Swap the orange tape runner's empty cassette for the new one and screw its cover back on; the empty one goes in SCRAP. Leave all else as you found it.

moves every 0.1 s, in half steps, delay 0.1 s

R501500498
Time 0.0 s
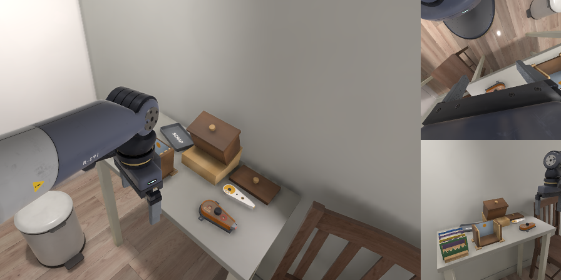C538 R475614338500600499434501575110e442534261

R504490498
R510478498
R518456497500498500500
R528436497500496500500
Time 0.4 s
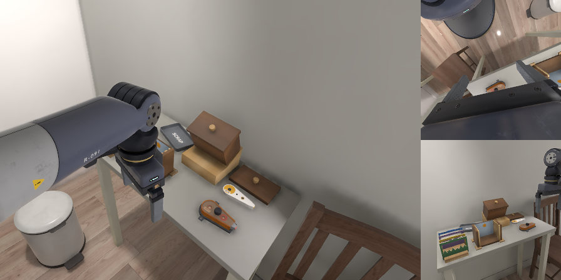C538 R476611337500600499434501575110e442534261

R537416497500494500500
R542406496500494500500
R542404496501492498500
R541406495501492498500
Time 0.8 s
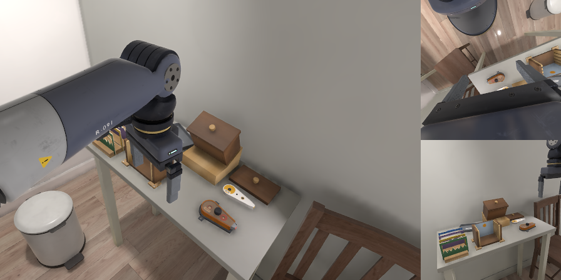C538 R484592337500600500431500572110e443534262

R535418495500494500500
R529434496
R521452497500498500500
R515470497
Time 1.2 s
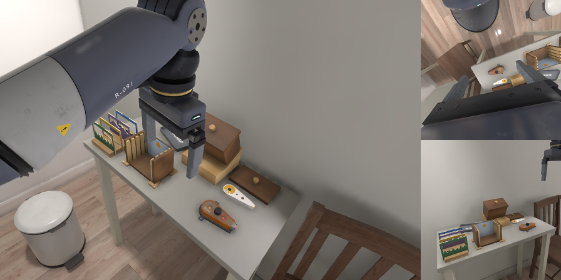C538 R492576336500600500428500570110e446535265

R507482498
hold
hold
hold
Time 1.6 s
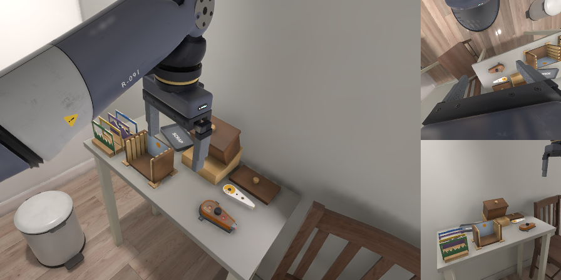C538 R493572336500600500428500569110e447535267

R501500498 B502503500
B506511500
B513521500
B519532501
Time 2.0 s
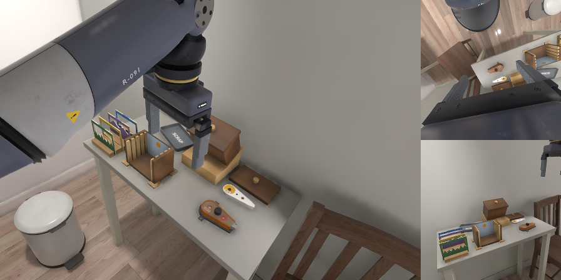C538 R492572339500600500428500569110e446535269

B524541501
B528547501
B531552501
B532555501
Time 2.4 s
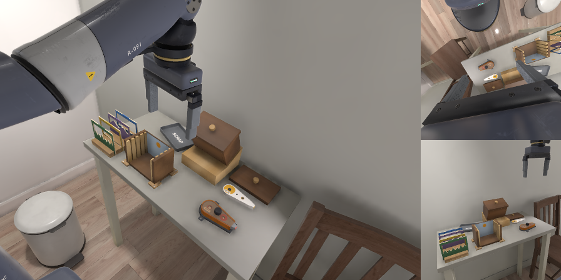C538 R488572361500600500428500569110e443535288

B532555500
B532554500
B530550501
B525543501
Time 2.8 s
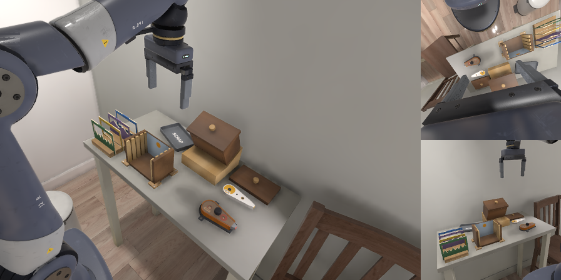C538 R483573388500600500428500569110e438535316

B521535501
B516527500
B510517500
hold
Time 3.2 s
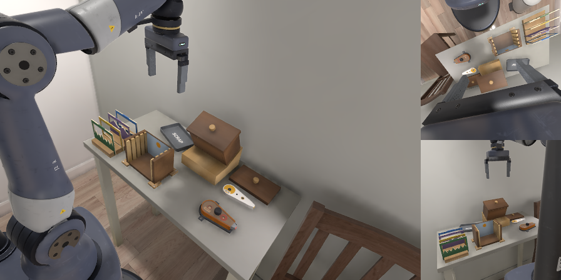C538 R480573405500600500428500569110e434535334

hold
hold
hold
hold
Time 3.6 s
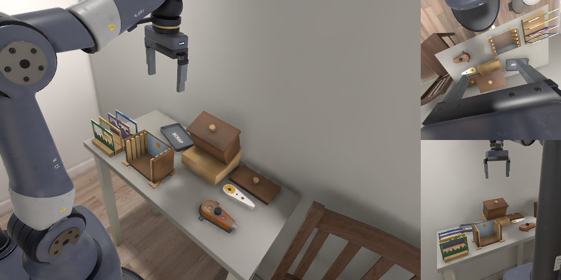C538 R479572405500600500428500569110e434535336

hold
R503500497500500500460
R510510491500502500460
R521522481500506500460
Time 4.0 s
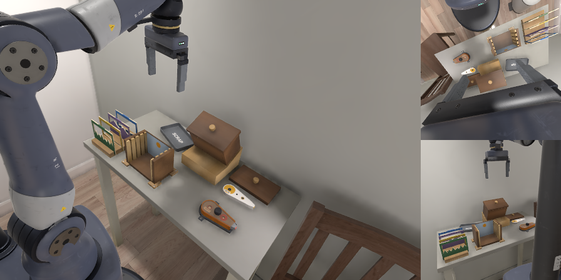C538 R480573404500600500428500569100e434535335

R540538468500524500460
R554552457500544500460
R563562449500572500460
R569568445500596500500
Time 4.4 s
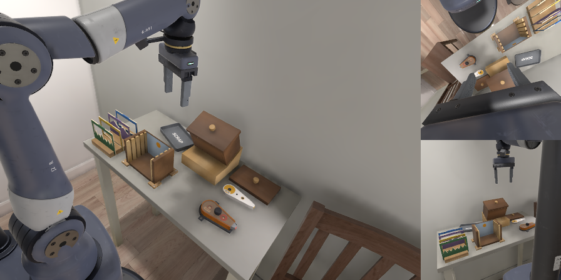C538 R491584396500600500455500589064e434535333

R569570445500606500500
R569574445501610498500
R566576446501610498500
R563580449500608500500
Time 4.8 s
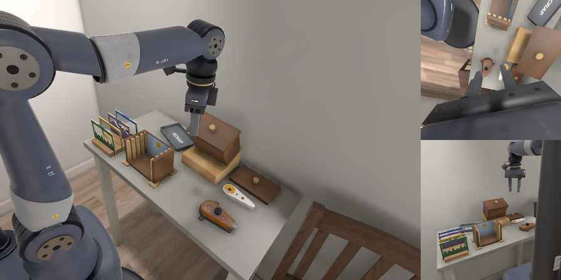C538 R506601384500600500534500594042e437535333

R560584453500606500500
R557588456498610499500
R550592461498610499500
R545596465500606500500
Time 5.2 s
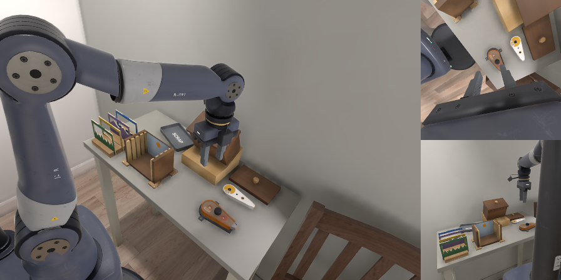C538 R517617375500600500587500549042e443536335

R534594471501596498500
R526592478501586498500
R517582486500560500500
R512568492500534500500
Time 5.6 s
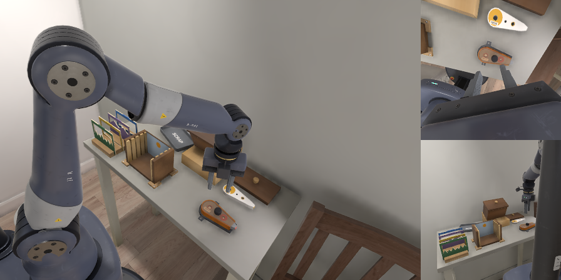C538 R524638369500600500599500483042e453539338

R505548497498516499500
R500530497
R498514499
R500502500501500498500
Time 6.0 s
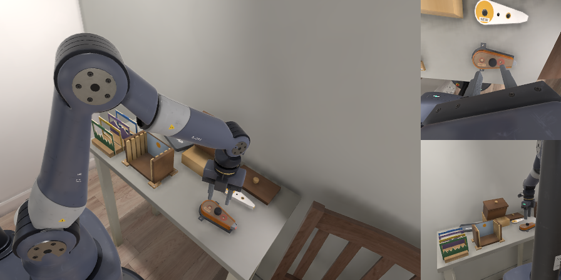C538 R525648369500600499596500472042e459541341

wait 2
R498500499
hold
R501510498
R505528497
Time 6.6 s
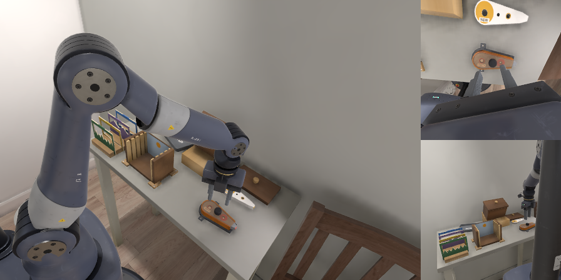C538 R525648369500600500596500472042e459541341

R505544497
R505552497
R504544498
R501530498
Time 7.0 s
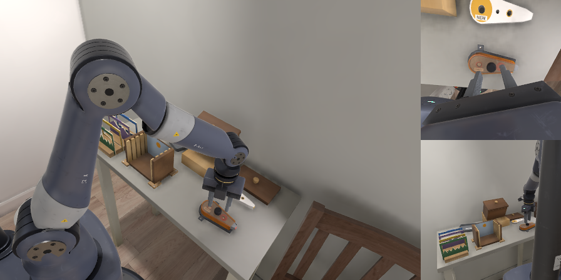C538 R526656368500600500596500472042e465544342

R498516499
R498506499
hold
R500498500500500500460
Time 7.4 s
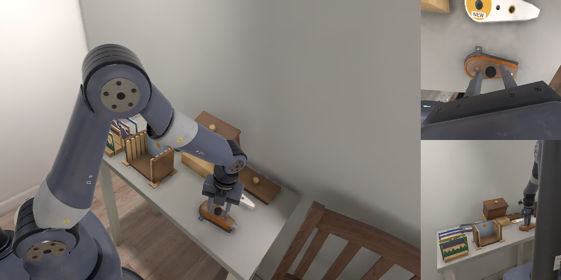C538 R526661368500600500596500472042e467545343

R500498500500500500460
R498500499500500500460
R498500499500500500468
hold
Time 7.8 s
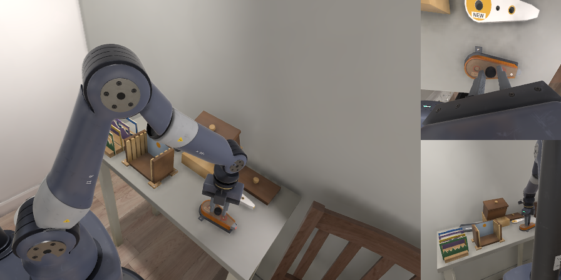C538 R526661368500600500596500472024e467545343

hold
R500498500500496500500
R500498500500476500500
R498500499500452500500
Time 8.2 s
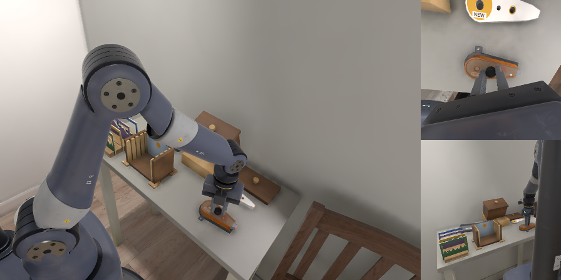C538 R526661368500600499598500479023e467545344

R500500500500424500500
R501498498500404500500
R501498498500396500500
R498498499500396500500
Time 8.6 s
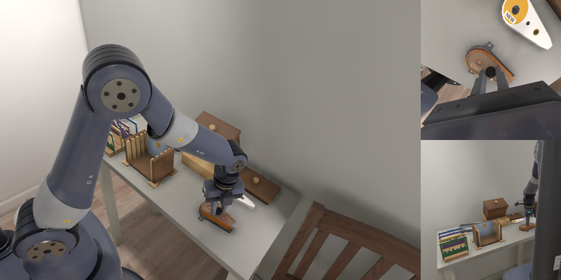C538 R526661368500600500590500543023e467545343

R498500499500396500500
R498500499500396500500
R500498500498394499500
R500498500498396499500
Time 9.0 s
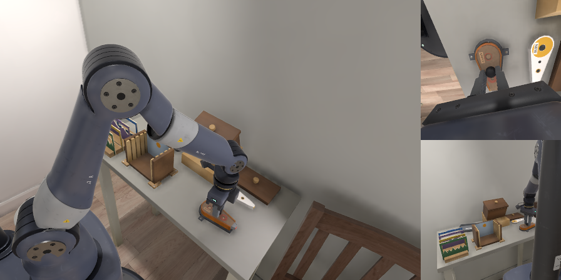C538 R526661368500600500543500590023e467545343

R500500500500394500500
R498500499500394500500
R498500499500396497500
R498500499500396497500
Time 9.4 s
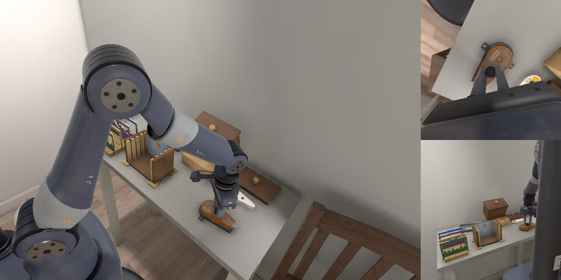C538 R526661368500600500466500594023e467545343

R501500498498394499500
R501500498498394499500
R500500500498396499500
R498500499498396499500
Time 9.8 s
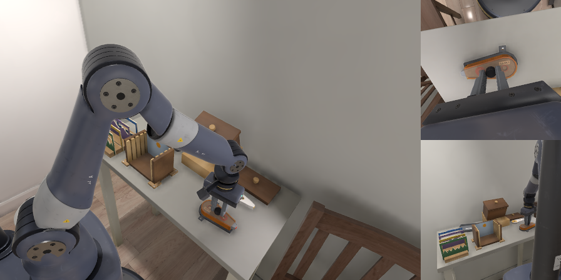C538 R526661368500600500406500533023e467545343

R498500499500396500500
R498500499500394500500
R500500500500394497500
R500500500500394497500
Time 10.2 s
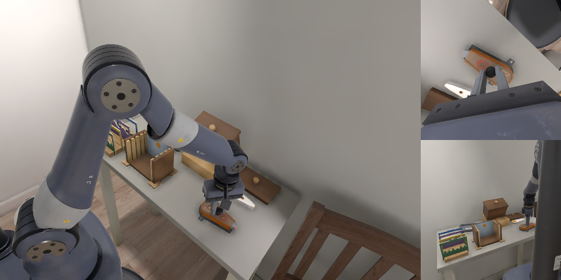C538 R526661368499600500406499466023e467545343

R500500500500396500500
R501500498500396500500
R501500498501396498500
R498500499500398500500
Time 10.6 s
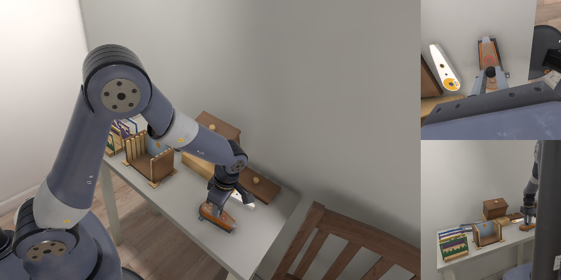C538 R526661368500600500458500409023e467545343

R498500499500414500500
R500498500500438500500
R500498500500466500500
R500500500500488500500
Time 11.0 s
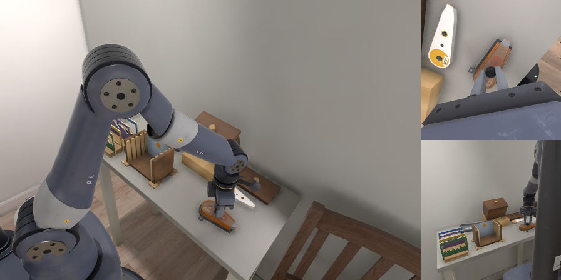C538 R526661368500600499514500401023e467545343

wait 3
R498498499
hold
hold
R498498499501518498510
R498498499501540498509
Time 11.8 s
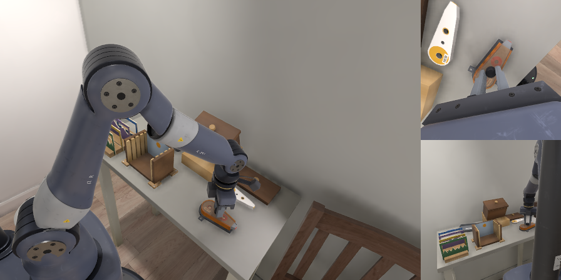C538 R526661368500600500514500401023e467545343

R498498499502568501500
R500500497502592501500
R500500497500604500500
R500500500500606500500
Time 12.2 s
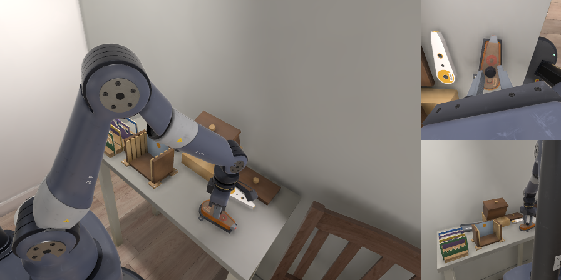C538 R526661368500600500459500409032e467545343

R500500500500606500500
R500500500502604501500
R498498499502606501500
R498498499500606500500
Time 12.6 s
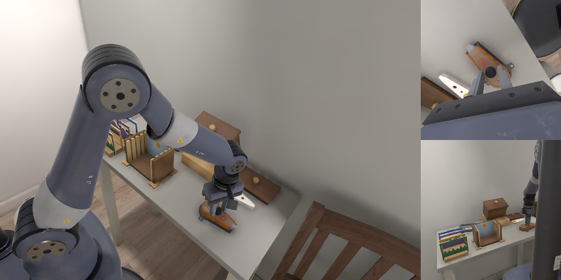C538 R526661368500600500403500475032e467545343

R498498499500606500500
R500500500500608500500
R500500500502606501500
R500500500502604501500
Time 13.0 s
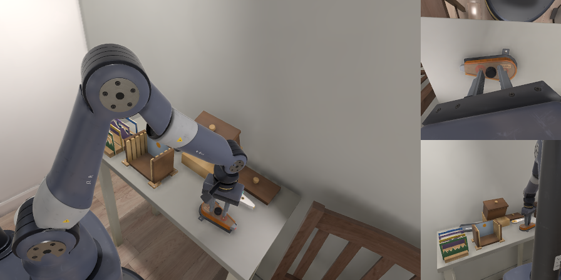C538 R526661368500600500410500543032e467545343

R498498499500604500500
R498498499500606500500
R498500499500604500500
R501500498502606501500
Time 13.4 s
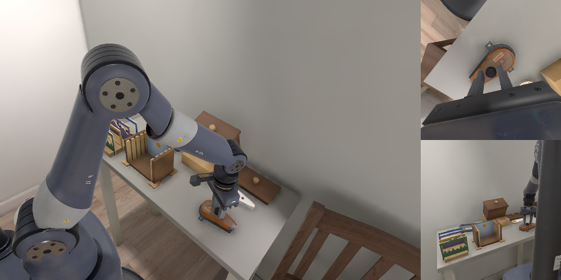C538 R526661368500600500477500597032e467545343

R500498500503604500500
R498498499500606500500
R498500499500606500500
R500500500500606500500
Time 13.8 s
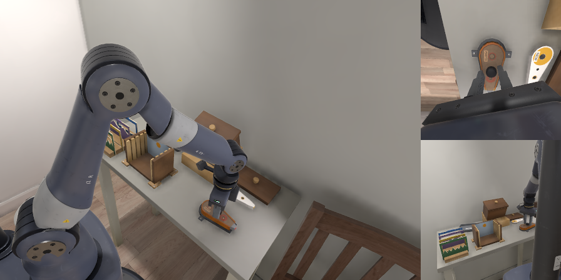C538 R526661368500600500544500590032e467545343

R498500499500606500500
R498498499500606500500
R498498499503606500500
R500498500503602500500
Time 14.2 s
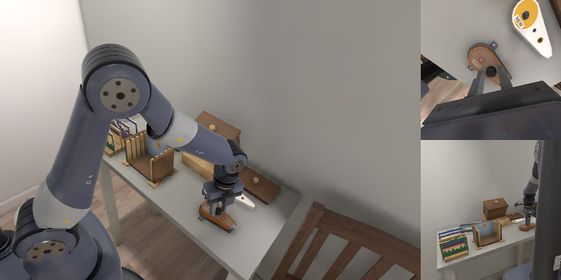C538 R526661368500600499595500531032e467545343

R500500500500584500500
R500500500500560500468
R498500499500536500500
hold
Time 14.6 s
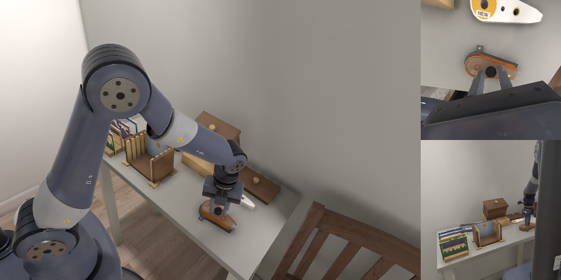C538 R526661368500600500597500476032e467545343

R498498499500480500500
R500498500500452500500
R500500500500424500500
R500500500500406500500
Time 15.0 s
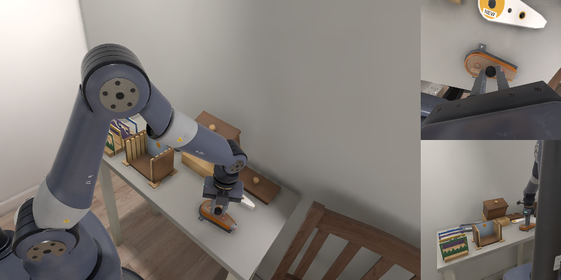C538 R526661368500600500600500507023e467545343

R498500499500398500500
R500500497500396500500
R500500497498396499500
R500500500498396499500
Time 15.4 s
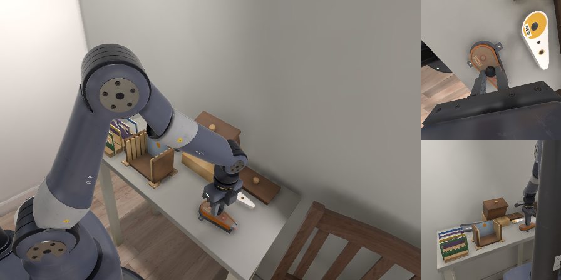C538 R526661368500600500574500568023e467545343

R500500500498396499500
R498500499500394500500
R498500499498396499500
R498500499498396499500
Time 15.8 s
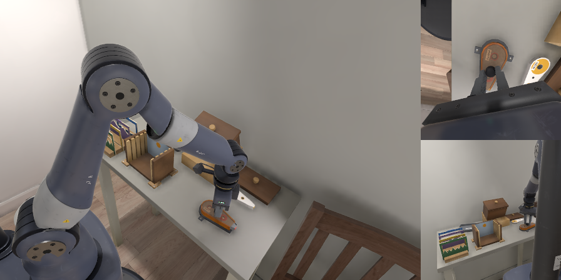C538 R526661368500600500505500600023e467545343

R498500499498394499500
R500500497500394500500
R500500497498396499500
R500500497498396499500
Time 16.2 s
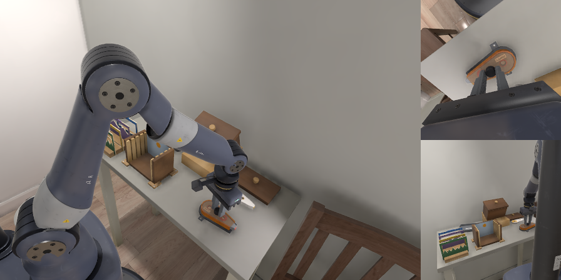C538 R526661368500600501425499566023e467545343

R500500497498396499500
R500500497498394499500
R500500497498394499500
R500500497498394499500
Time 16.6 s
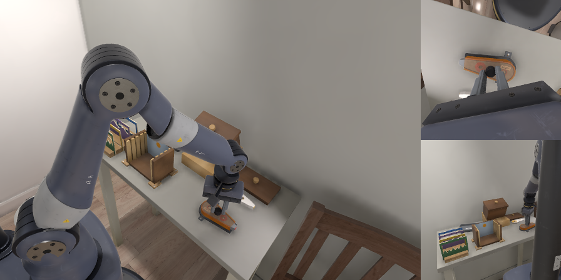C538 R526661368499600501400499505023e467545343

R500500497498394499500
R498500499498396499500
R500500500498394499500
R501500498500396500500
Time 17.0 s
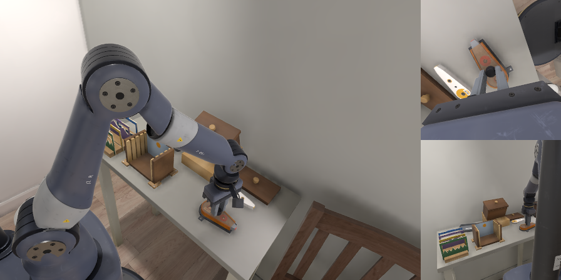C538 R526661368499600500426500433023e467545343

R501500498501394498500
R501500498501400498500
R500500500501416498500
R500500500500438500500
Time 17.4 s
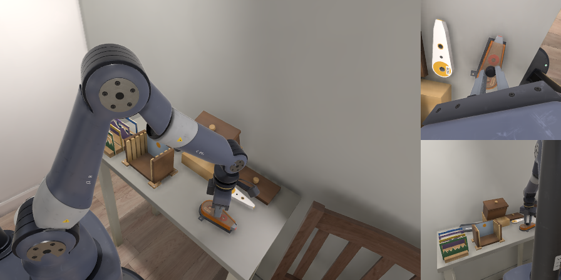C538 R526660368500600500499500400023e467545343

R500500500500464500500
hold
hold
R500500500501518498510
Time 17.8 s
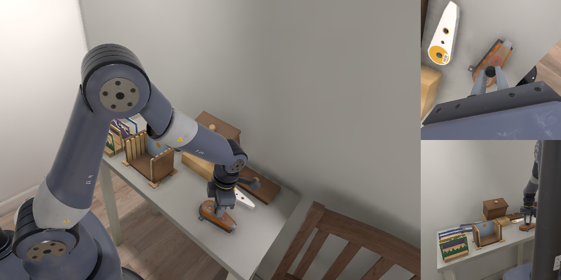C538 R526661368500600499515500401023e467545343

R500500500501540498509
R500500497502568501500
R500500497502592501500
R500498500500604500500
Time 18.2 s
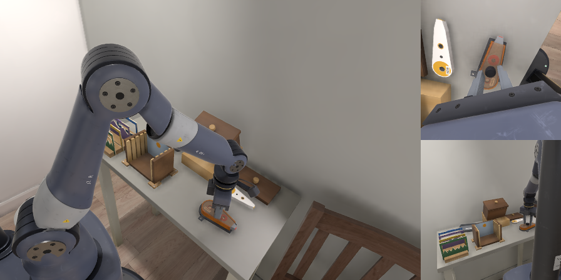C538 R526661368500600500468500405032e467545343

R500498500500604500500
R498500499502606501500
R498500499502606501500
R500500500500604500500
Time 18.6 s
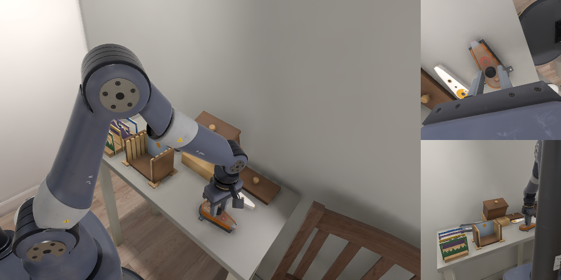C538 R526661368499600500410500457032e467545343

R500498500500604500500
R498498499500606500500
R498498499500606500500
R500500500500606500500
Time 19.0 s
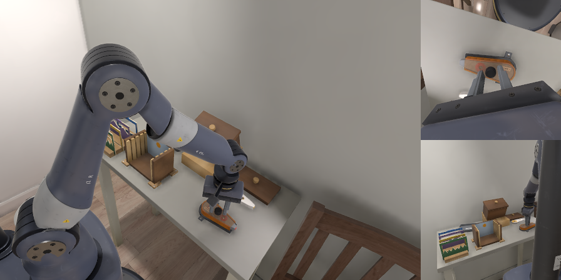C538 R526661368500600500403500525032e467545343

R500500500502604501500
R498500499503606500500
R498498499500604500500
R498498499500606500500
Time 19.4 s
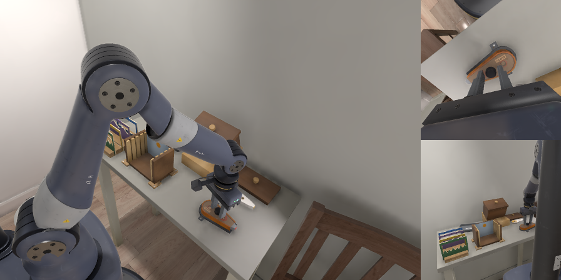C538 R526661368500600500458500591032e467545343

R500500500500606500500
R500500500502604501500
R500500500503604500500
R500498497500606500500
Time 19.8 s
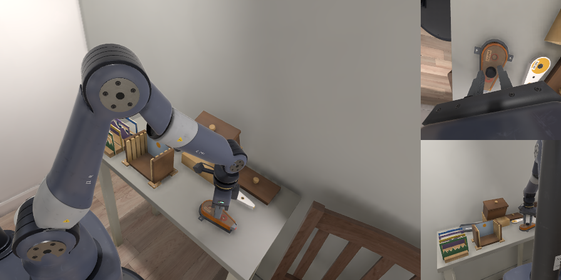C538 R526661368500600500526500597032e467545343

R500498497500606500500
R500500500500606500500
R498500499502606501500
R498500499502606501500
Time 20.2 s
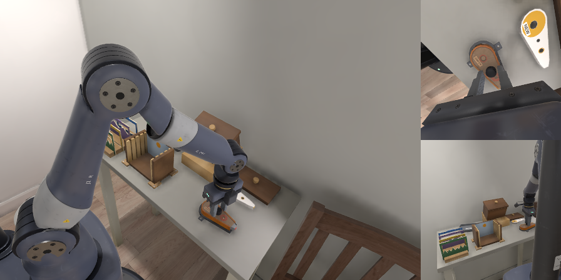C538 R526661368500600500592500540032e467545343

R498498499500602500500
R500498500500584500500
R500498500501560498469
R498500499500536500500
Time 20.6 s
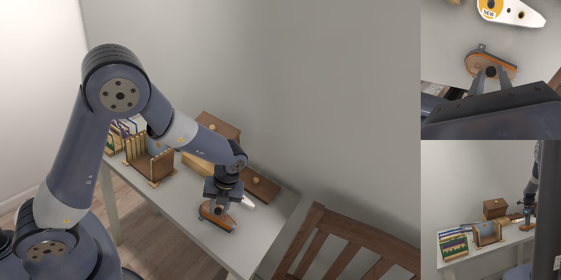C538 R526661368500600500598500479032e467545343

R498500499500512500500
R500500500500480500500
R498498499500452500500
R498498499500424500500
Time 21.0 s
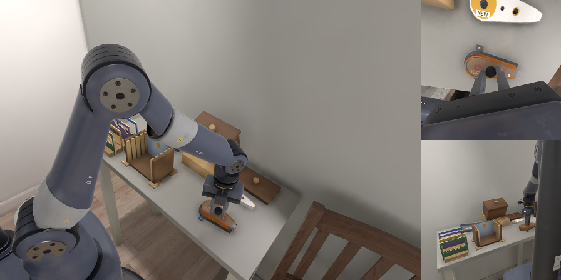C538 R526661368500600500599500490023e467545343

R498498499500406500500
R500500500498398499500
R500500500498394499500
R498500499500394500500
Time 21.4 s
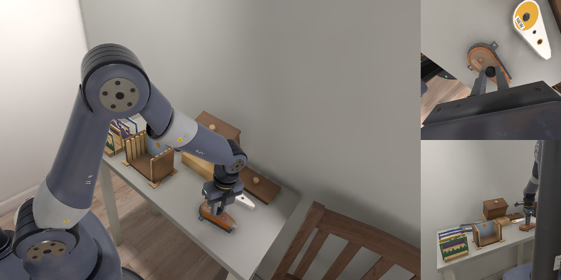C538 R526661368500600500580500560023e467545343

R500500497500394500500
R500500497498396499500
R500500500498396499500
R500500500498396499500
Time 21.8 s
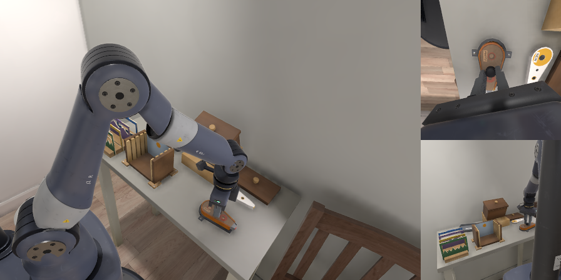C538 R526661368500600500524500597023e467545343

R498500499498394499500
R498500499500396500500
R498500499500394500500
R500500497498394499500
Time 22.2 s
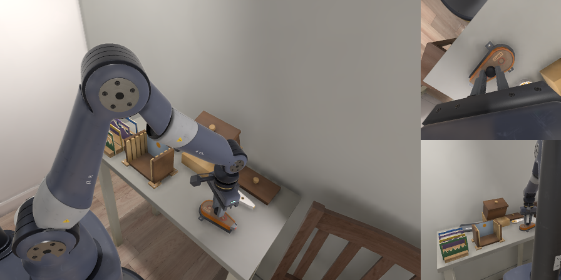C538 R526661368500600500440499580023e467545343

R500500497498396499500
R500500497498396499500
R500500497498396499500
R500500497498394499500
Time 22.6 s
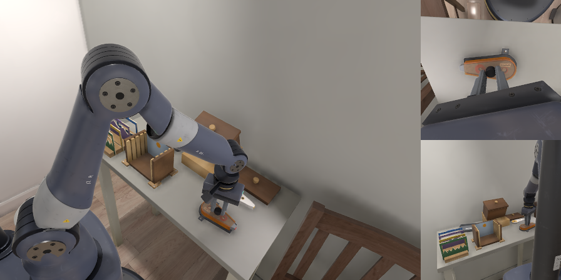C538 R526661368500600500403499524023e467545343

R500500497498394499500
R500500497498394499500
R498500499500396500500
R500500500500394500500
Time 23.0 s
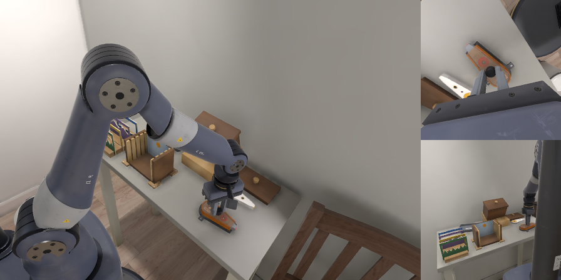C538 R526661368500600500420500440023e467545343

R500498500500396500500
R500498500500396500500
R500500497501398498500
R500500497501414498500
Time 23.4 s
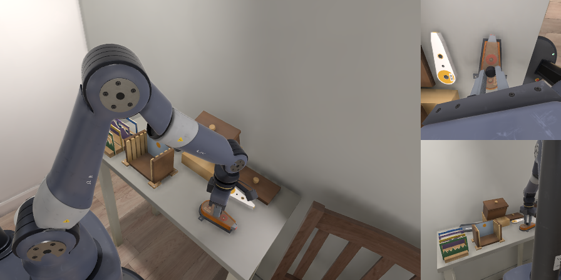C538 R526660368499600500476500403023e467545343

R498500499500436500500
R500500500500464500500
hold
hold
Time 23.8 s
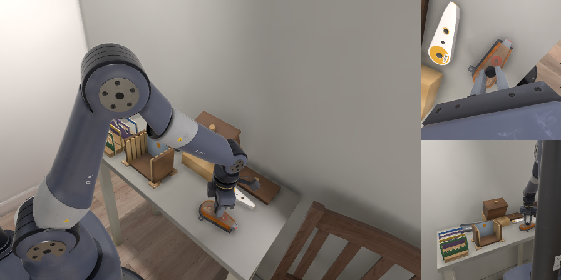C538 R526660368500600500515500401023e467545343

R498498499500518500510
R498498499500540500509
R500500500500568500500
R500500500502592501500
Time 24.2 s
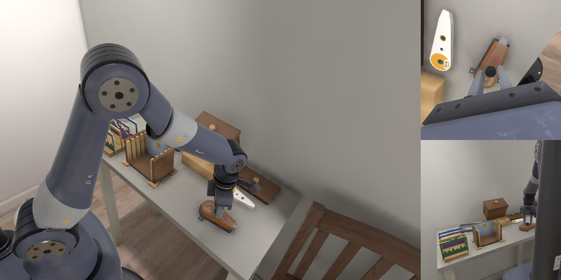C538 R526660368500600500486500401032e467545343

R500500500502604501500
R500498497500606500500
R498498499500604500500
R498498499500606500500
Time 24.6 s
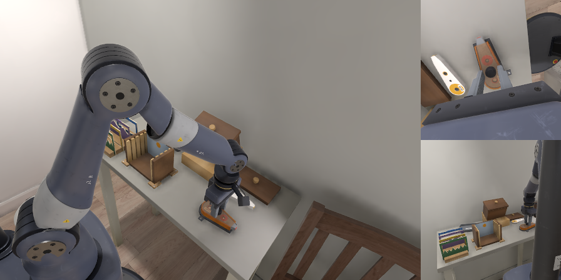C538 R526660368500600500420500439032e467545343

R500500500500606500500
R500500500502606501500
R498500499503606500500
R498498499500604500500
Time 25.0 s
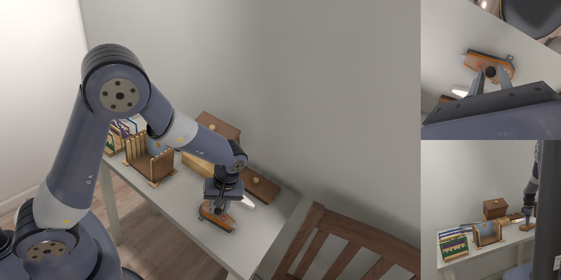C538 R526661368500600501401500514032e467545343

R498498499500606500500
R500500500500606500500
R501500498502608501500
R500500500502604501500
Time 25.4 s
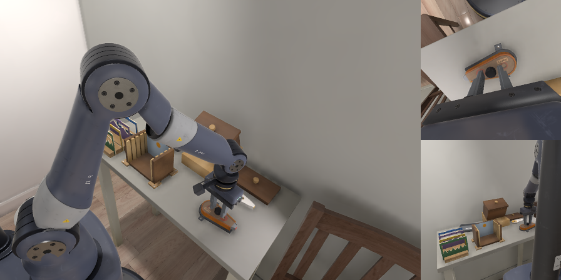C538 R526660368500600500433500574032e467545343

R498498499500606500500
R498498499500606500500
R498500499500604500500
R500500500500606500500
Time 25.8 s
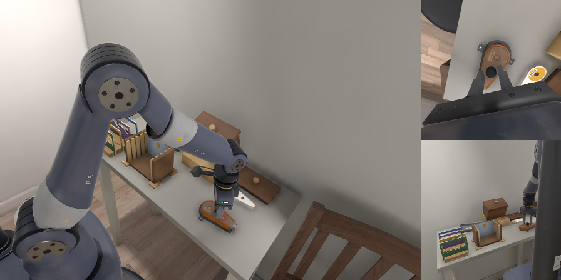C538 R526660368500600500507500600032e467545343

R500500500503604500500
R498498499503606500500
R498498499500608500500
R500500500500604500500
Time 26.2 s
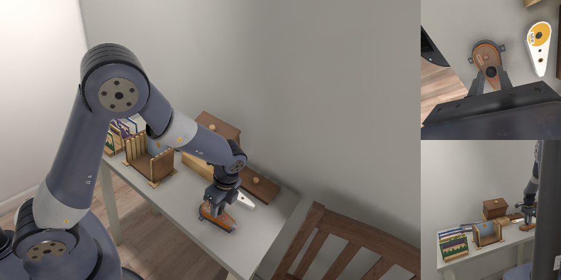C538 R526660368500600500576500565032e467545343

R500500500500606500500
R500498497502602501500
R498498499502586501500
R498500499500562500468
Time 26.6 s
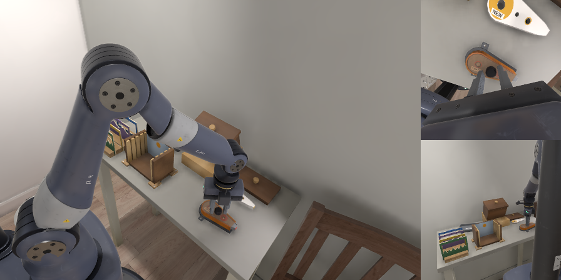C538 R526660368500600500599500489032e467545343

R500500500500534500500
hold
R498498499500482500500
R498498499498452499500
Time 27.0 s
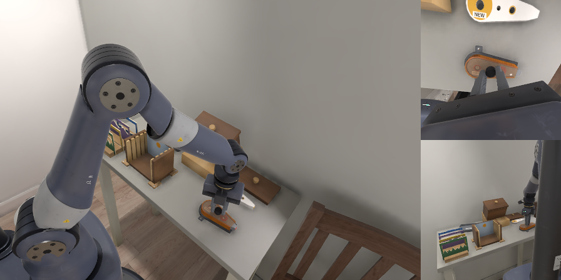C538 R526660368500600500598500479023e467545343

R498498499498424499500
R498500499500404500500
R498500499500396500500
R501500498500396500500
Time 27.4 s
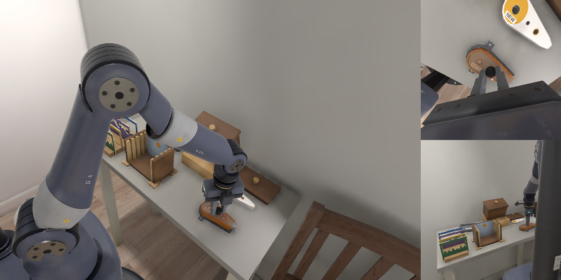C538 R526660368500600500594500534023e467545343

R500500500500396500500
R500498500498396499500
R498498499498396499500
R498500499500394500500
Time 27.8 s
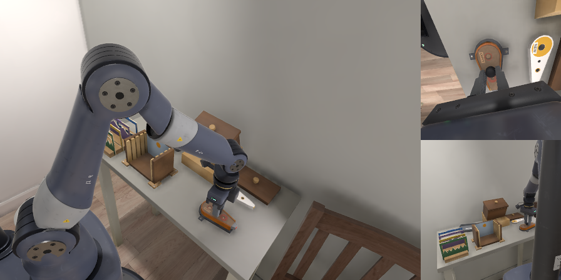C538 R526660368500600500542500591023e467545343

R498500499500396500500
R500500497498396499500
R500500497498394499500
R500500500500394500500
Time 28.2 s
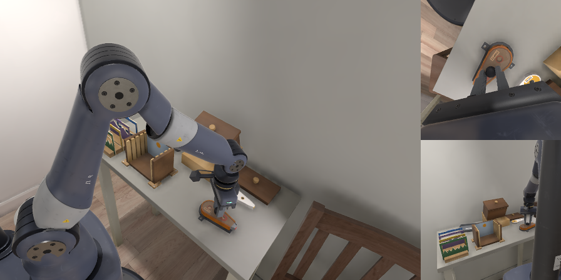C538 R526660368500600500457500590023e467545343

R500500500500396500500
R498498499498396499500
R498498499500396497500
R498500499500394500500
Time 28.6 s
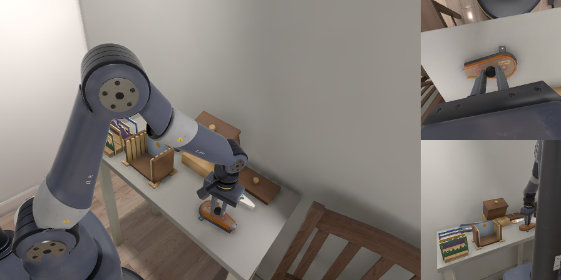C538 R526660368500600500406500533023e467545343

R500500497500396500500
R501498498498396499500
R498498499498394499500
R498500499500394500500
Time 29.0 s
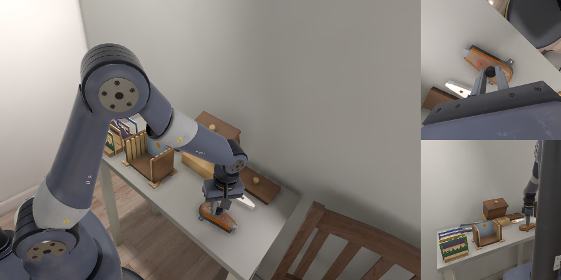C538 R526660368500600500410500457023e467545343

R500498500500394500500
R500498500500396500500
R498496499500396500500
R498496499500400500500
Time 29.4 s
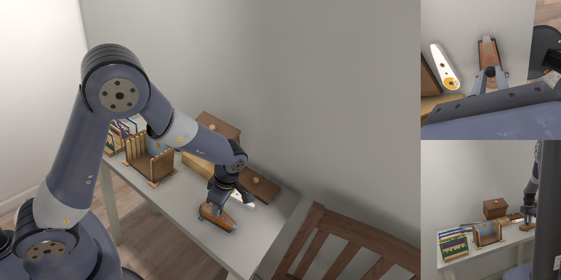C538 R526660368499600500458500409023e467545343

R500496500500416497500
R500496500500436497500
R498496499500466500500
hold
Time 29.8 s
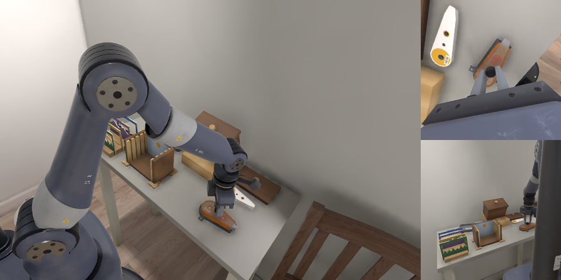C538 R526659368500600500514500401023e466544343

R501498498500498500500
hold
R498500499
R498498499
R498488499
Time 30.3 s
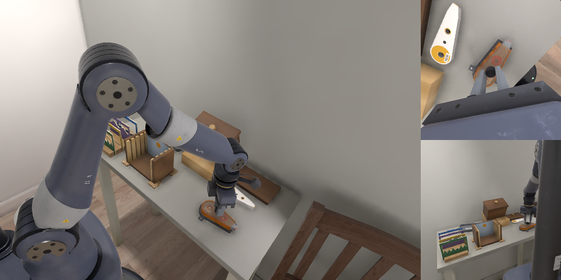C538 R526659368500600500515500401023e466544343

R498478493500502500500
R496478476500510500500
R495486456500520500500
R491498438500532500500
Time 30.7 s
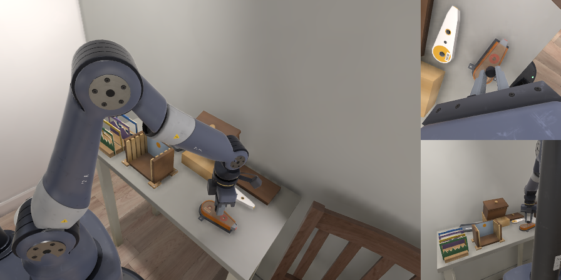C538 R526656366500600500512500401023e464543341

R491510430500540500500
R493526440500542500500
R496542458500538500500
R498544480500524500500
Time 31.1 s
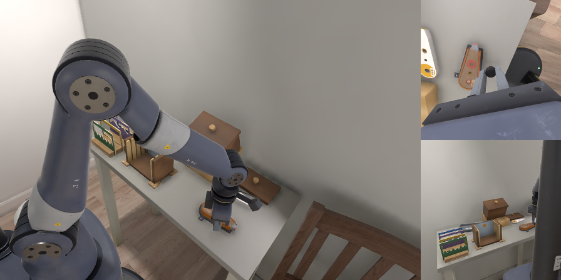C538 R524658353500600500485500401023e463542336

R498538493500512500500
R500526497
R498516499
R500508500
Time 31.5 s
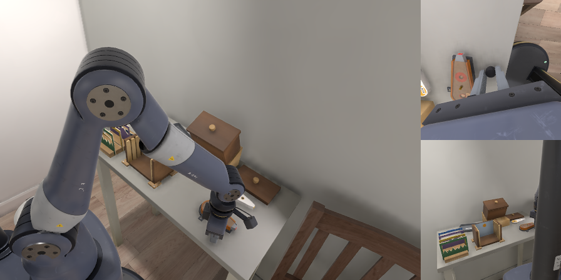C538 R524667350500600500473500404023e468544336

hold
hold
R500500500500500500513
hold
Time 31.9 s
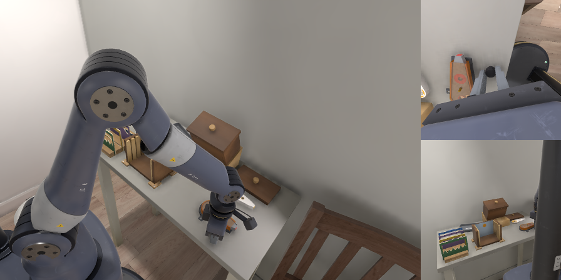C538 R524667350500600500473500404023e469544337

hold
hold
R498496499
R498482499
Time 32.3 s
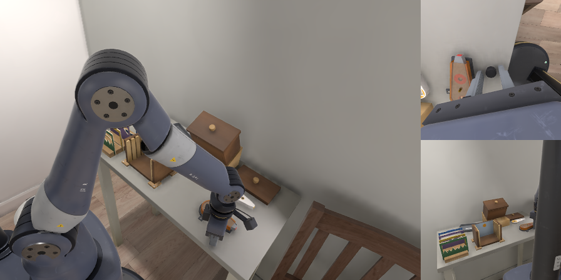C538 R524667350500600500473500404036e469545337

R499468502500502500500
R497456513500508500500
R494450532500518500500
R490462559500534500500
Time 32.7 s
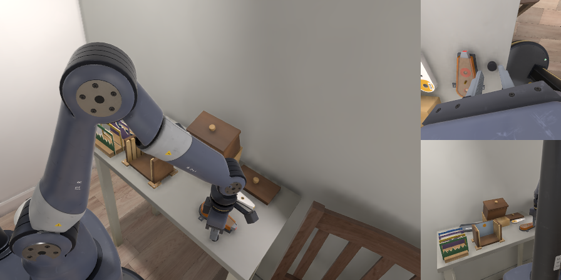C538 R523660352500600500469500405036e464542336

R486482577500546500537
R487496578502544501500
R489504566502536501500
R491508545500524500500
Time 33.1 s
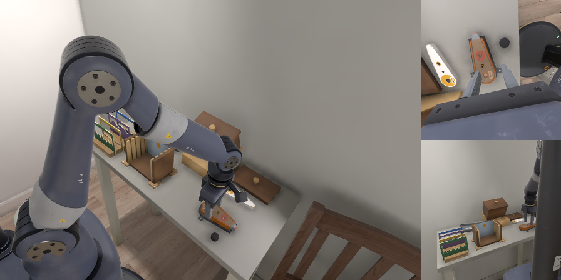C538 R521656367500600500442500419051e461542341

R495510527
R498508512503502500500
hold
hold
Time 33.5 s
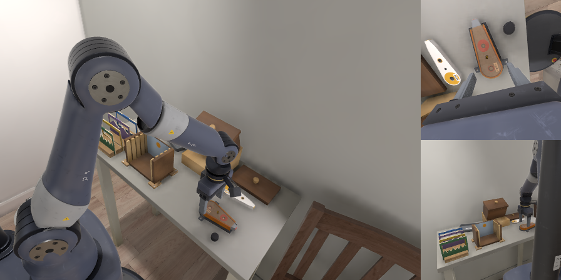C538 R520658373500600500436500423073e463543344

R498498499500500500500
hold
R500500497
R500510497
R501520498
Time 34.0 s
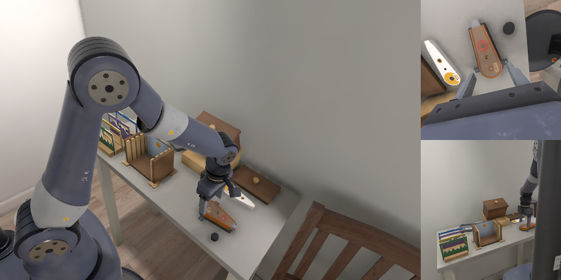C538 R520659373500600500436500423073e462543344

R501524498
R501522498500502500500
R500518497
R500512500
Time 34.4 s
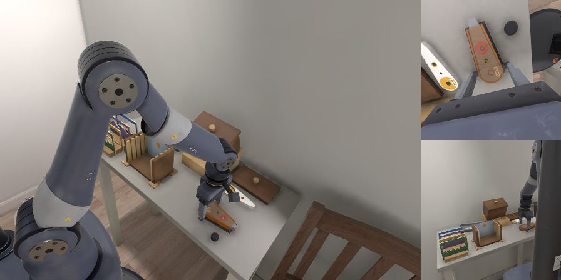C538 R520664372500600500435500424073e466545345

hold
hold
R500498497500500500479
hold
R498500499
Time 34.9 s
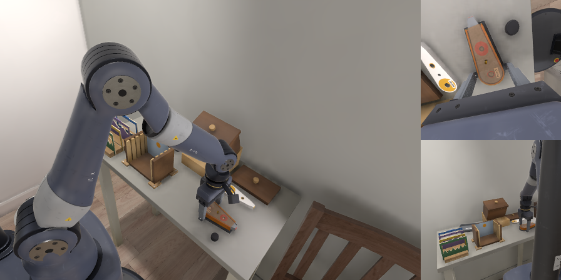C538 R520665372500600500435500424068e466545346

hold
hold
hold
R500500500500500500495
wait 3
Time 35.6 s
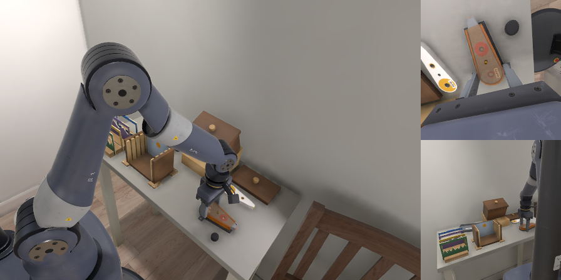C538 R520665372500600500435500424055e466545346

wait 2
R498484499
R498466499
R498452499
R494450501
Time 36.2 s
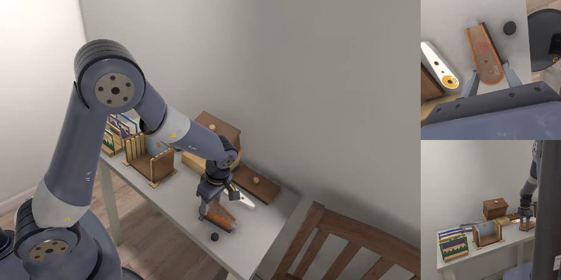C538 R520660372500600500435500424055e464544345

R477462509
R453480519
R425492531
R406498541
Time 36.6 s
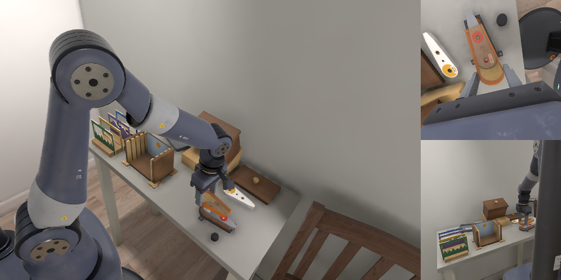C538 R513653375500600500435500424055e457541343

R399504543500502500500
R407512540
R428530531502502501500
R451548522
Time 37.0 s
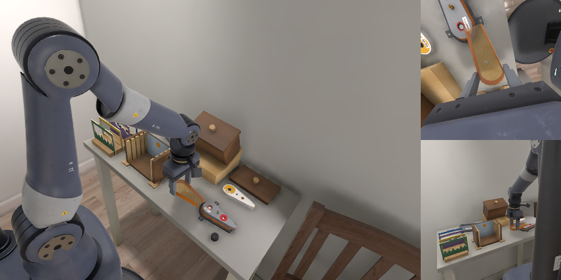C538 R493655385501600499434500425055e447538343

R473552511
R489544504
R497530500
R500518500
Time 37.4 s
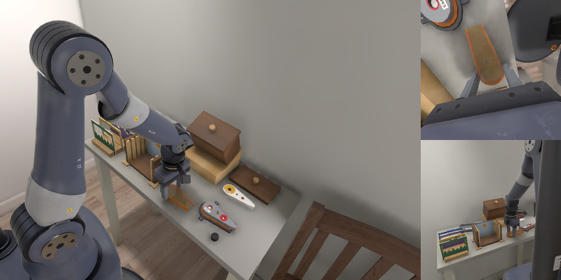C538 R488665387500600500434500425055e449540348

R501508498
hold
hold
R500500500
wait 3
R500500497500500500514
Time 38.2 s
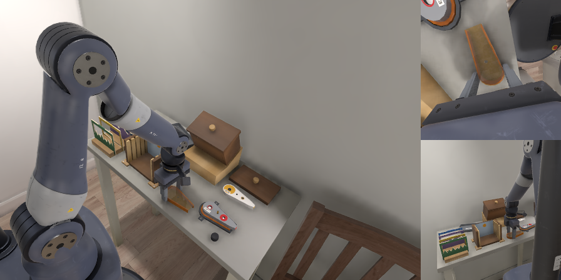C538 R488667387500600500434500425055e451540350

hold
hold
hold
R500492500
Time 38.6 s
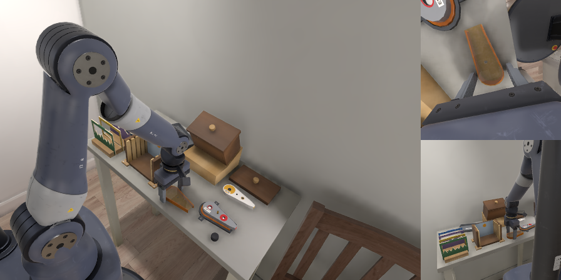C538 R488667387500600500434500425069e451540350

R501478498
R504466495
R514460493
R530464486
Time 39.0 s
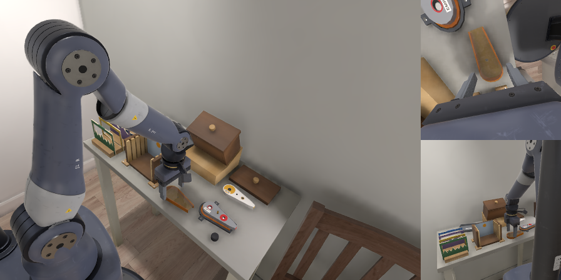C538 R489661386500600500434500425069e448539346

R559474473
R583484462500498500494
R595494457
R594500459500498500500
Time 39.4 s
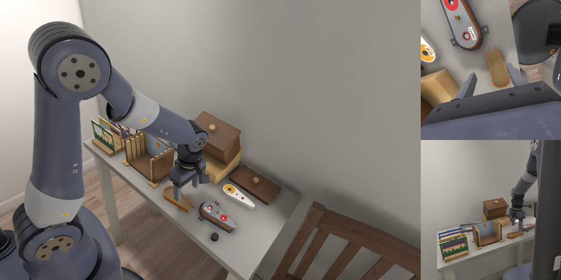C538 R502657380499600500435500424065e451539344

R580502463498498499500
R560504472
R538508482
R523508491
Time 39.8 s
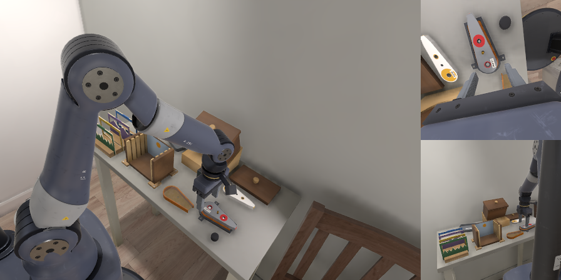C538 R519658373499600500435500424063e462543344

hold
R501500498
hold
hold
R500510500
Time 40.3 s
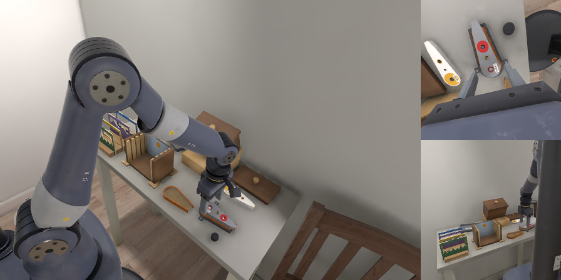C538 R520659372500600500435500424063e463543344

R500522500
R500526500
R500520500
R498516499
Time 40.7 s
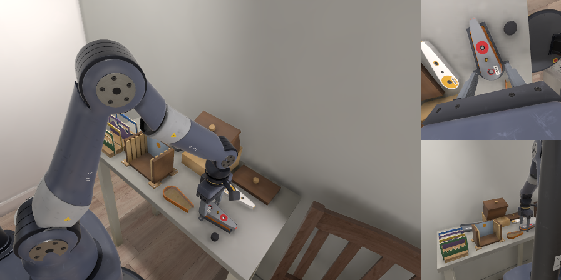C538 R520662373500600500435500424063e465544345

R498512499
hold
hold
R500500500500500500480
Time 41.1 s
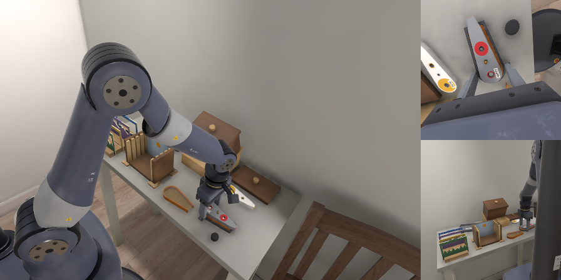C538 R520665373500600500435500424063e466545346

hold
hold
hold
hold
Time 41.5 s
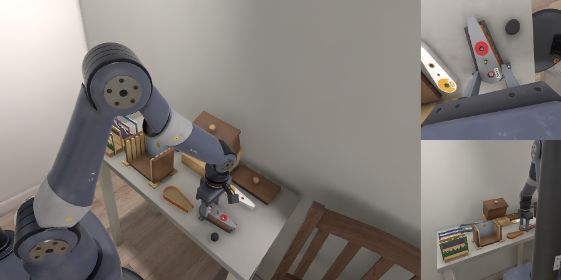C538 R520665373500600500435500424047e467545346

hold
R498498499500500500495
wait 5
R501486498
R498468499
R496444502
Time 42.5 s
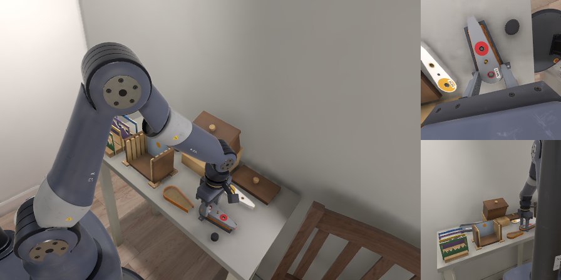C538 R520664373500600500435500424046e466545346

R494426508
R488410521500502500500
R479398535
R471394544502504501500
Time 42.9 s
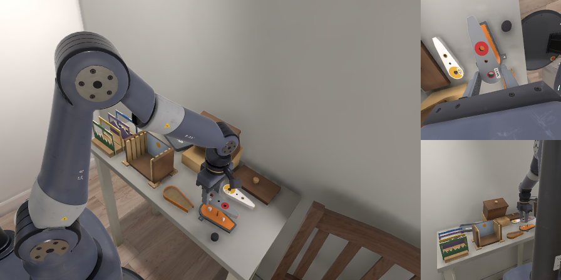C538 R519649375500600500435500424046e457541342

R468396551502506501500
R464404559502508501500
R462414567500508500500
R459426578500508500500
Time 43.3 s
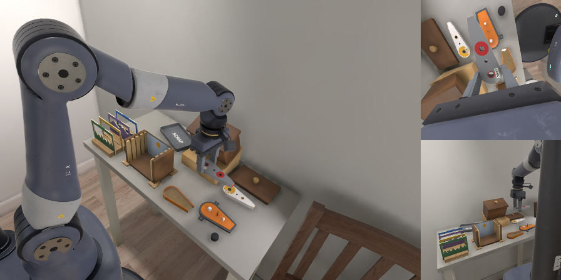C538 R512627386500600500432500427046e447537340

R454440587502508501500
R452454595502508501500
R452464598502506501500
R451474603502506501500
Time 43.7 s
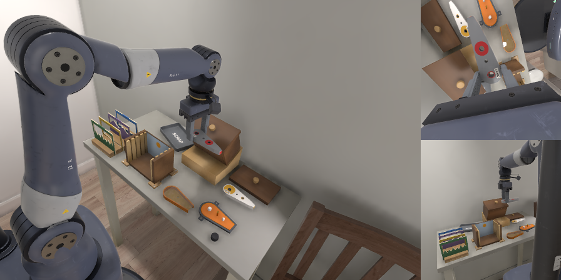C538 R503613405500600500427500431046e445538344

R450482604502508501500
R449488606502508501500
R450492607502508501500
R452498605500508500500
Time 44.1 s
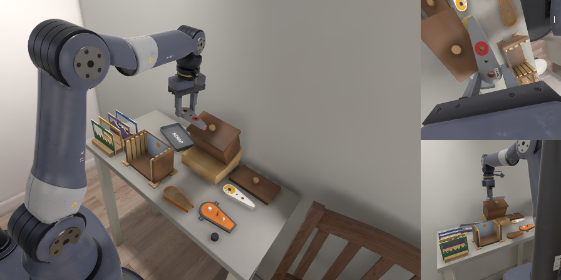C538 R492609429500600500424500436046e446541356

R453506607500508500500
R453514607502506501500
R457524602502506501500
R463540594502508501500
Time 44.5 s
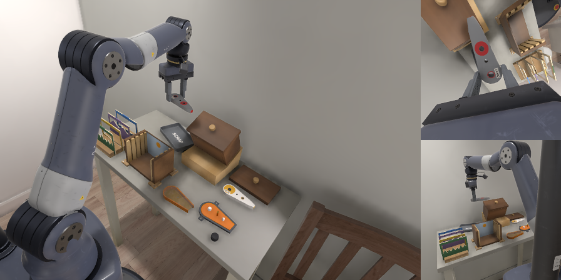C538 R481610452500600499420500440046e448550374

R474558582503508500500
R490576556503506500500
R504592532500506500500
R514600514500506500500
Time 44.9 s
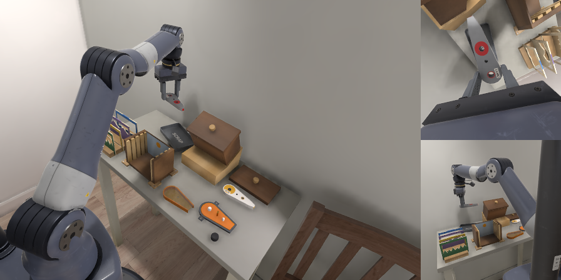C538 R475623470500600500417500444046e448562389

R515600507
R512588502503502500500
R508570499
R504546498
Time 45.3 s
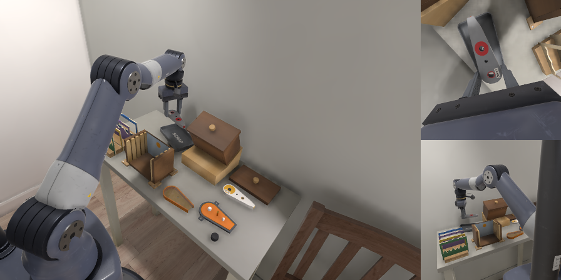C538 R478646473500600500415500447046e451568394

R503528497
R501512498
hold
R500498497
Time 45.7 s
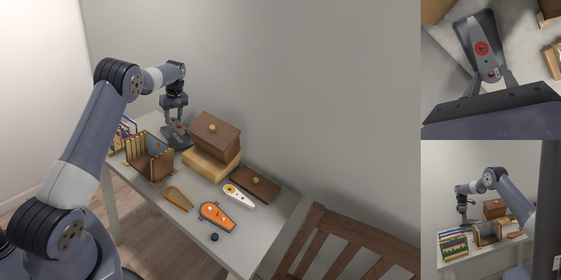C538 R479652473500600500415500447046e451569395

hold
R500500497
R502512501
R505526504500502500500
R505540504
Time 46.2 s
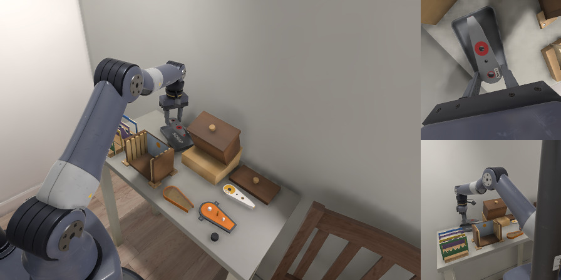C538 R479654473500600500415500447046e452571396

R503548503
R502544501
R500532500
R500520497
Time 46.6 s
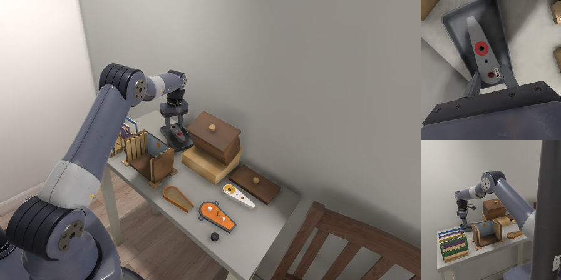C538 R480663474500600500415500448046e453574398

R500512497
R500506497
hold
hold
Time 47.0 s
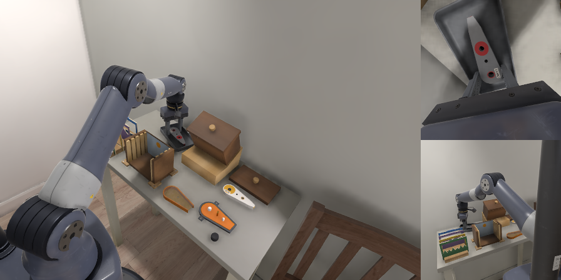C538 R480667474500600500415500448046e453576399

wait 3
R500496497
hold
R500496497
hold
hold
R501498498500500500510
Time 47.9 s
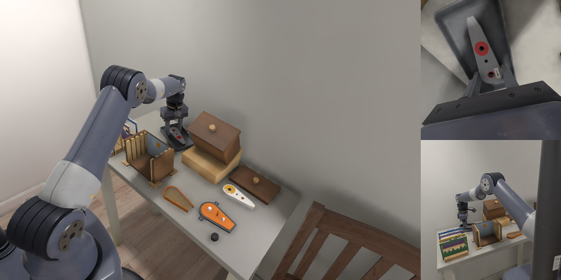C538 R479666474500600500415500448046e453575399

hold
hold
hold
R500496497
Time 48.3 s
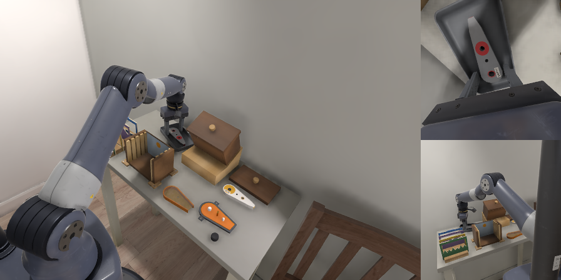C538 R480666474500600500415500448056e453576399

R500480497
R498462496
R493438486
R487420471
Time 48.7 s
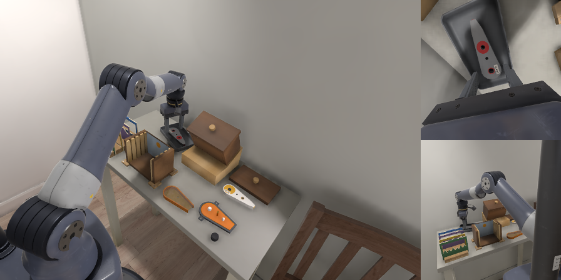C538 R479661474500600500415500448056e453574398

R478412448500498500500
R468416426500496500500
R461424413500494500500
R463432404499492502500
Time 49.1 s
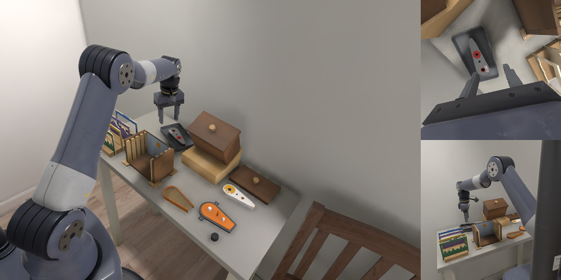C538 R473641459500600501416501446056e446555381

R479444397499492502500
R498454389500492500500
R522468383498492499500
R539482384497490500500
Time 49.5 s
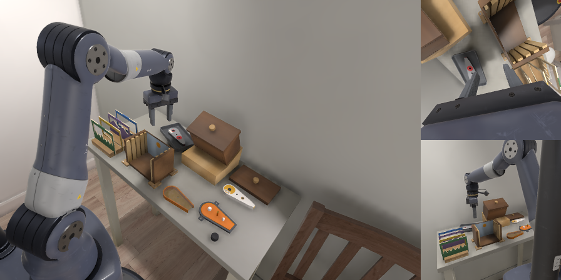C538 R471631439500600501419501441056e442544366

R557494391499490502500
R567500394500490500500
R570508400498492499500
R576512402498492499500
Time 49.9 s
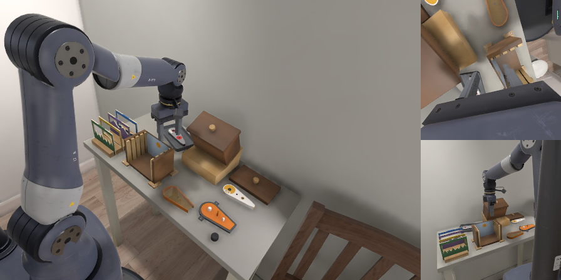C538 R483630416500600501424500435056e441538350

R579516407498492499500
R583518413498490499500
R587520414498490499500
R591524419498492499500
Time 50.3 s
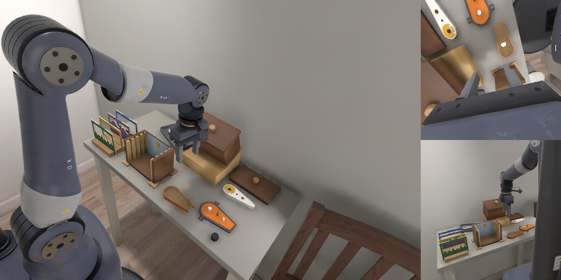C538 R503634394499600501429500430056e445537342

R597530430498492499500
R600534442498490499500
R595540470498492499500
R591546497498494499500
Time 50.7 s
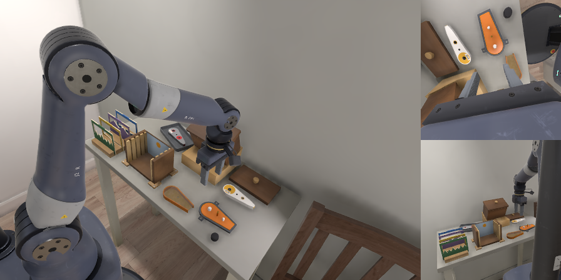C538 R523641382499600500433500426056e458541344

R582552526498494499500
R574556543501494498500
R558558543
R541552532
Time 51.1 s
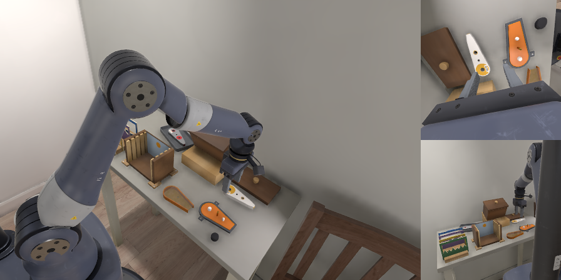C538 R538652388499600500436500423056e471549351

R525542520
R511528509
R502514501
hold
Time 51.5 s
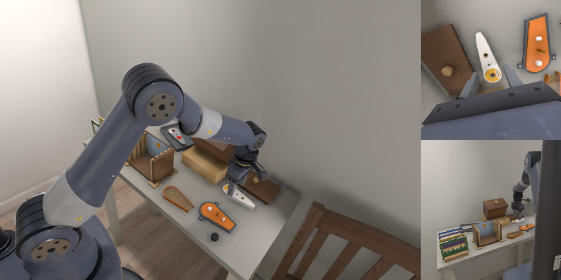C538 R542660391499600500436500423056e479556356

R498498499
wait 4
R497500500
hold
hold
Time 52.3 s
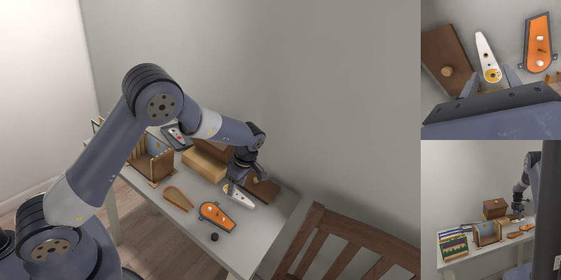C538 R542661392500600500436500423056e479556356

hold
R501510498
R501520498500502500500
R501524498
R501520498
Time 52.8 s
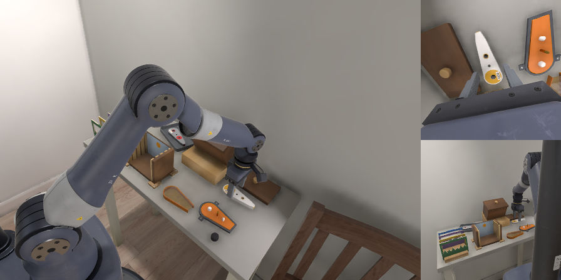C538 R542663392500600500436500423056e480557356

R498516499
R498512499
hold
hold
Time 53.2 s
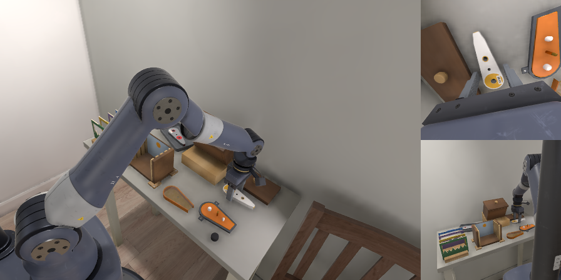C538 R542667392500600500435500424056e481558357

R498498499500500500483
hold
hold
hold
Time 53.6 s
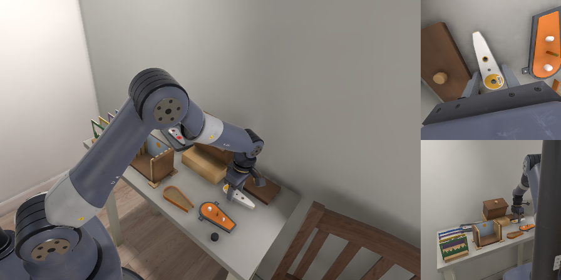C538 R542667392500600500435500424046e482558357

hold
hold
R498498499500500500495
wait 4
R500482497
R495464493
R484454479
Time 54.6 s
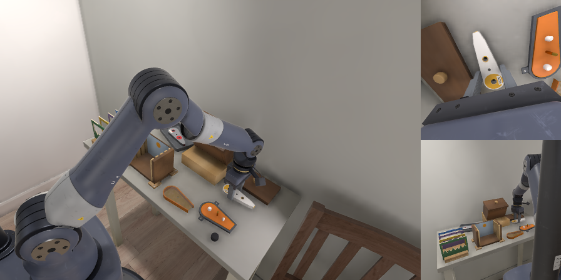C538 R542666392500600500435500424042e481558357

R468454460500502500500
R450466438
R438482425
R439496429499502502500
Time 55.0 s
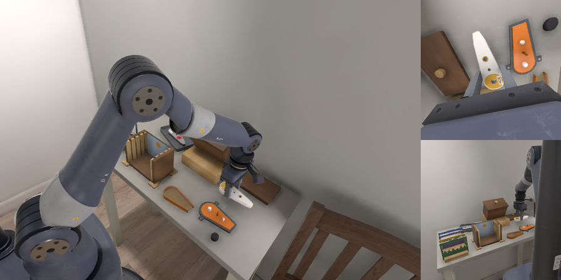C538 R536657384500600500435500424042e473550350

R450502441
R466506459
R478506474
hold
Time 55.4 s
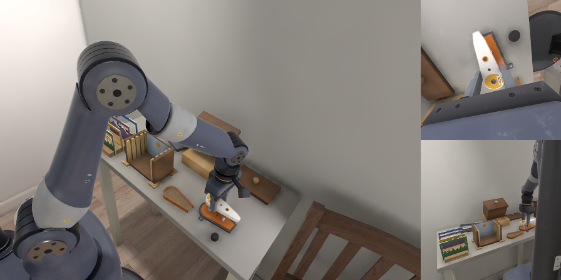C538 R525657371500600500434500425042e465544344

R498500496
hold
R498500499
hold
R500502500
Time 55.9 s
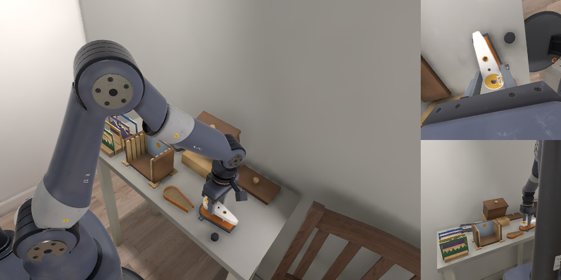C538 R524658370499600500434499425042e465544343

R501506498501498498500
R501510498
R498510499
R498510499
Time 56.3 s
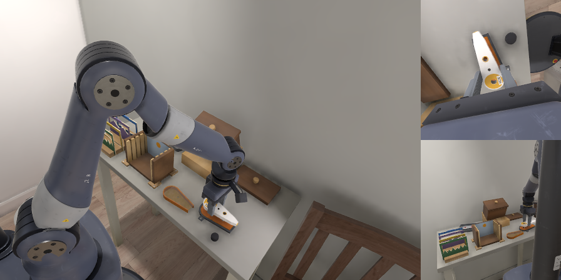C538 R524660369500600500435500424042e465544343

R500510500
R500510500
R500510500
R498510499
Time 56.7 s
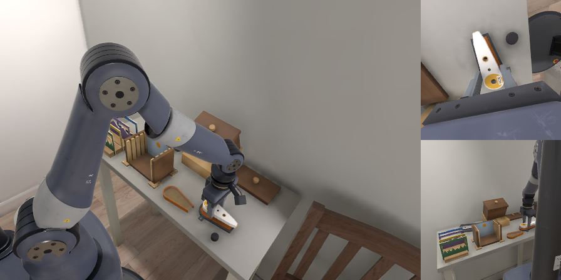C538 R524662370500600500435500424042e467545344

R498510499
R501510498
R501510498
R498510499
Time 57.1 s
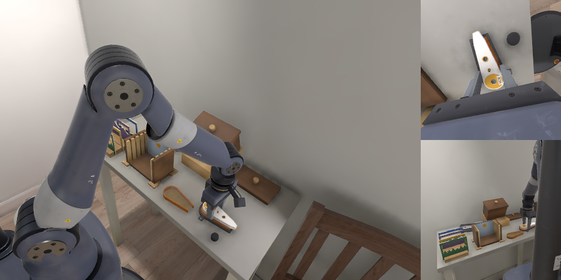C538 R524664369500600500435500424042e468546344

R498510499
R498498499
hold
hold
hold
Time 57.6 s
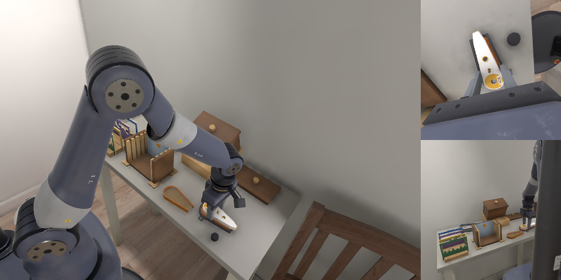C538 R524664369500600500435500424042e468546345

hold
hold
R498502499
R498504499
hold
hold
R500500500
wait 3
R498500499500500500518
hold
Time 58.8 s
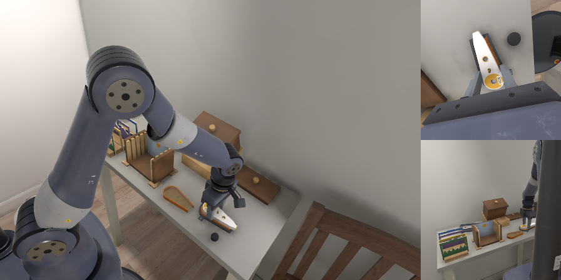C538 R524665370500600500435500424042e468546345

hold
hold
R500492500
R498480499
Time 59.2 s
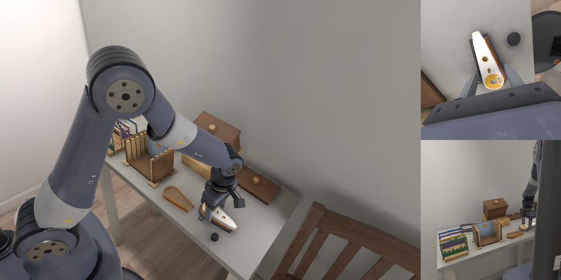C538 R524665369500600500435500424060e468546345

R493470502
R477470509
R454476521
R425486534
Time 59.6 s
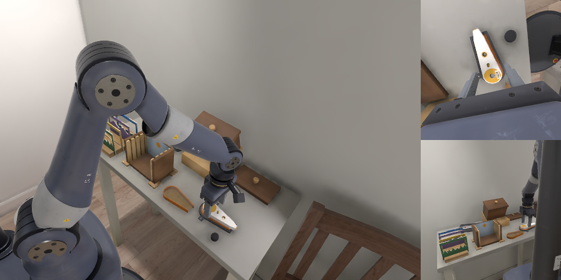C538 R522660370500600500435500424060e464544344

R405494543500500500513
R395498548
R399502546
R413506539
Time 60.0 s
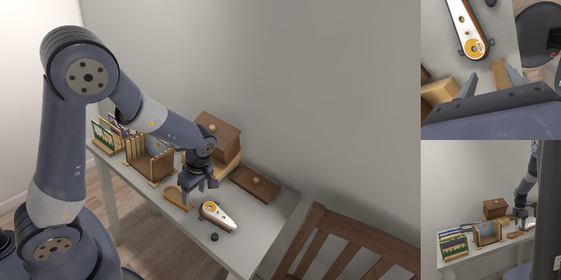C538 R500658381500600500435500424073e450539344

R434510529
R461514519
R478512511
hold
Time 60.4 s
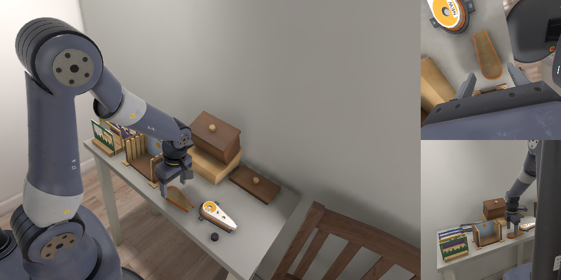C538 R489660386501600500435500424073e447538346

R497502500
hold
hold
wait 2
R501500498
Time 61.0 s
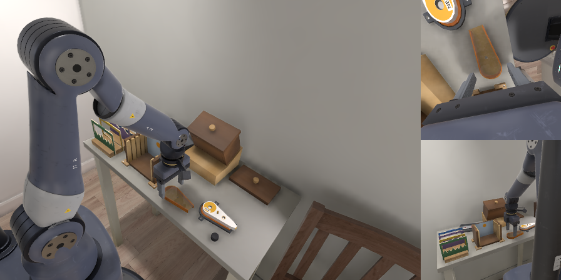C538 R487661387500600500435500424073e447538346

R503500500
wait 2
R500500497
hold
R500508500
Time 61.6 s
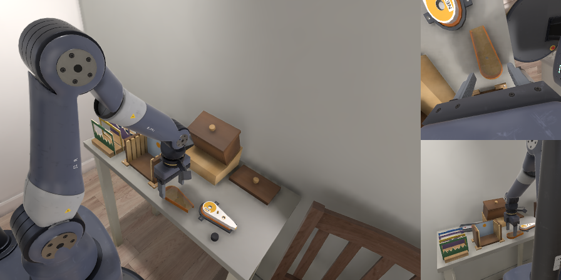C538 R488661387500600500435500424073e447539346

R500518500
R500524500
R501522498
R500518497
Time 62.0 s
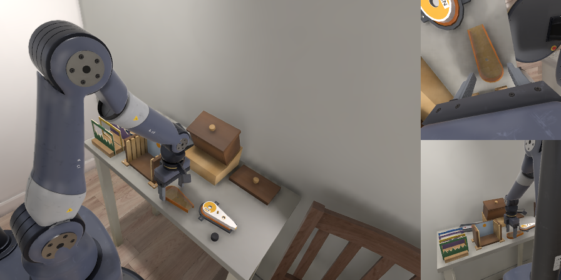C538 R488665387500600500435500424073e450540349

R500512500
R500506500
hold
hold
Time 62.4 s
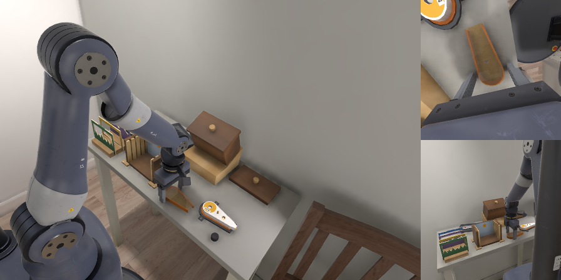C538 R488667387500600500435500424073e451540350

R498500499500500500478
hold
hold
hold
hold
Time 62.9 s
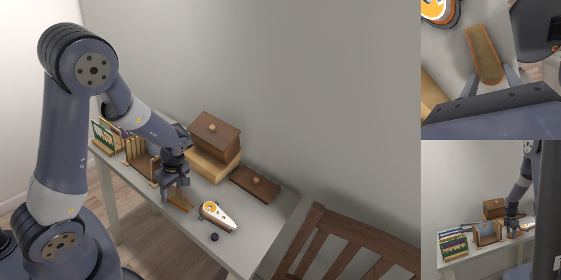C538 R488667387500600500435500424056e451541350

hold
R501498498500500500495
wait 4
R501486498
R503470497
R518458491
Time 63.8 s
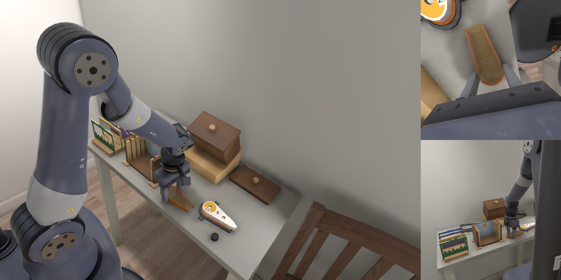C538 R488666387500600500435500424055e451540350

R537458484
R563468471
R583480462
R591492459500502500500
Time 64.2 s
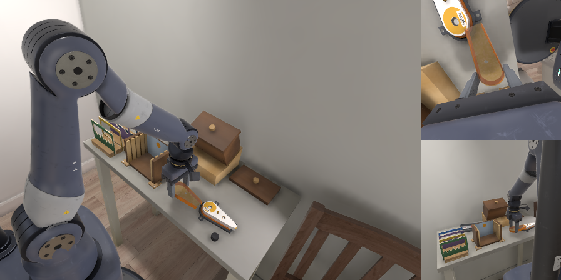C538 R496658384500600500435500424055e449539345

R587498461
R572500466
R559502473
R541504482
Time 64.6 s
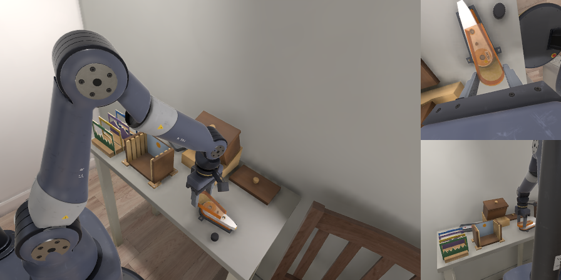C538 R514657375499600500434500425055e459541344

R526504488
hold
R501500498
hold
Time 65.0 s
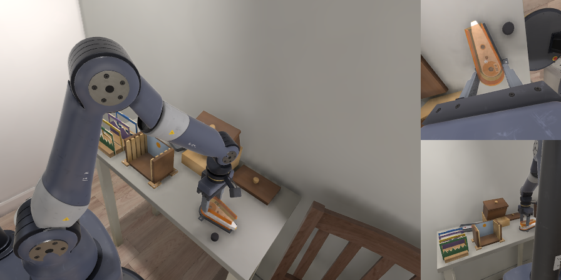C538 R521658373500600500434500425055e463543344

hold
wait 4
R498502499
R498504499
R500508500
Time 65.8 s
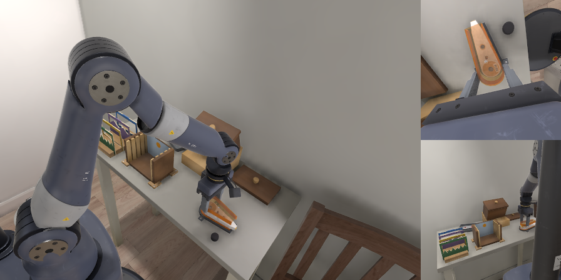C538 R520658373500600500434500425055e463543344

R500510500
R500510500
R500510500
R500510500
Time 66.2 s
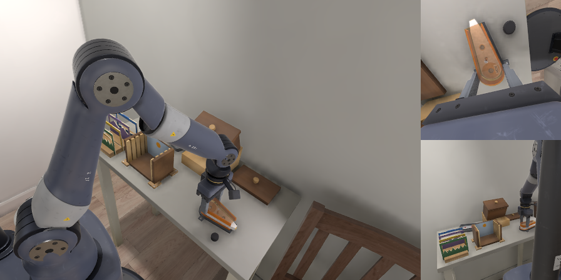C538 R520661373500600500434500425055e464544345

R498510499
R498510499
R500510500
R500510500
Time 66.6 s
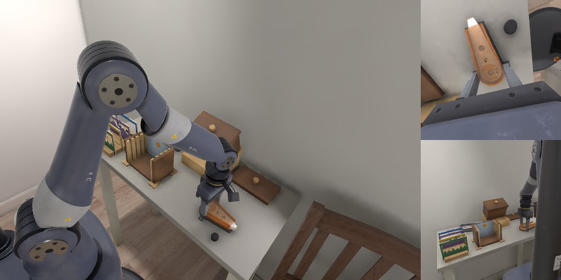C538 R520663373500600500434500425055e465544345

R498510499
R498510499
R500510500
R500508500
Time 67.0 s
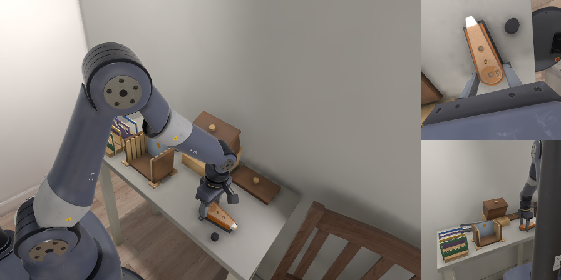C538 R520665373500600500434500425055e467545346

R498498499
hold
hold
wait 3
R501500498500500500514
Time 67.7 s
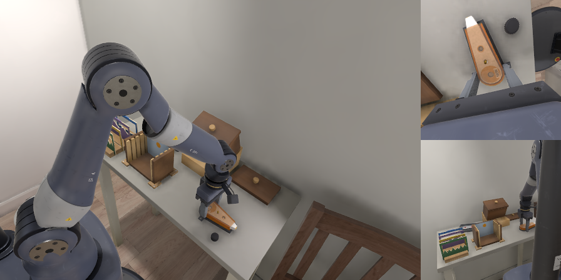C538 R520665373500600500434500425055e467545346

hold
hold
hold
R498492499
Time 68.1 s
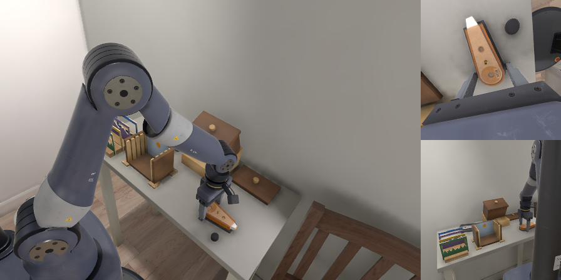C538 R520665373500600500434500425069e467545346

R498478499
R500468497
R499464494
R501470480500494500500
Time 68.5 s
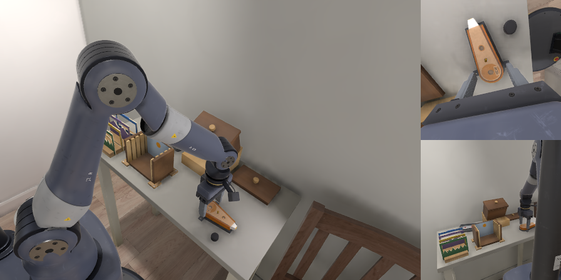C538 R520661373500600500434500425069e464544345

R506480458500484500500
R510492438500470500473
R510498425498458499500
R510504425498454499500
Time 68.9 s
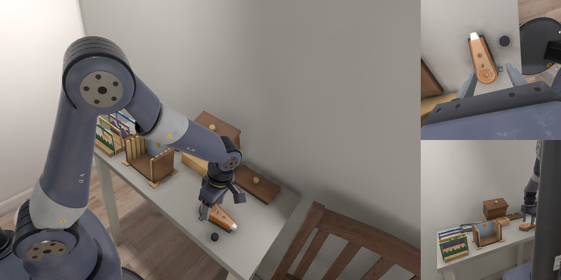C538 R522657365500600500444500417063e462542340

R508510437500460500500
R507516454500472500500
R503518474498484499500
R500514490
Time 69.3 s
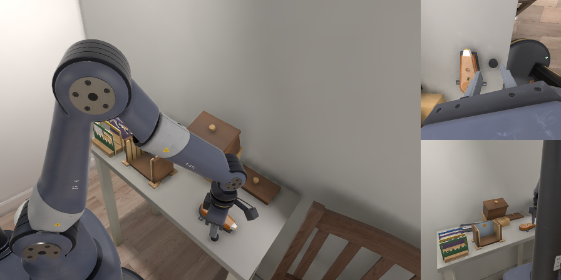C538 R524659351500600501469501405042e463542335

hold
hold
hold
R500510500
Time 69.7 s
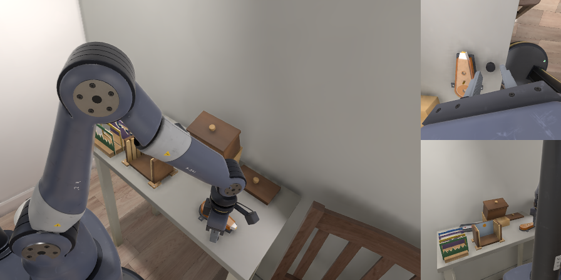C538 R524661350500600500472500404042e464542335

R501520498
R501524498
R500522500
R498518499
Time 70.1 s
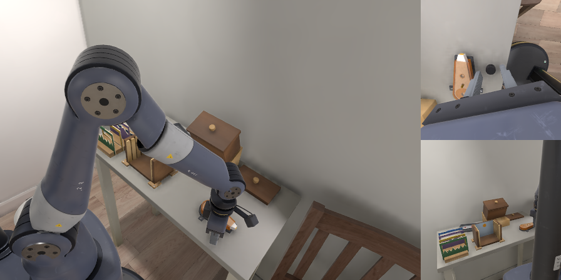C538 R524665350500600500472500404042e467544336

R498512499
R498506499
hold
hold
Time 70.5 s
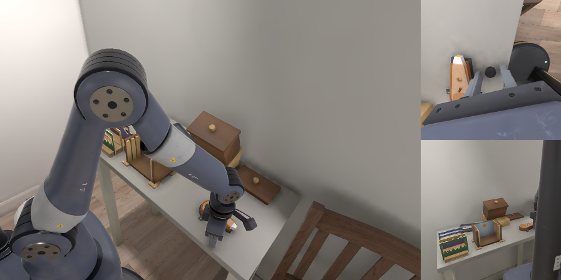C538 R524667350500600500472500404042e468544336

R500498500500500500460
R500498500500500500460
R500500500500500500463
hold
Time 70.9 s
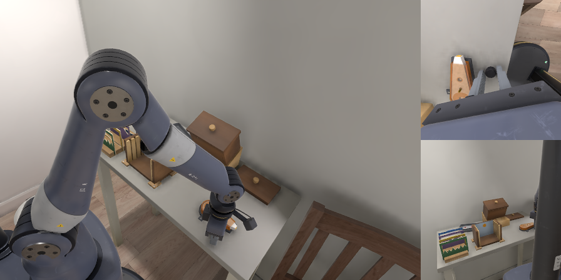C538 R524667350500600500472500404024e468544336

hold
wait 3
R500486500500498500500
R499470502500494500500
R500456513500484500500
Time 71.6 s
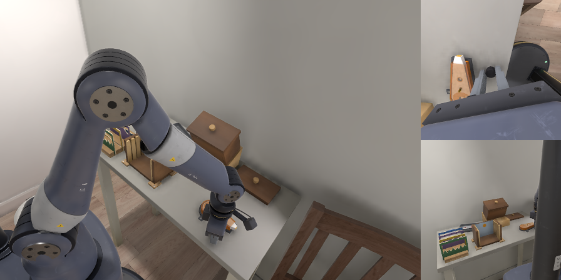C538 R524666350500600500472500404023e468544336

R502450525500470500500
R504460545500462500500
R505476559500458500500
R507492563500462500500
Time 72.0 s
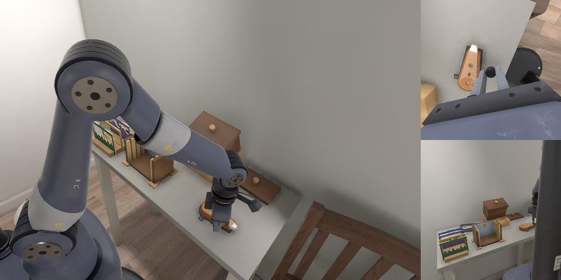C538 R524657355500600500491500400023e463542337

R506502555502470501500
R505508538502482501500
R503510521500492500500
R501506508
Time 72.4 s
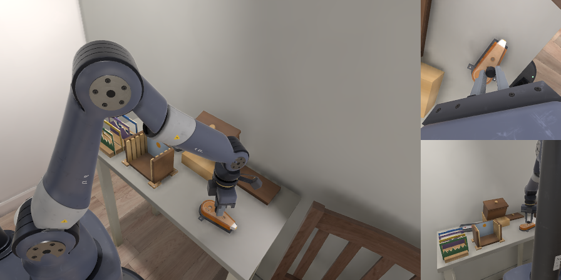C538 R526657367500600500514500401023e465544342

hold
R498500499
hold
hold
R500504497
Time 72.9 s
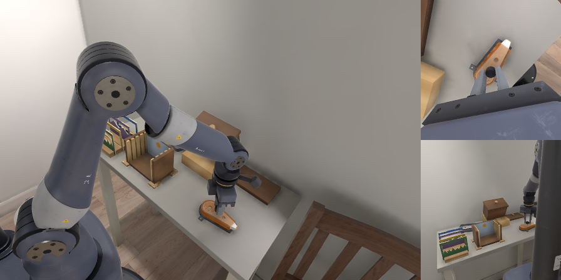C538 R526658368500600500515500401023e466544343

R500508497
R500510500
R500508500
R500510500
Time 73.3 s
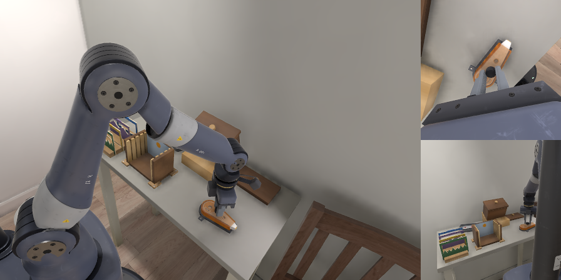C538 R526660368500600500515500401023e467545343

R498510499
R498500499
hold
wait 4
R498500499500524500500
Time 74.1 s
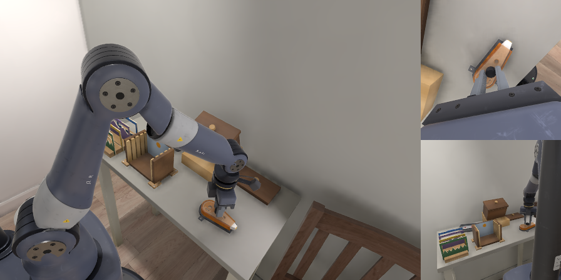C538 R526660368500600500515500401023e467545343

R498500499500554500500
R498500499500580500500
R500500500502600501500
R500500500502608501500
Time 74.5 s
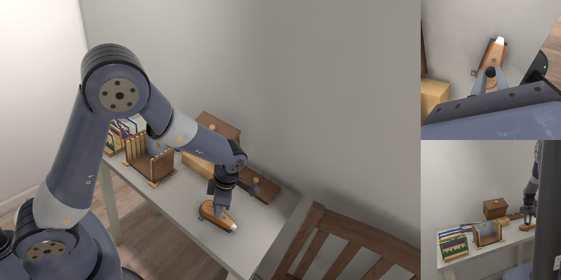C538 R526660368500600500480500402023e467545343

R498500499502608501500
R498500499502610501500
R498500499502610501500
R500500500502610501500
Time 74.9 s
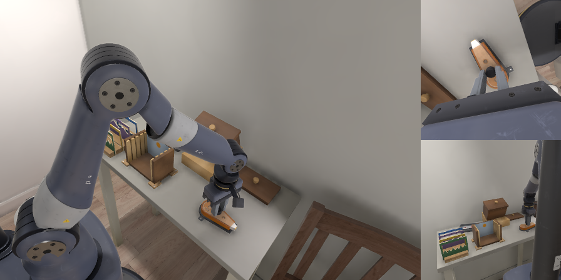C538 R526660368500600500410500456023e467545343

R500500500502610501500
R500500500502610501500
R500500500502610501500
R500500500502610501500
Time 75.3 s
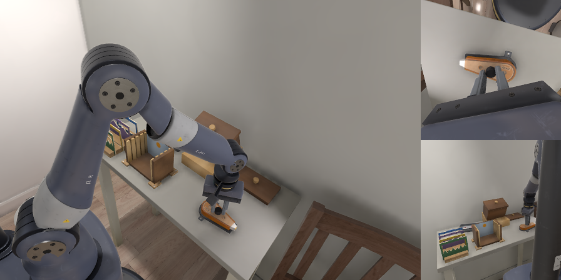C538 R526660368500600500404500527023e467545343

R500500500501610498500
R498500499501610498500
R498500499502610501500
R500500500502608501500
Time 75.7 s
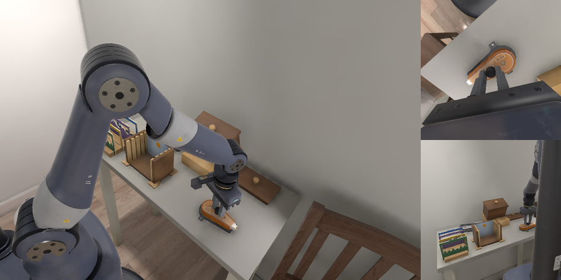C538 R526660368500600500463500593023e467545343

R501500498500610500500
R501500498501610498500
R500500500501610498500
R500500500500610500500
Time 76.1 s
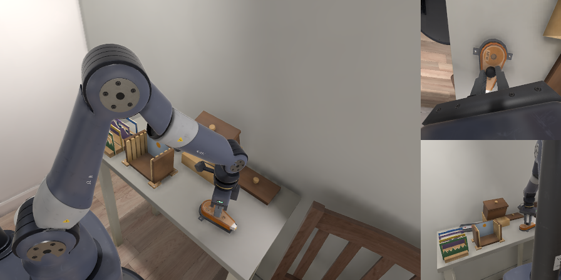C538 R526660368500600500543500590023e467545343

R500500500500608500500
R500500497501608498500
R500500497501610498500
R500500497500610500500
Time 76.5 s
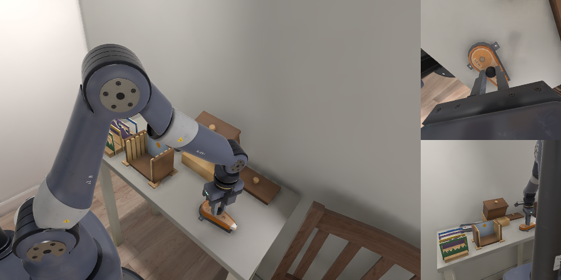C538 R526660368500600500595500530023e467545343

R500500500500610500500
R500500500500610500500
R500500500500606500500
R498500499500588500500
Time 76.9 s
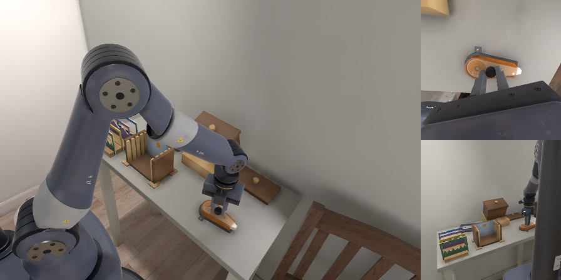C538 R526661368500600500587500450023e467545343

R498500499500564500510
R498500499500518500509
R501500498498474499500
R501498498498432499500
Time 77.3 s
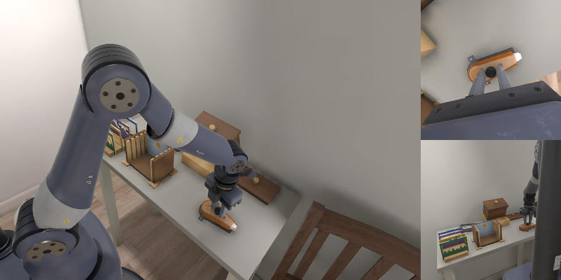C538 R526661368500600500567500426032e467545343

R500498500500404500500
R498498499500392500500
R498500499500388500500
R498500499500390500500
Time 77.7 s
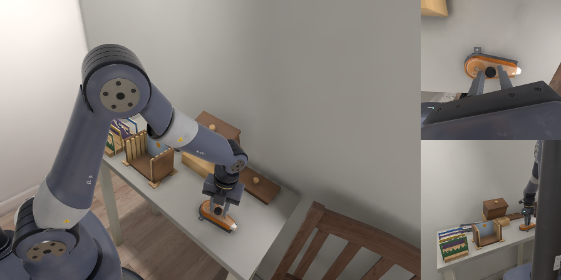C538 R526661368500600500597500477032e467545343

R500500500500392500500
R500498500498388499500
R498498499498390499500
R498500499500392500500
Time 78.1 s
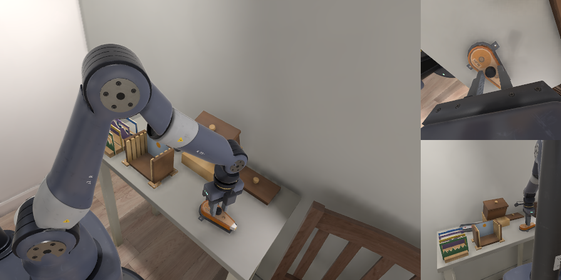C538 R526661368500600499576500565032e467545343

R500500500500392500500
R500500500500390500500
R498498499500388500500
R498498499500390500500
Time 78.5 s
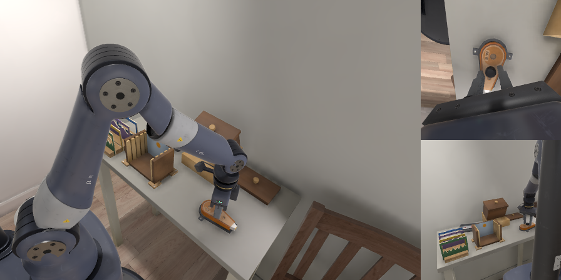C538 R526661368500600500514500599032e467545343

R498500499498390499500
R500500500498390499500
R500498500500390500500
R500498500500390500500
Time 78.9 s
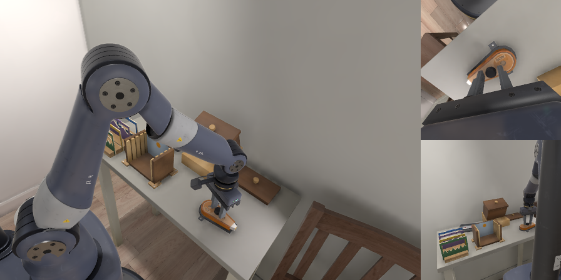C538 R526661368500600500429500571032e467545343

R498500499500390500500
R498500499498390499500
R500500497498390499500
R498498499500390500500
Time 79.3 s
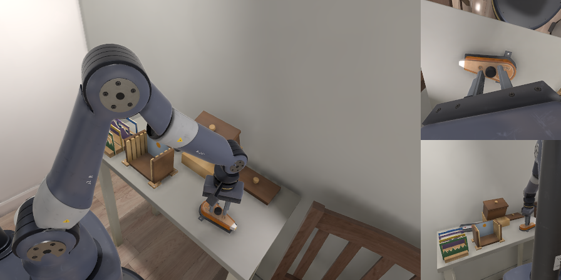C538 R526661368500600500400500507032e467545343

R500498500500396500500
R500500500500414500500
R498500499500436500468
R498500499500462500500
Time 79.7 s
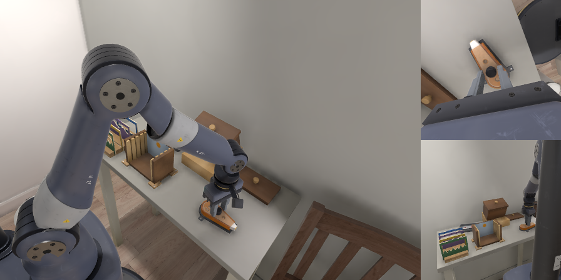C538 R526661368500600500423500437032e467545343

R498498499500482500500
hold
hold
hold
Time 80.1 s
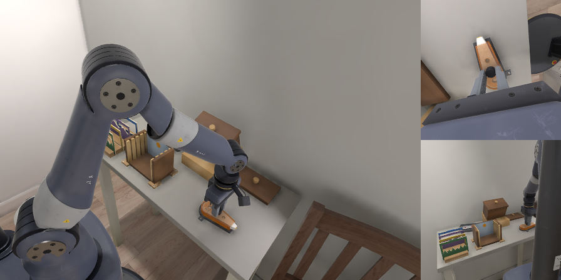C538 R526661368499600500436500424023e467545343

hold
R500500500500526500500
R500500500500554500500
R498500499500580500500
R500500497500598500500
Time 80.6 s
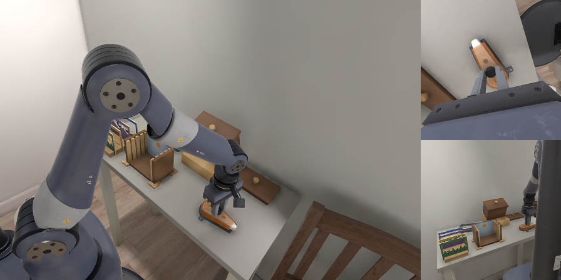C538 R526661368500600500417500444023e467545343

R500500497500604500500
R500500500500608500500
R500500500500608500500
R498500499500608500500
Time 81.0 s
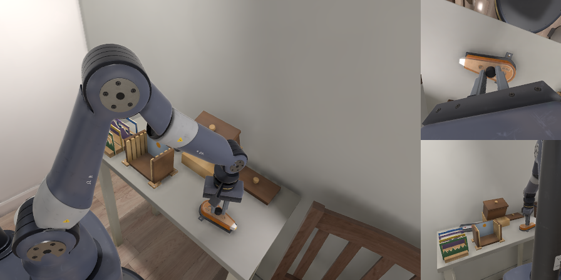C538 R526661368500600500404500529023e467545343

R498500499502610501500
R498500499503610500500
R500500500500610500500
R500500500502610501500
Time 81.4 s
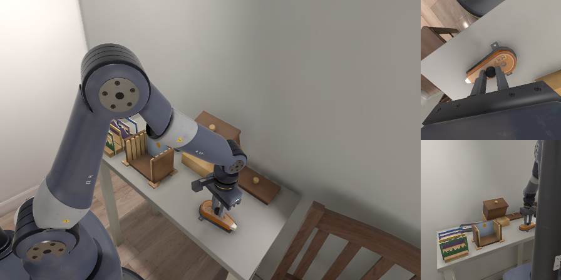C538 R526661368500600500456500590023e467545343

R500500500503610500500
R498500499503608500500
R498500499502608501500
R498500499500608500500
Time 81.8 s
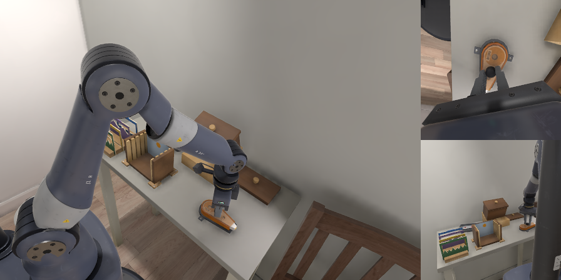C538 R526661368500600500525500597023e467545343

R500500500500610500500
R500500500502608501500
R500500500500608500500
R498500499500608500500
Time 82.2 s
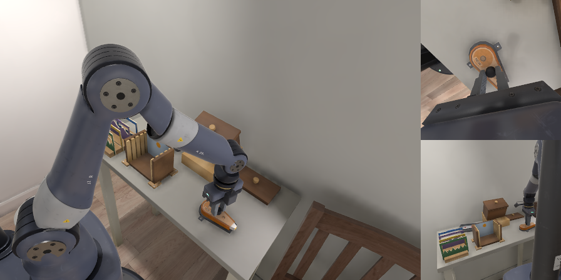C538 R526661368500600499593501538023e467545343

R498500499501608498500
R500500497501608498500
R501500498500608500500
R500500500500604500500
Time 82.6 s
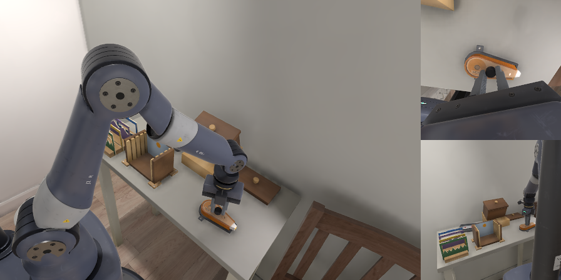C538 R526661368500600500595500469023e467545343

R500500500500588500500
R498500499501564498510
R498500499501520498509
R498500499498476499500
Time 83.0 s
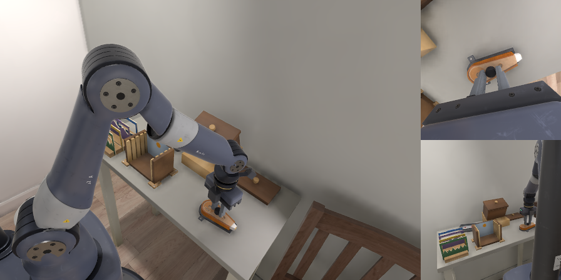C538 R526661368500600500563500423029e467545343

R501498498498436499500
R500498500500408500500
R500498500500398500500
R500500500500398500500
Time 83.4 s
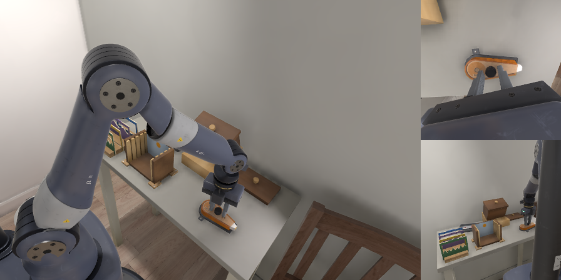C538 R526661368500600500593500464032e467545343

R498500499500396500500
R498500499500396500500
R498498499498396499500
R500498500498396499500
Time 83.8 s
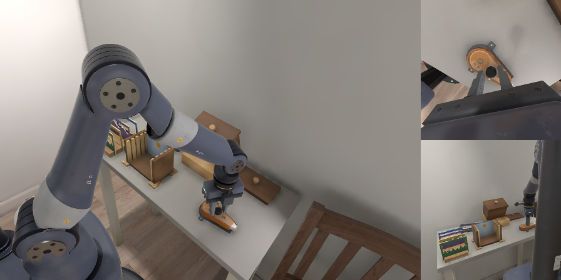C538 R526661368500600500587500549032e467545343

R500500500500396500500
R501500498500396500500
R500498497500398500500
R498498499500398500500
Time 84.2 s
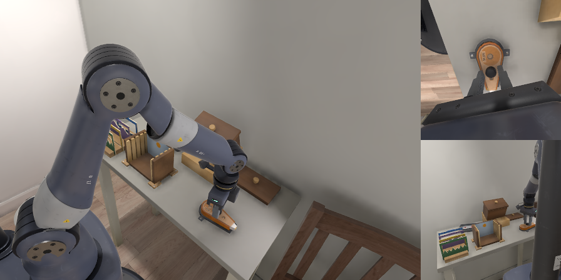C538 R526661368500600500536500593032e467545343

R498500499500398500500
R500500500498396499500
R500500500498394499500
R498498499500396500500
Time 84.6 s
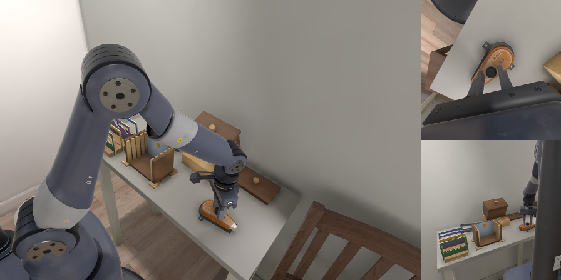C538 R526661368500600500461500592032e467545343

R498498499500396500500
R500500500500396500500
R500500500498396499500
R498500499498396499500
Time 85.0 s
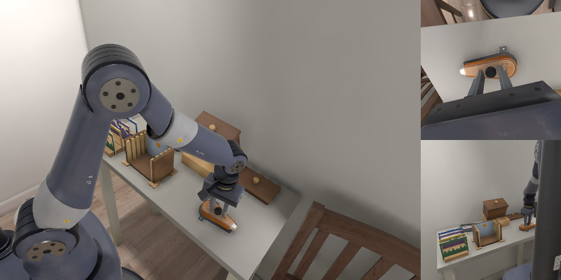C538 R526661368500600500407500537032e467545343

R498498499500398500500
R500498500500400500500
R501500498500418500500
R498500499500440500468
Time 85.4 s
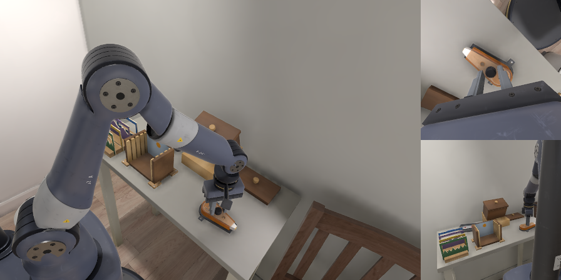C538 R526661368500600500409500459032e467545343

R498498499500466500500
R498498499498484499500
hold
hold
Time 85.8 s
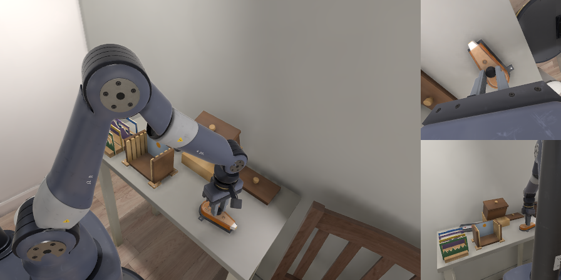C538 R526661368500600500417500444023e467545343

hold
hold
R500500500500524500500
R500500500500550500500
R498500499500574500500
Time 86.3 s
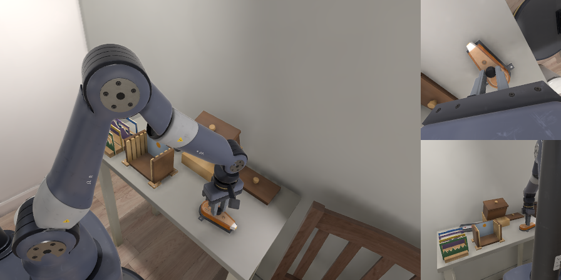C538 R526661368500600500408500460023e467545343

R498500499500592500500
R501500498501600498500
R501500498500604500500
R498500499500602500500
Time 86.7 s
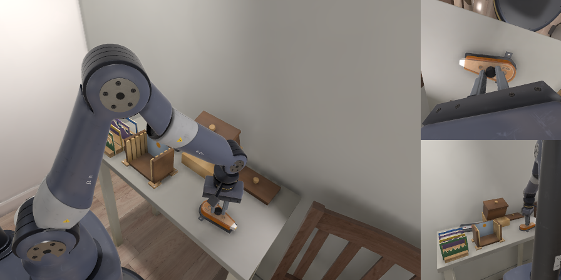C538 R526661368500600500403500522023e467545343

R498500499500602500500
R498500499502604501500
R500500500503602500500
R500500500500602500500
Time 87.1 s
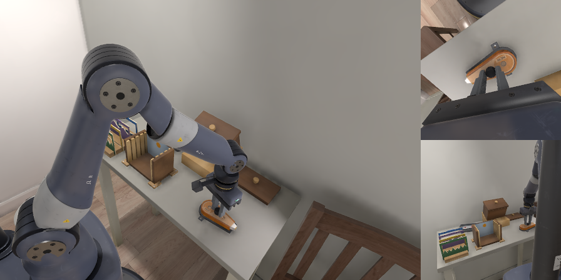C538 R526661368500600500453500588023e467545343

R500500500502604501500
R500500500502604501500
R498500499501604498500
R498500499500602500500
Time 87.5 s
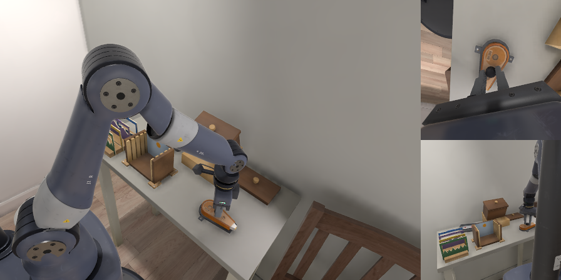C538 R526661368500600500519500598023e467545343

R498500499502602501500
R501500498503602500500
R498500499501602498500
R498500499500602500500
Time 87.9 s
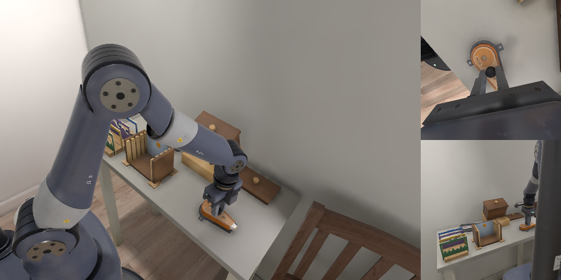C538 R526661368500600500587500549023e467545343

R500500500500602500500
R500500500500602500500
R500500500500604500500
R498500499501604498500
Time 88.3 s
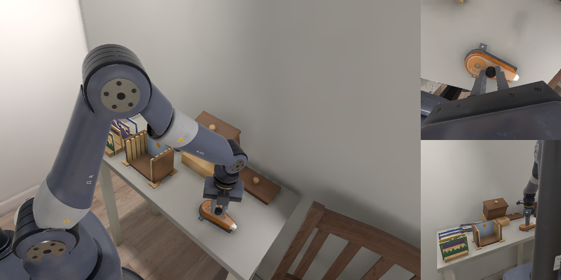C538 R526661368500600499599500484023e467545343

R498500499501600498500
R498500499500584500500
R501500498500560500510
R501500498500516500509
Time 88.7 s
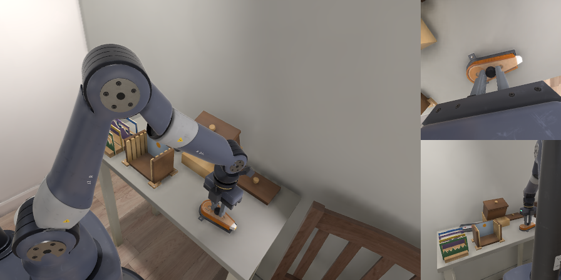C538 R526661368499600500568500426023e467545343

R500500500500474500500
R498500499498434499500
R498498499500406497500
R500498500500396500500
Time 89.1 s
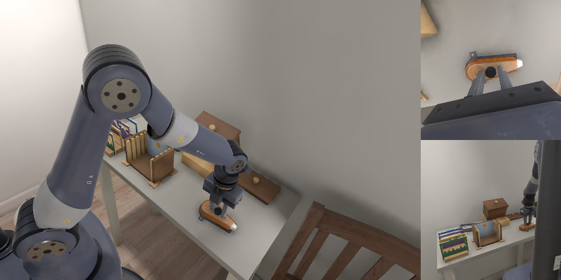C538 R526661368500600500590500457032e467545343

R500498500500396500500
R500500500500394500500
R498500499500392500500
R500500497500394500500
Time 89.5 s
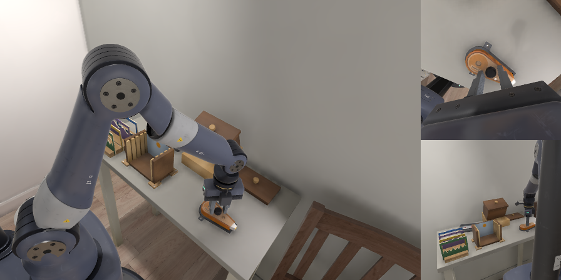C538 R526661368500600500597500524032e467545343

R500498497500392500500
R500498500498392499500
R500500500498394499500
R498500499500394500500
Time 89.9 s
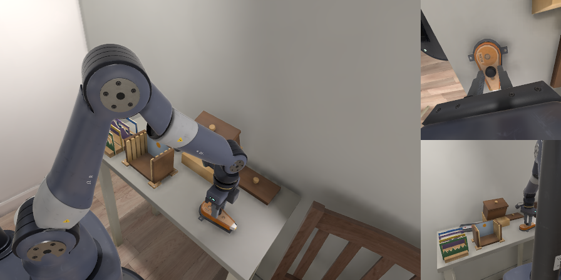C538 R526661368500600500541500591032e467545343

R498500499500394500500
R500498500500396500500
R500498500500394500500
R498500499500392500500
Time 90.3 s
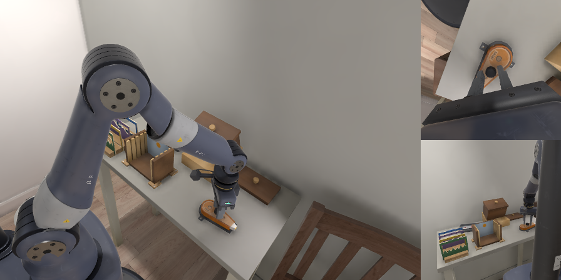C538 R526661368500600500464500593032e467545343

R498500499498392499500
R498498499498392499500
R500498500500392500500
R500500500500394500500
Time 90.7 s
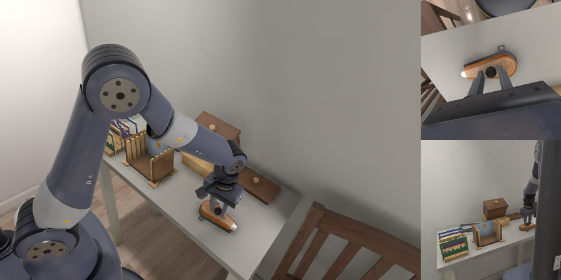C538 R526661368500600500412500547032e467545343

R498500499498398499500
R498500499498416499500
R500498500500438500468
R501498498500464500500
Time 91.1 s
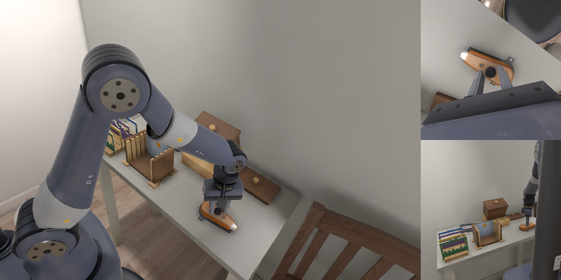C538 R526661368500600500402500481032e467545343

R500500497500484500500
R498500499
hold
hold
hold
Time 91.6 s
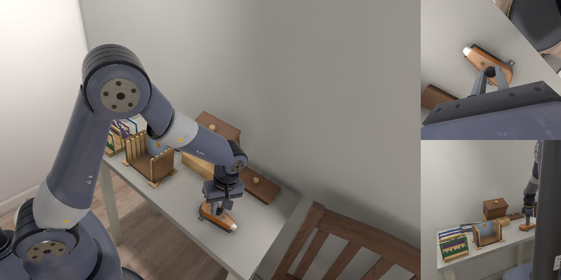C538 R526661368500600500405500470023e467545343

hold
R498500499500522500500
R498500499500548500500
R500500500500572500500
R500500500502590501500
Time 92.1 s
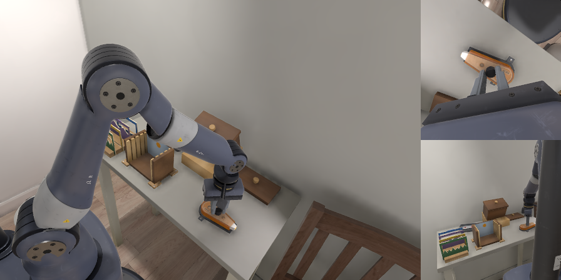C538 R526661368500600500400500493023e467545343

R500500500502596501500
R498500499500598500500
R498500499500600500500
R498500499503598500500
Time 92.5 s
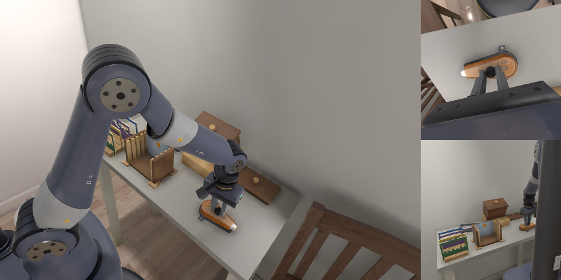C538 R526661368500600500421500561023e467545343

R501500498503600500500
R500500500502598501500
R500500500502598501500
R498500499500598500500
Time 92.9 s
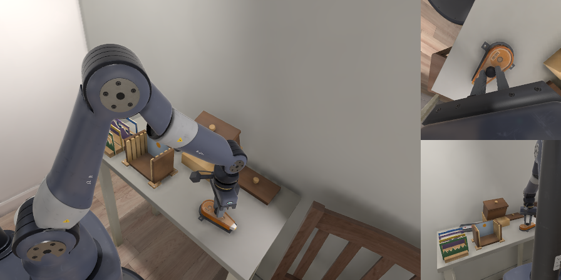C538 R526661368500600500492500600023e467545343

R498500499500600500500
R498500499502600501500
R500500500501598498500
R500500500501600498500
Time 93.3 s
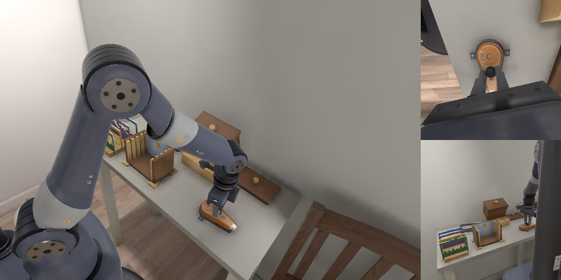C538 R526661368500600500554500584023e467545343

R500500500500600500500
R500500497500598500500
R500500500501590498500
R498500499501578498500
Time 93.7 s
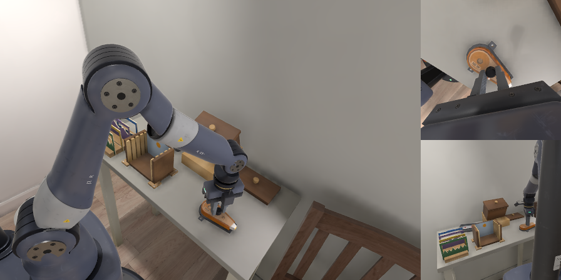C538 R526661368500600500598500519023e467545343

R498500499500566500500
R501500498500558500500
R501500498500550500500
R498500499500544500500
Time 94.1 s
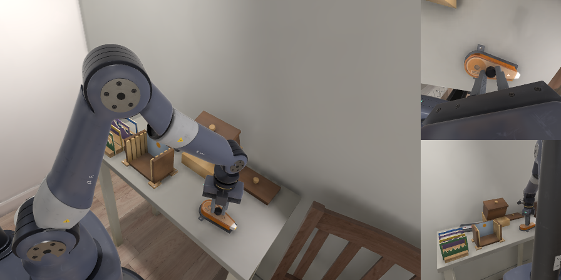C538 R526661368499600500597501474023e467545343

R498500499501538498500
R498500499500534500500
R498500499500530500500
R498500499498524499500
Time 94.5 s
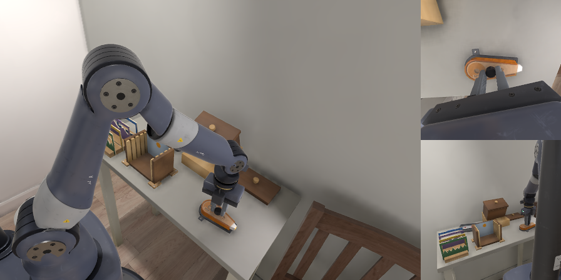C538 R526661368499600500588500453023e467545343

R498500499498514499500
hold
R500500497500502500500
hold
hold
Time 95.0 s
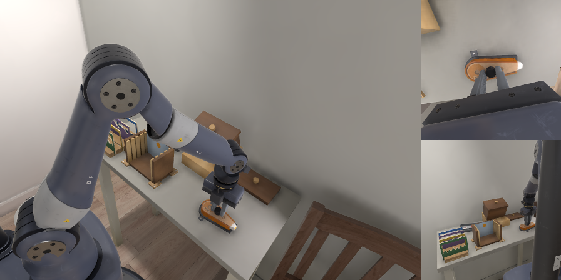C538 R526661368500600500584500446023e467545343

R498500499500502500517
hold
hold
hold
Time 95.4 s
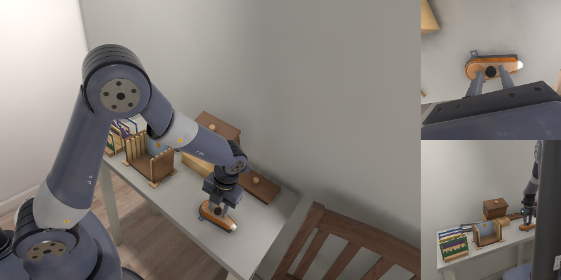C538 R526661368500600500584500445040e467545343

R500498500
R500486500
R500470500
R498450499
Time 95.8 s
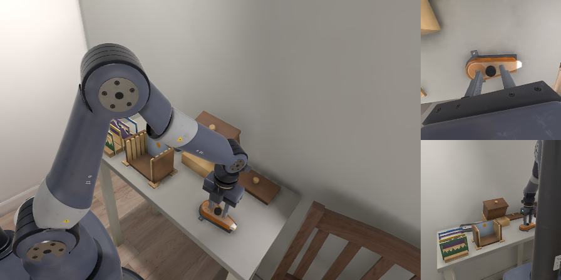C538 R526658368500600500584500445040e466544343

R498434499
R500432497
R498442499500500500520
R500460500
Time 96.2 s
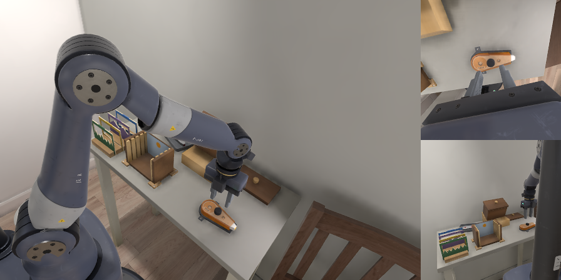C538 R526646368500600500584500445040e460541340

R500474500
R500486500
hold
hold
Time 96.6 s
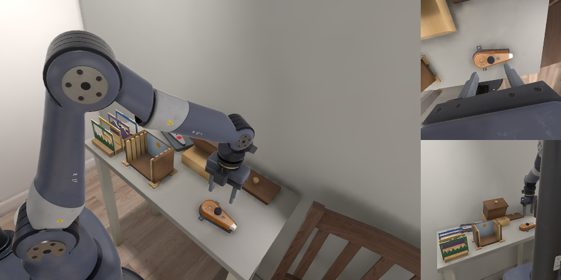C538 R526641368500600500584500445060e457540339

hold
R500500497
hold
hold
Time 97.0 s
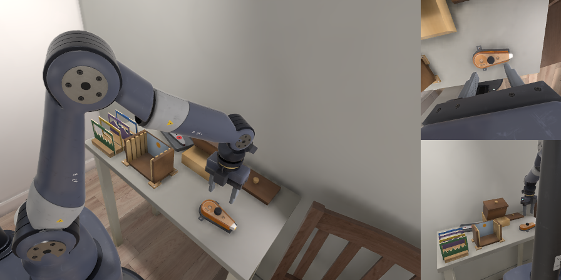C538 R526641368500600500584500445060e457540339

hold
hold
hold
hold
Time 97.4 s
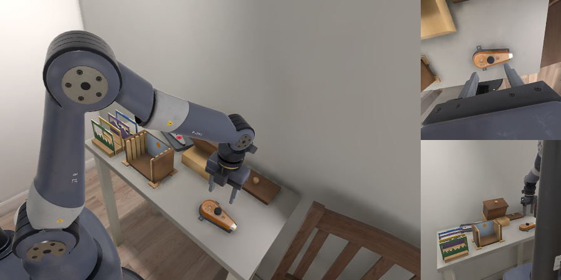C538 R526641368500600500584500445060e457540339

done
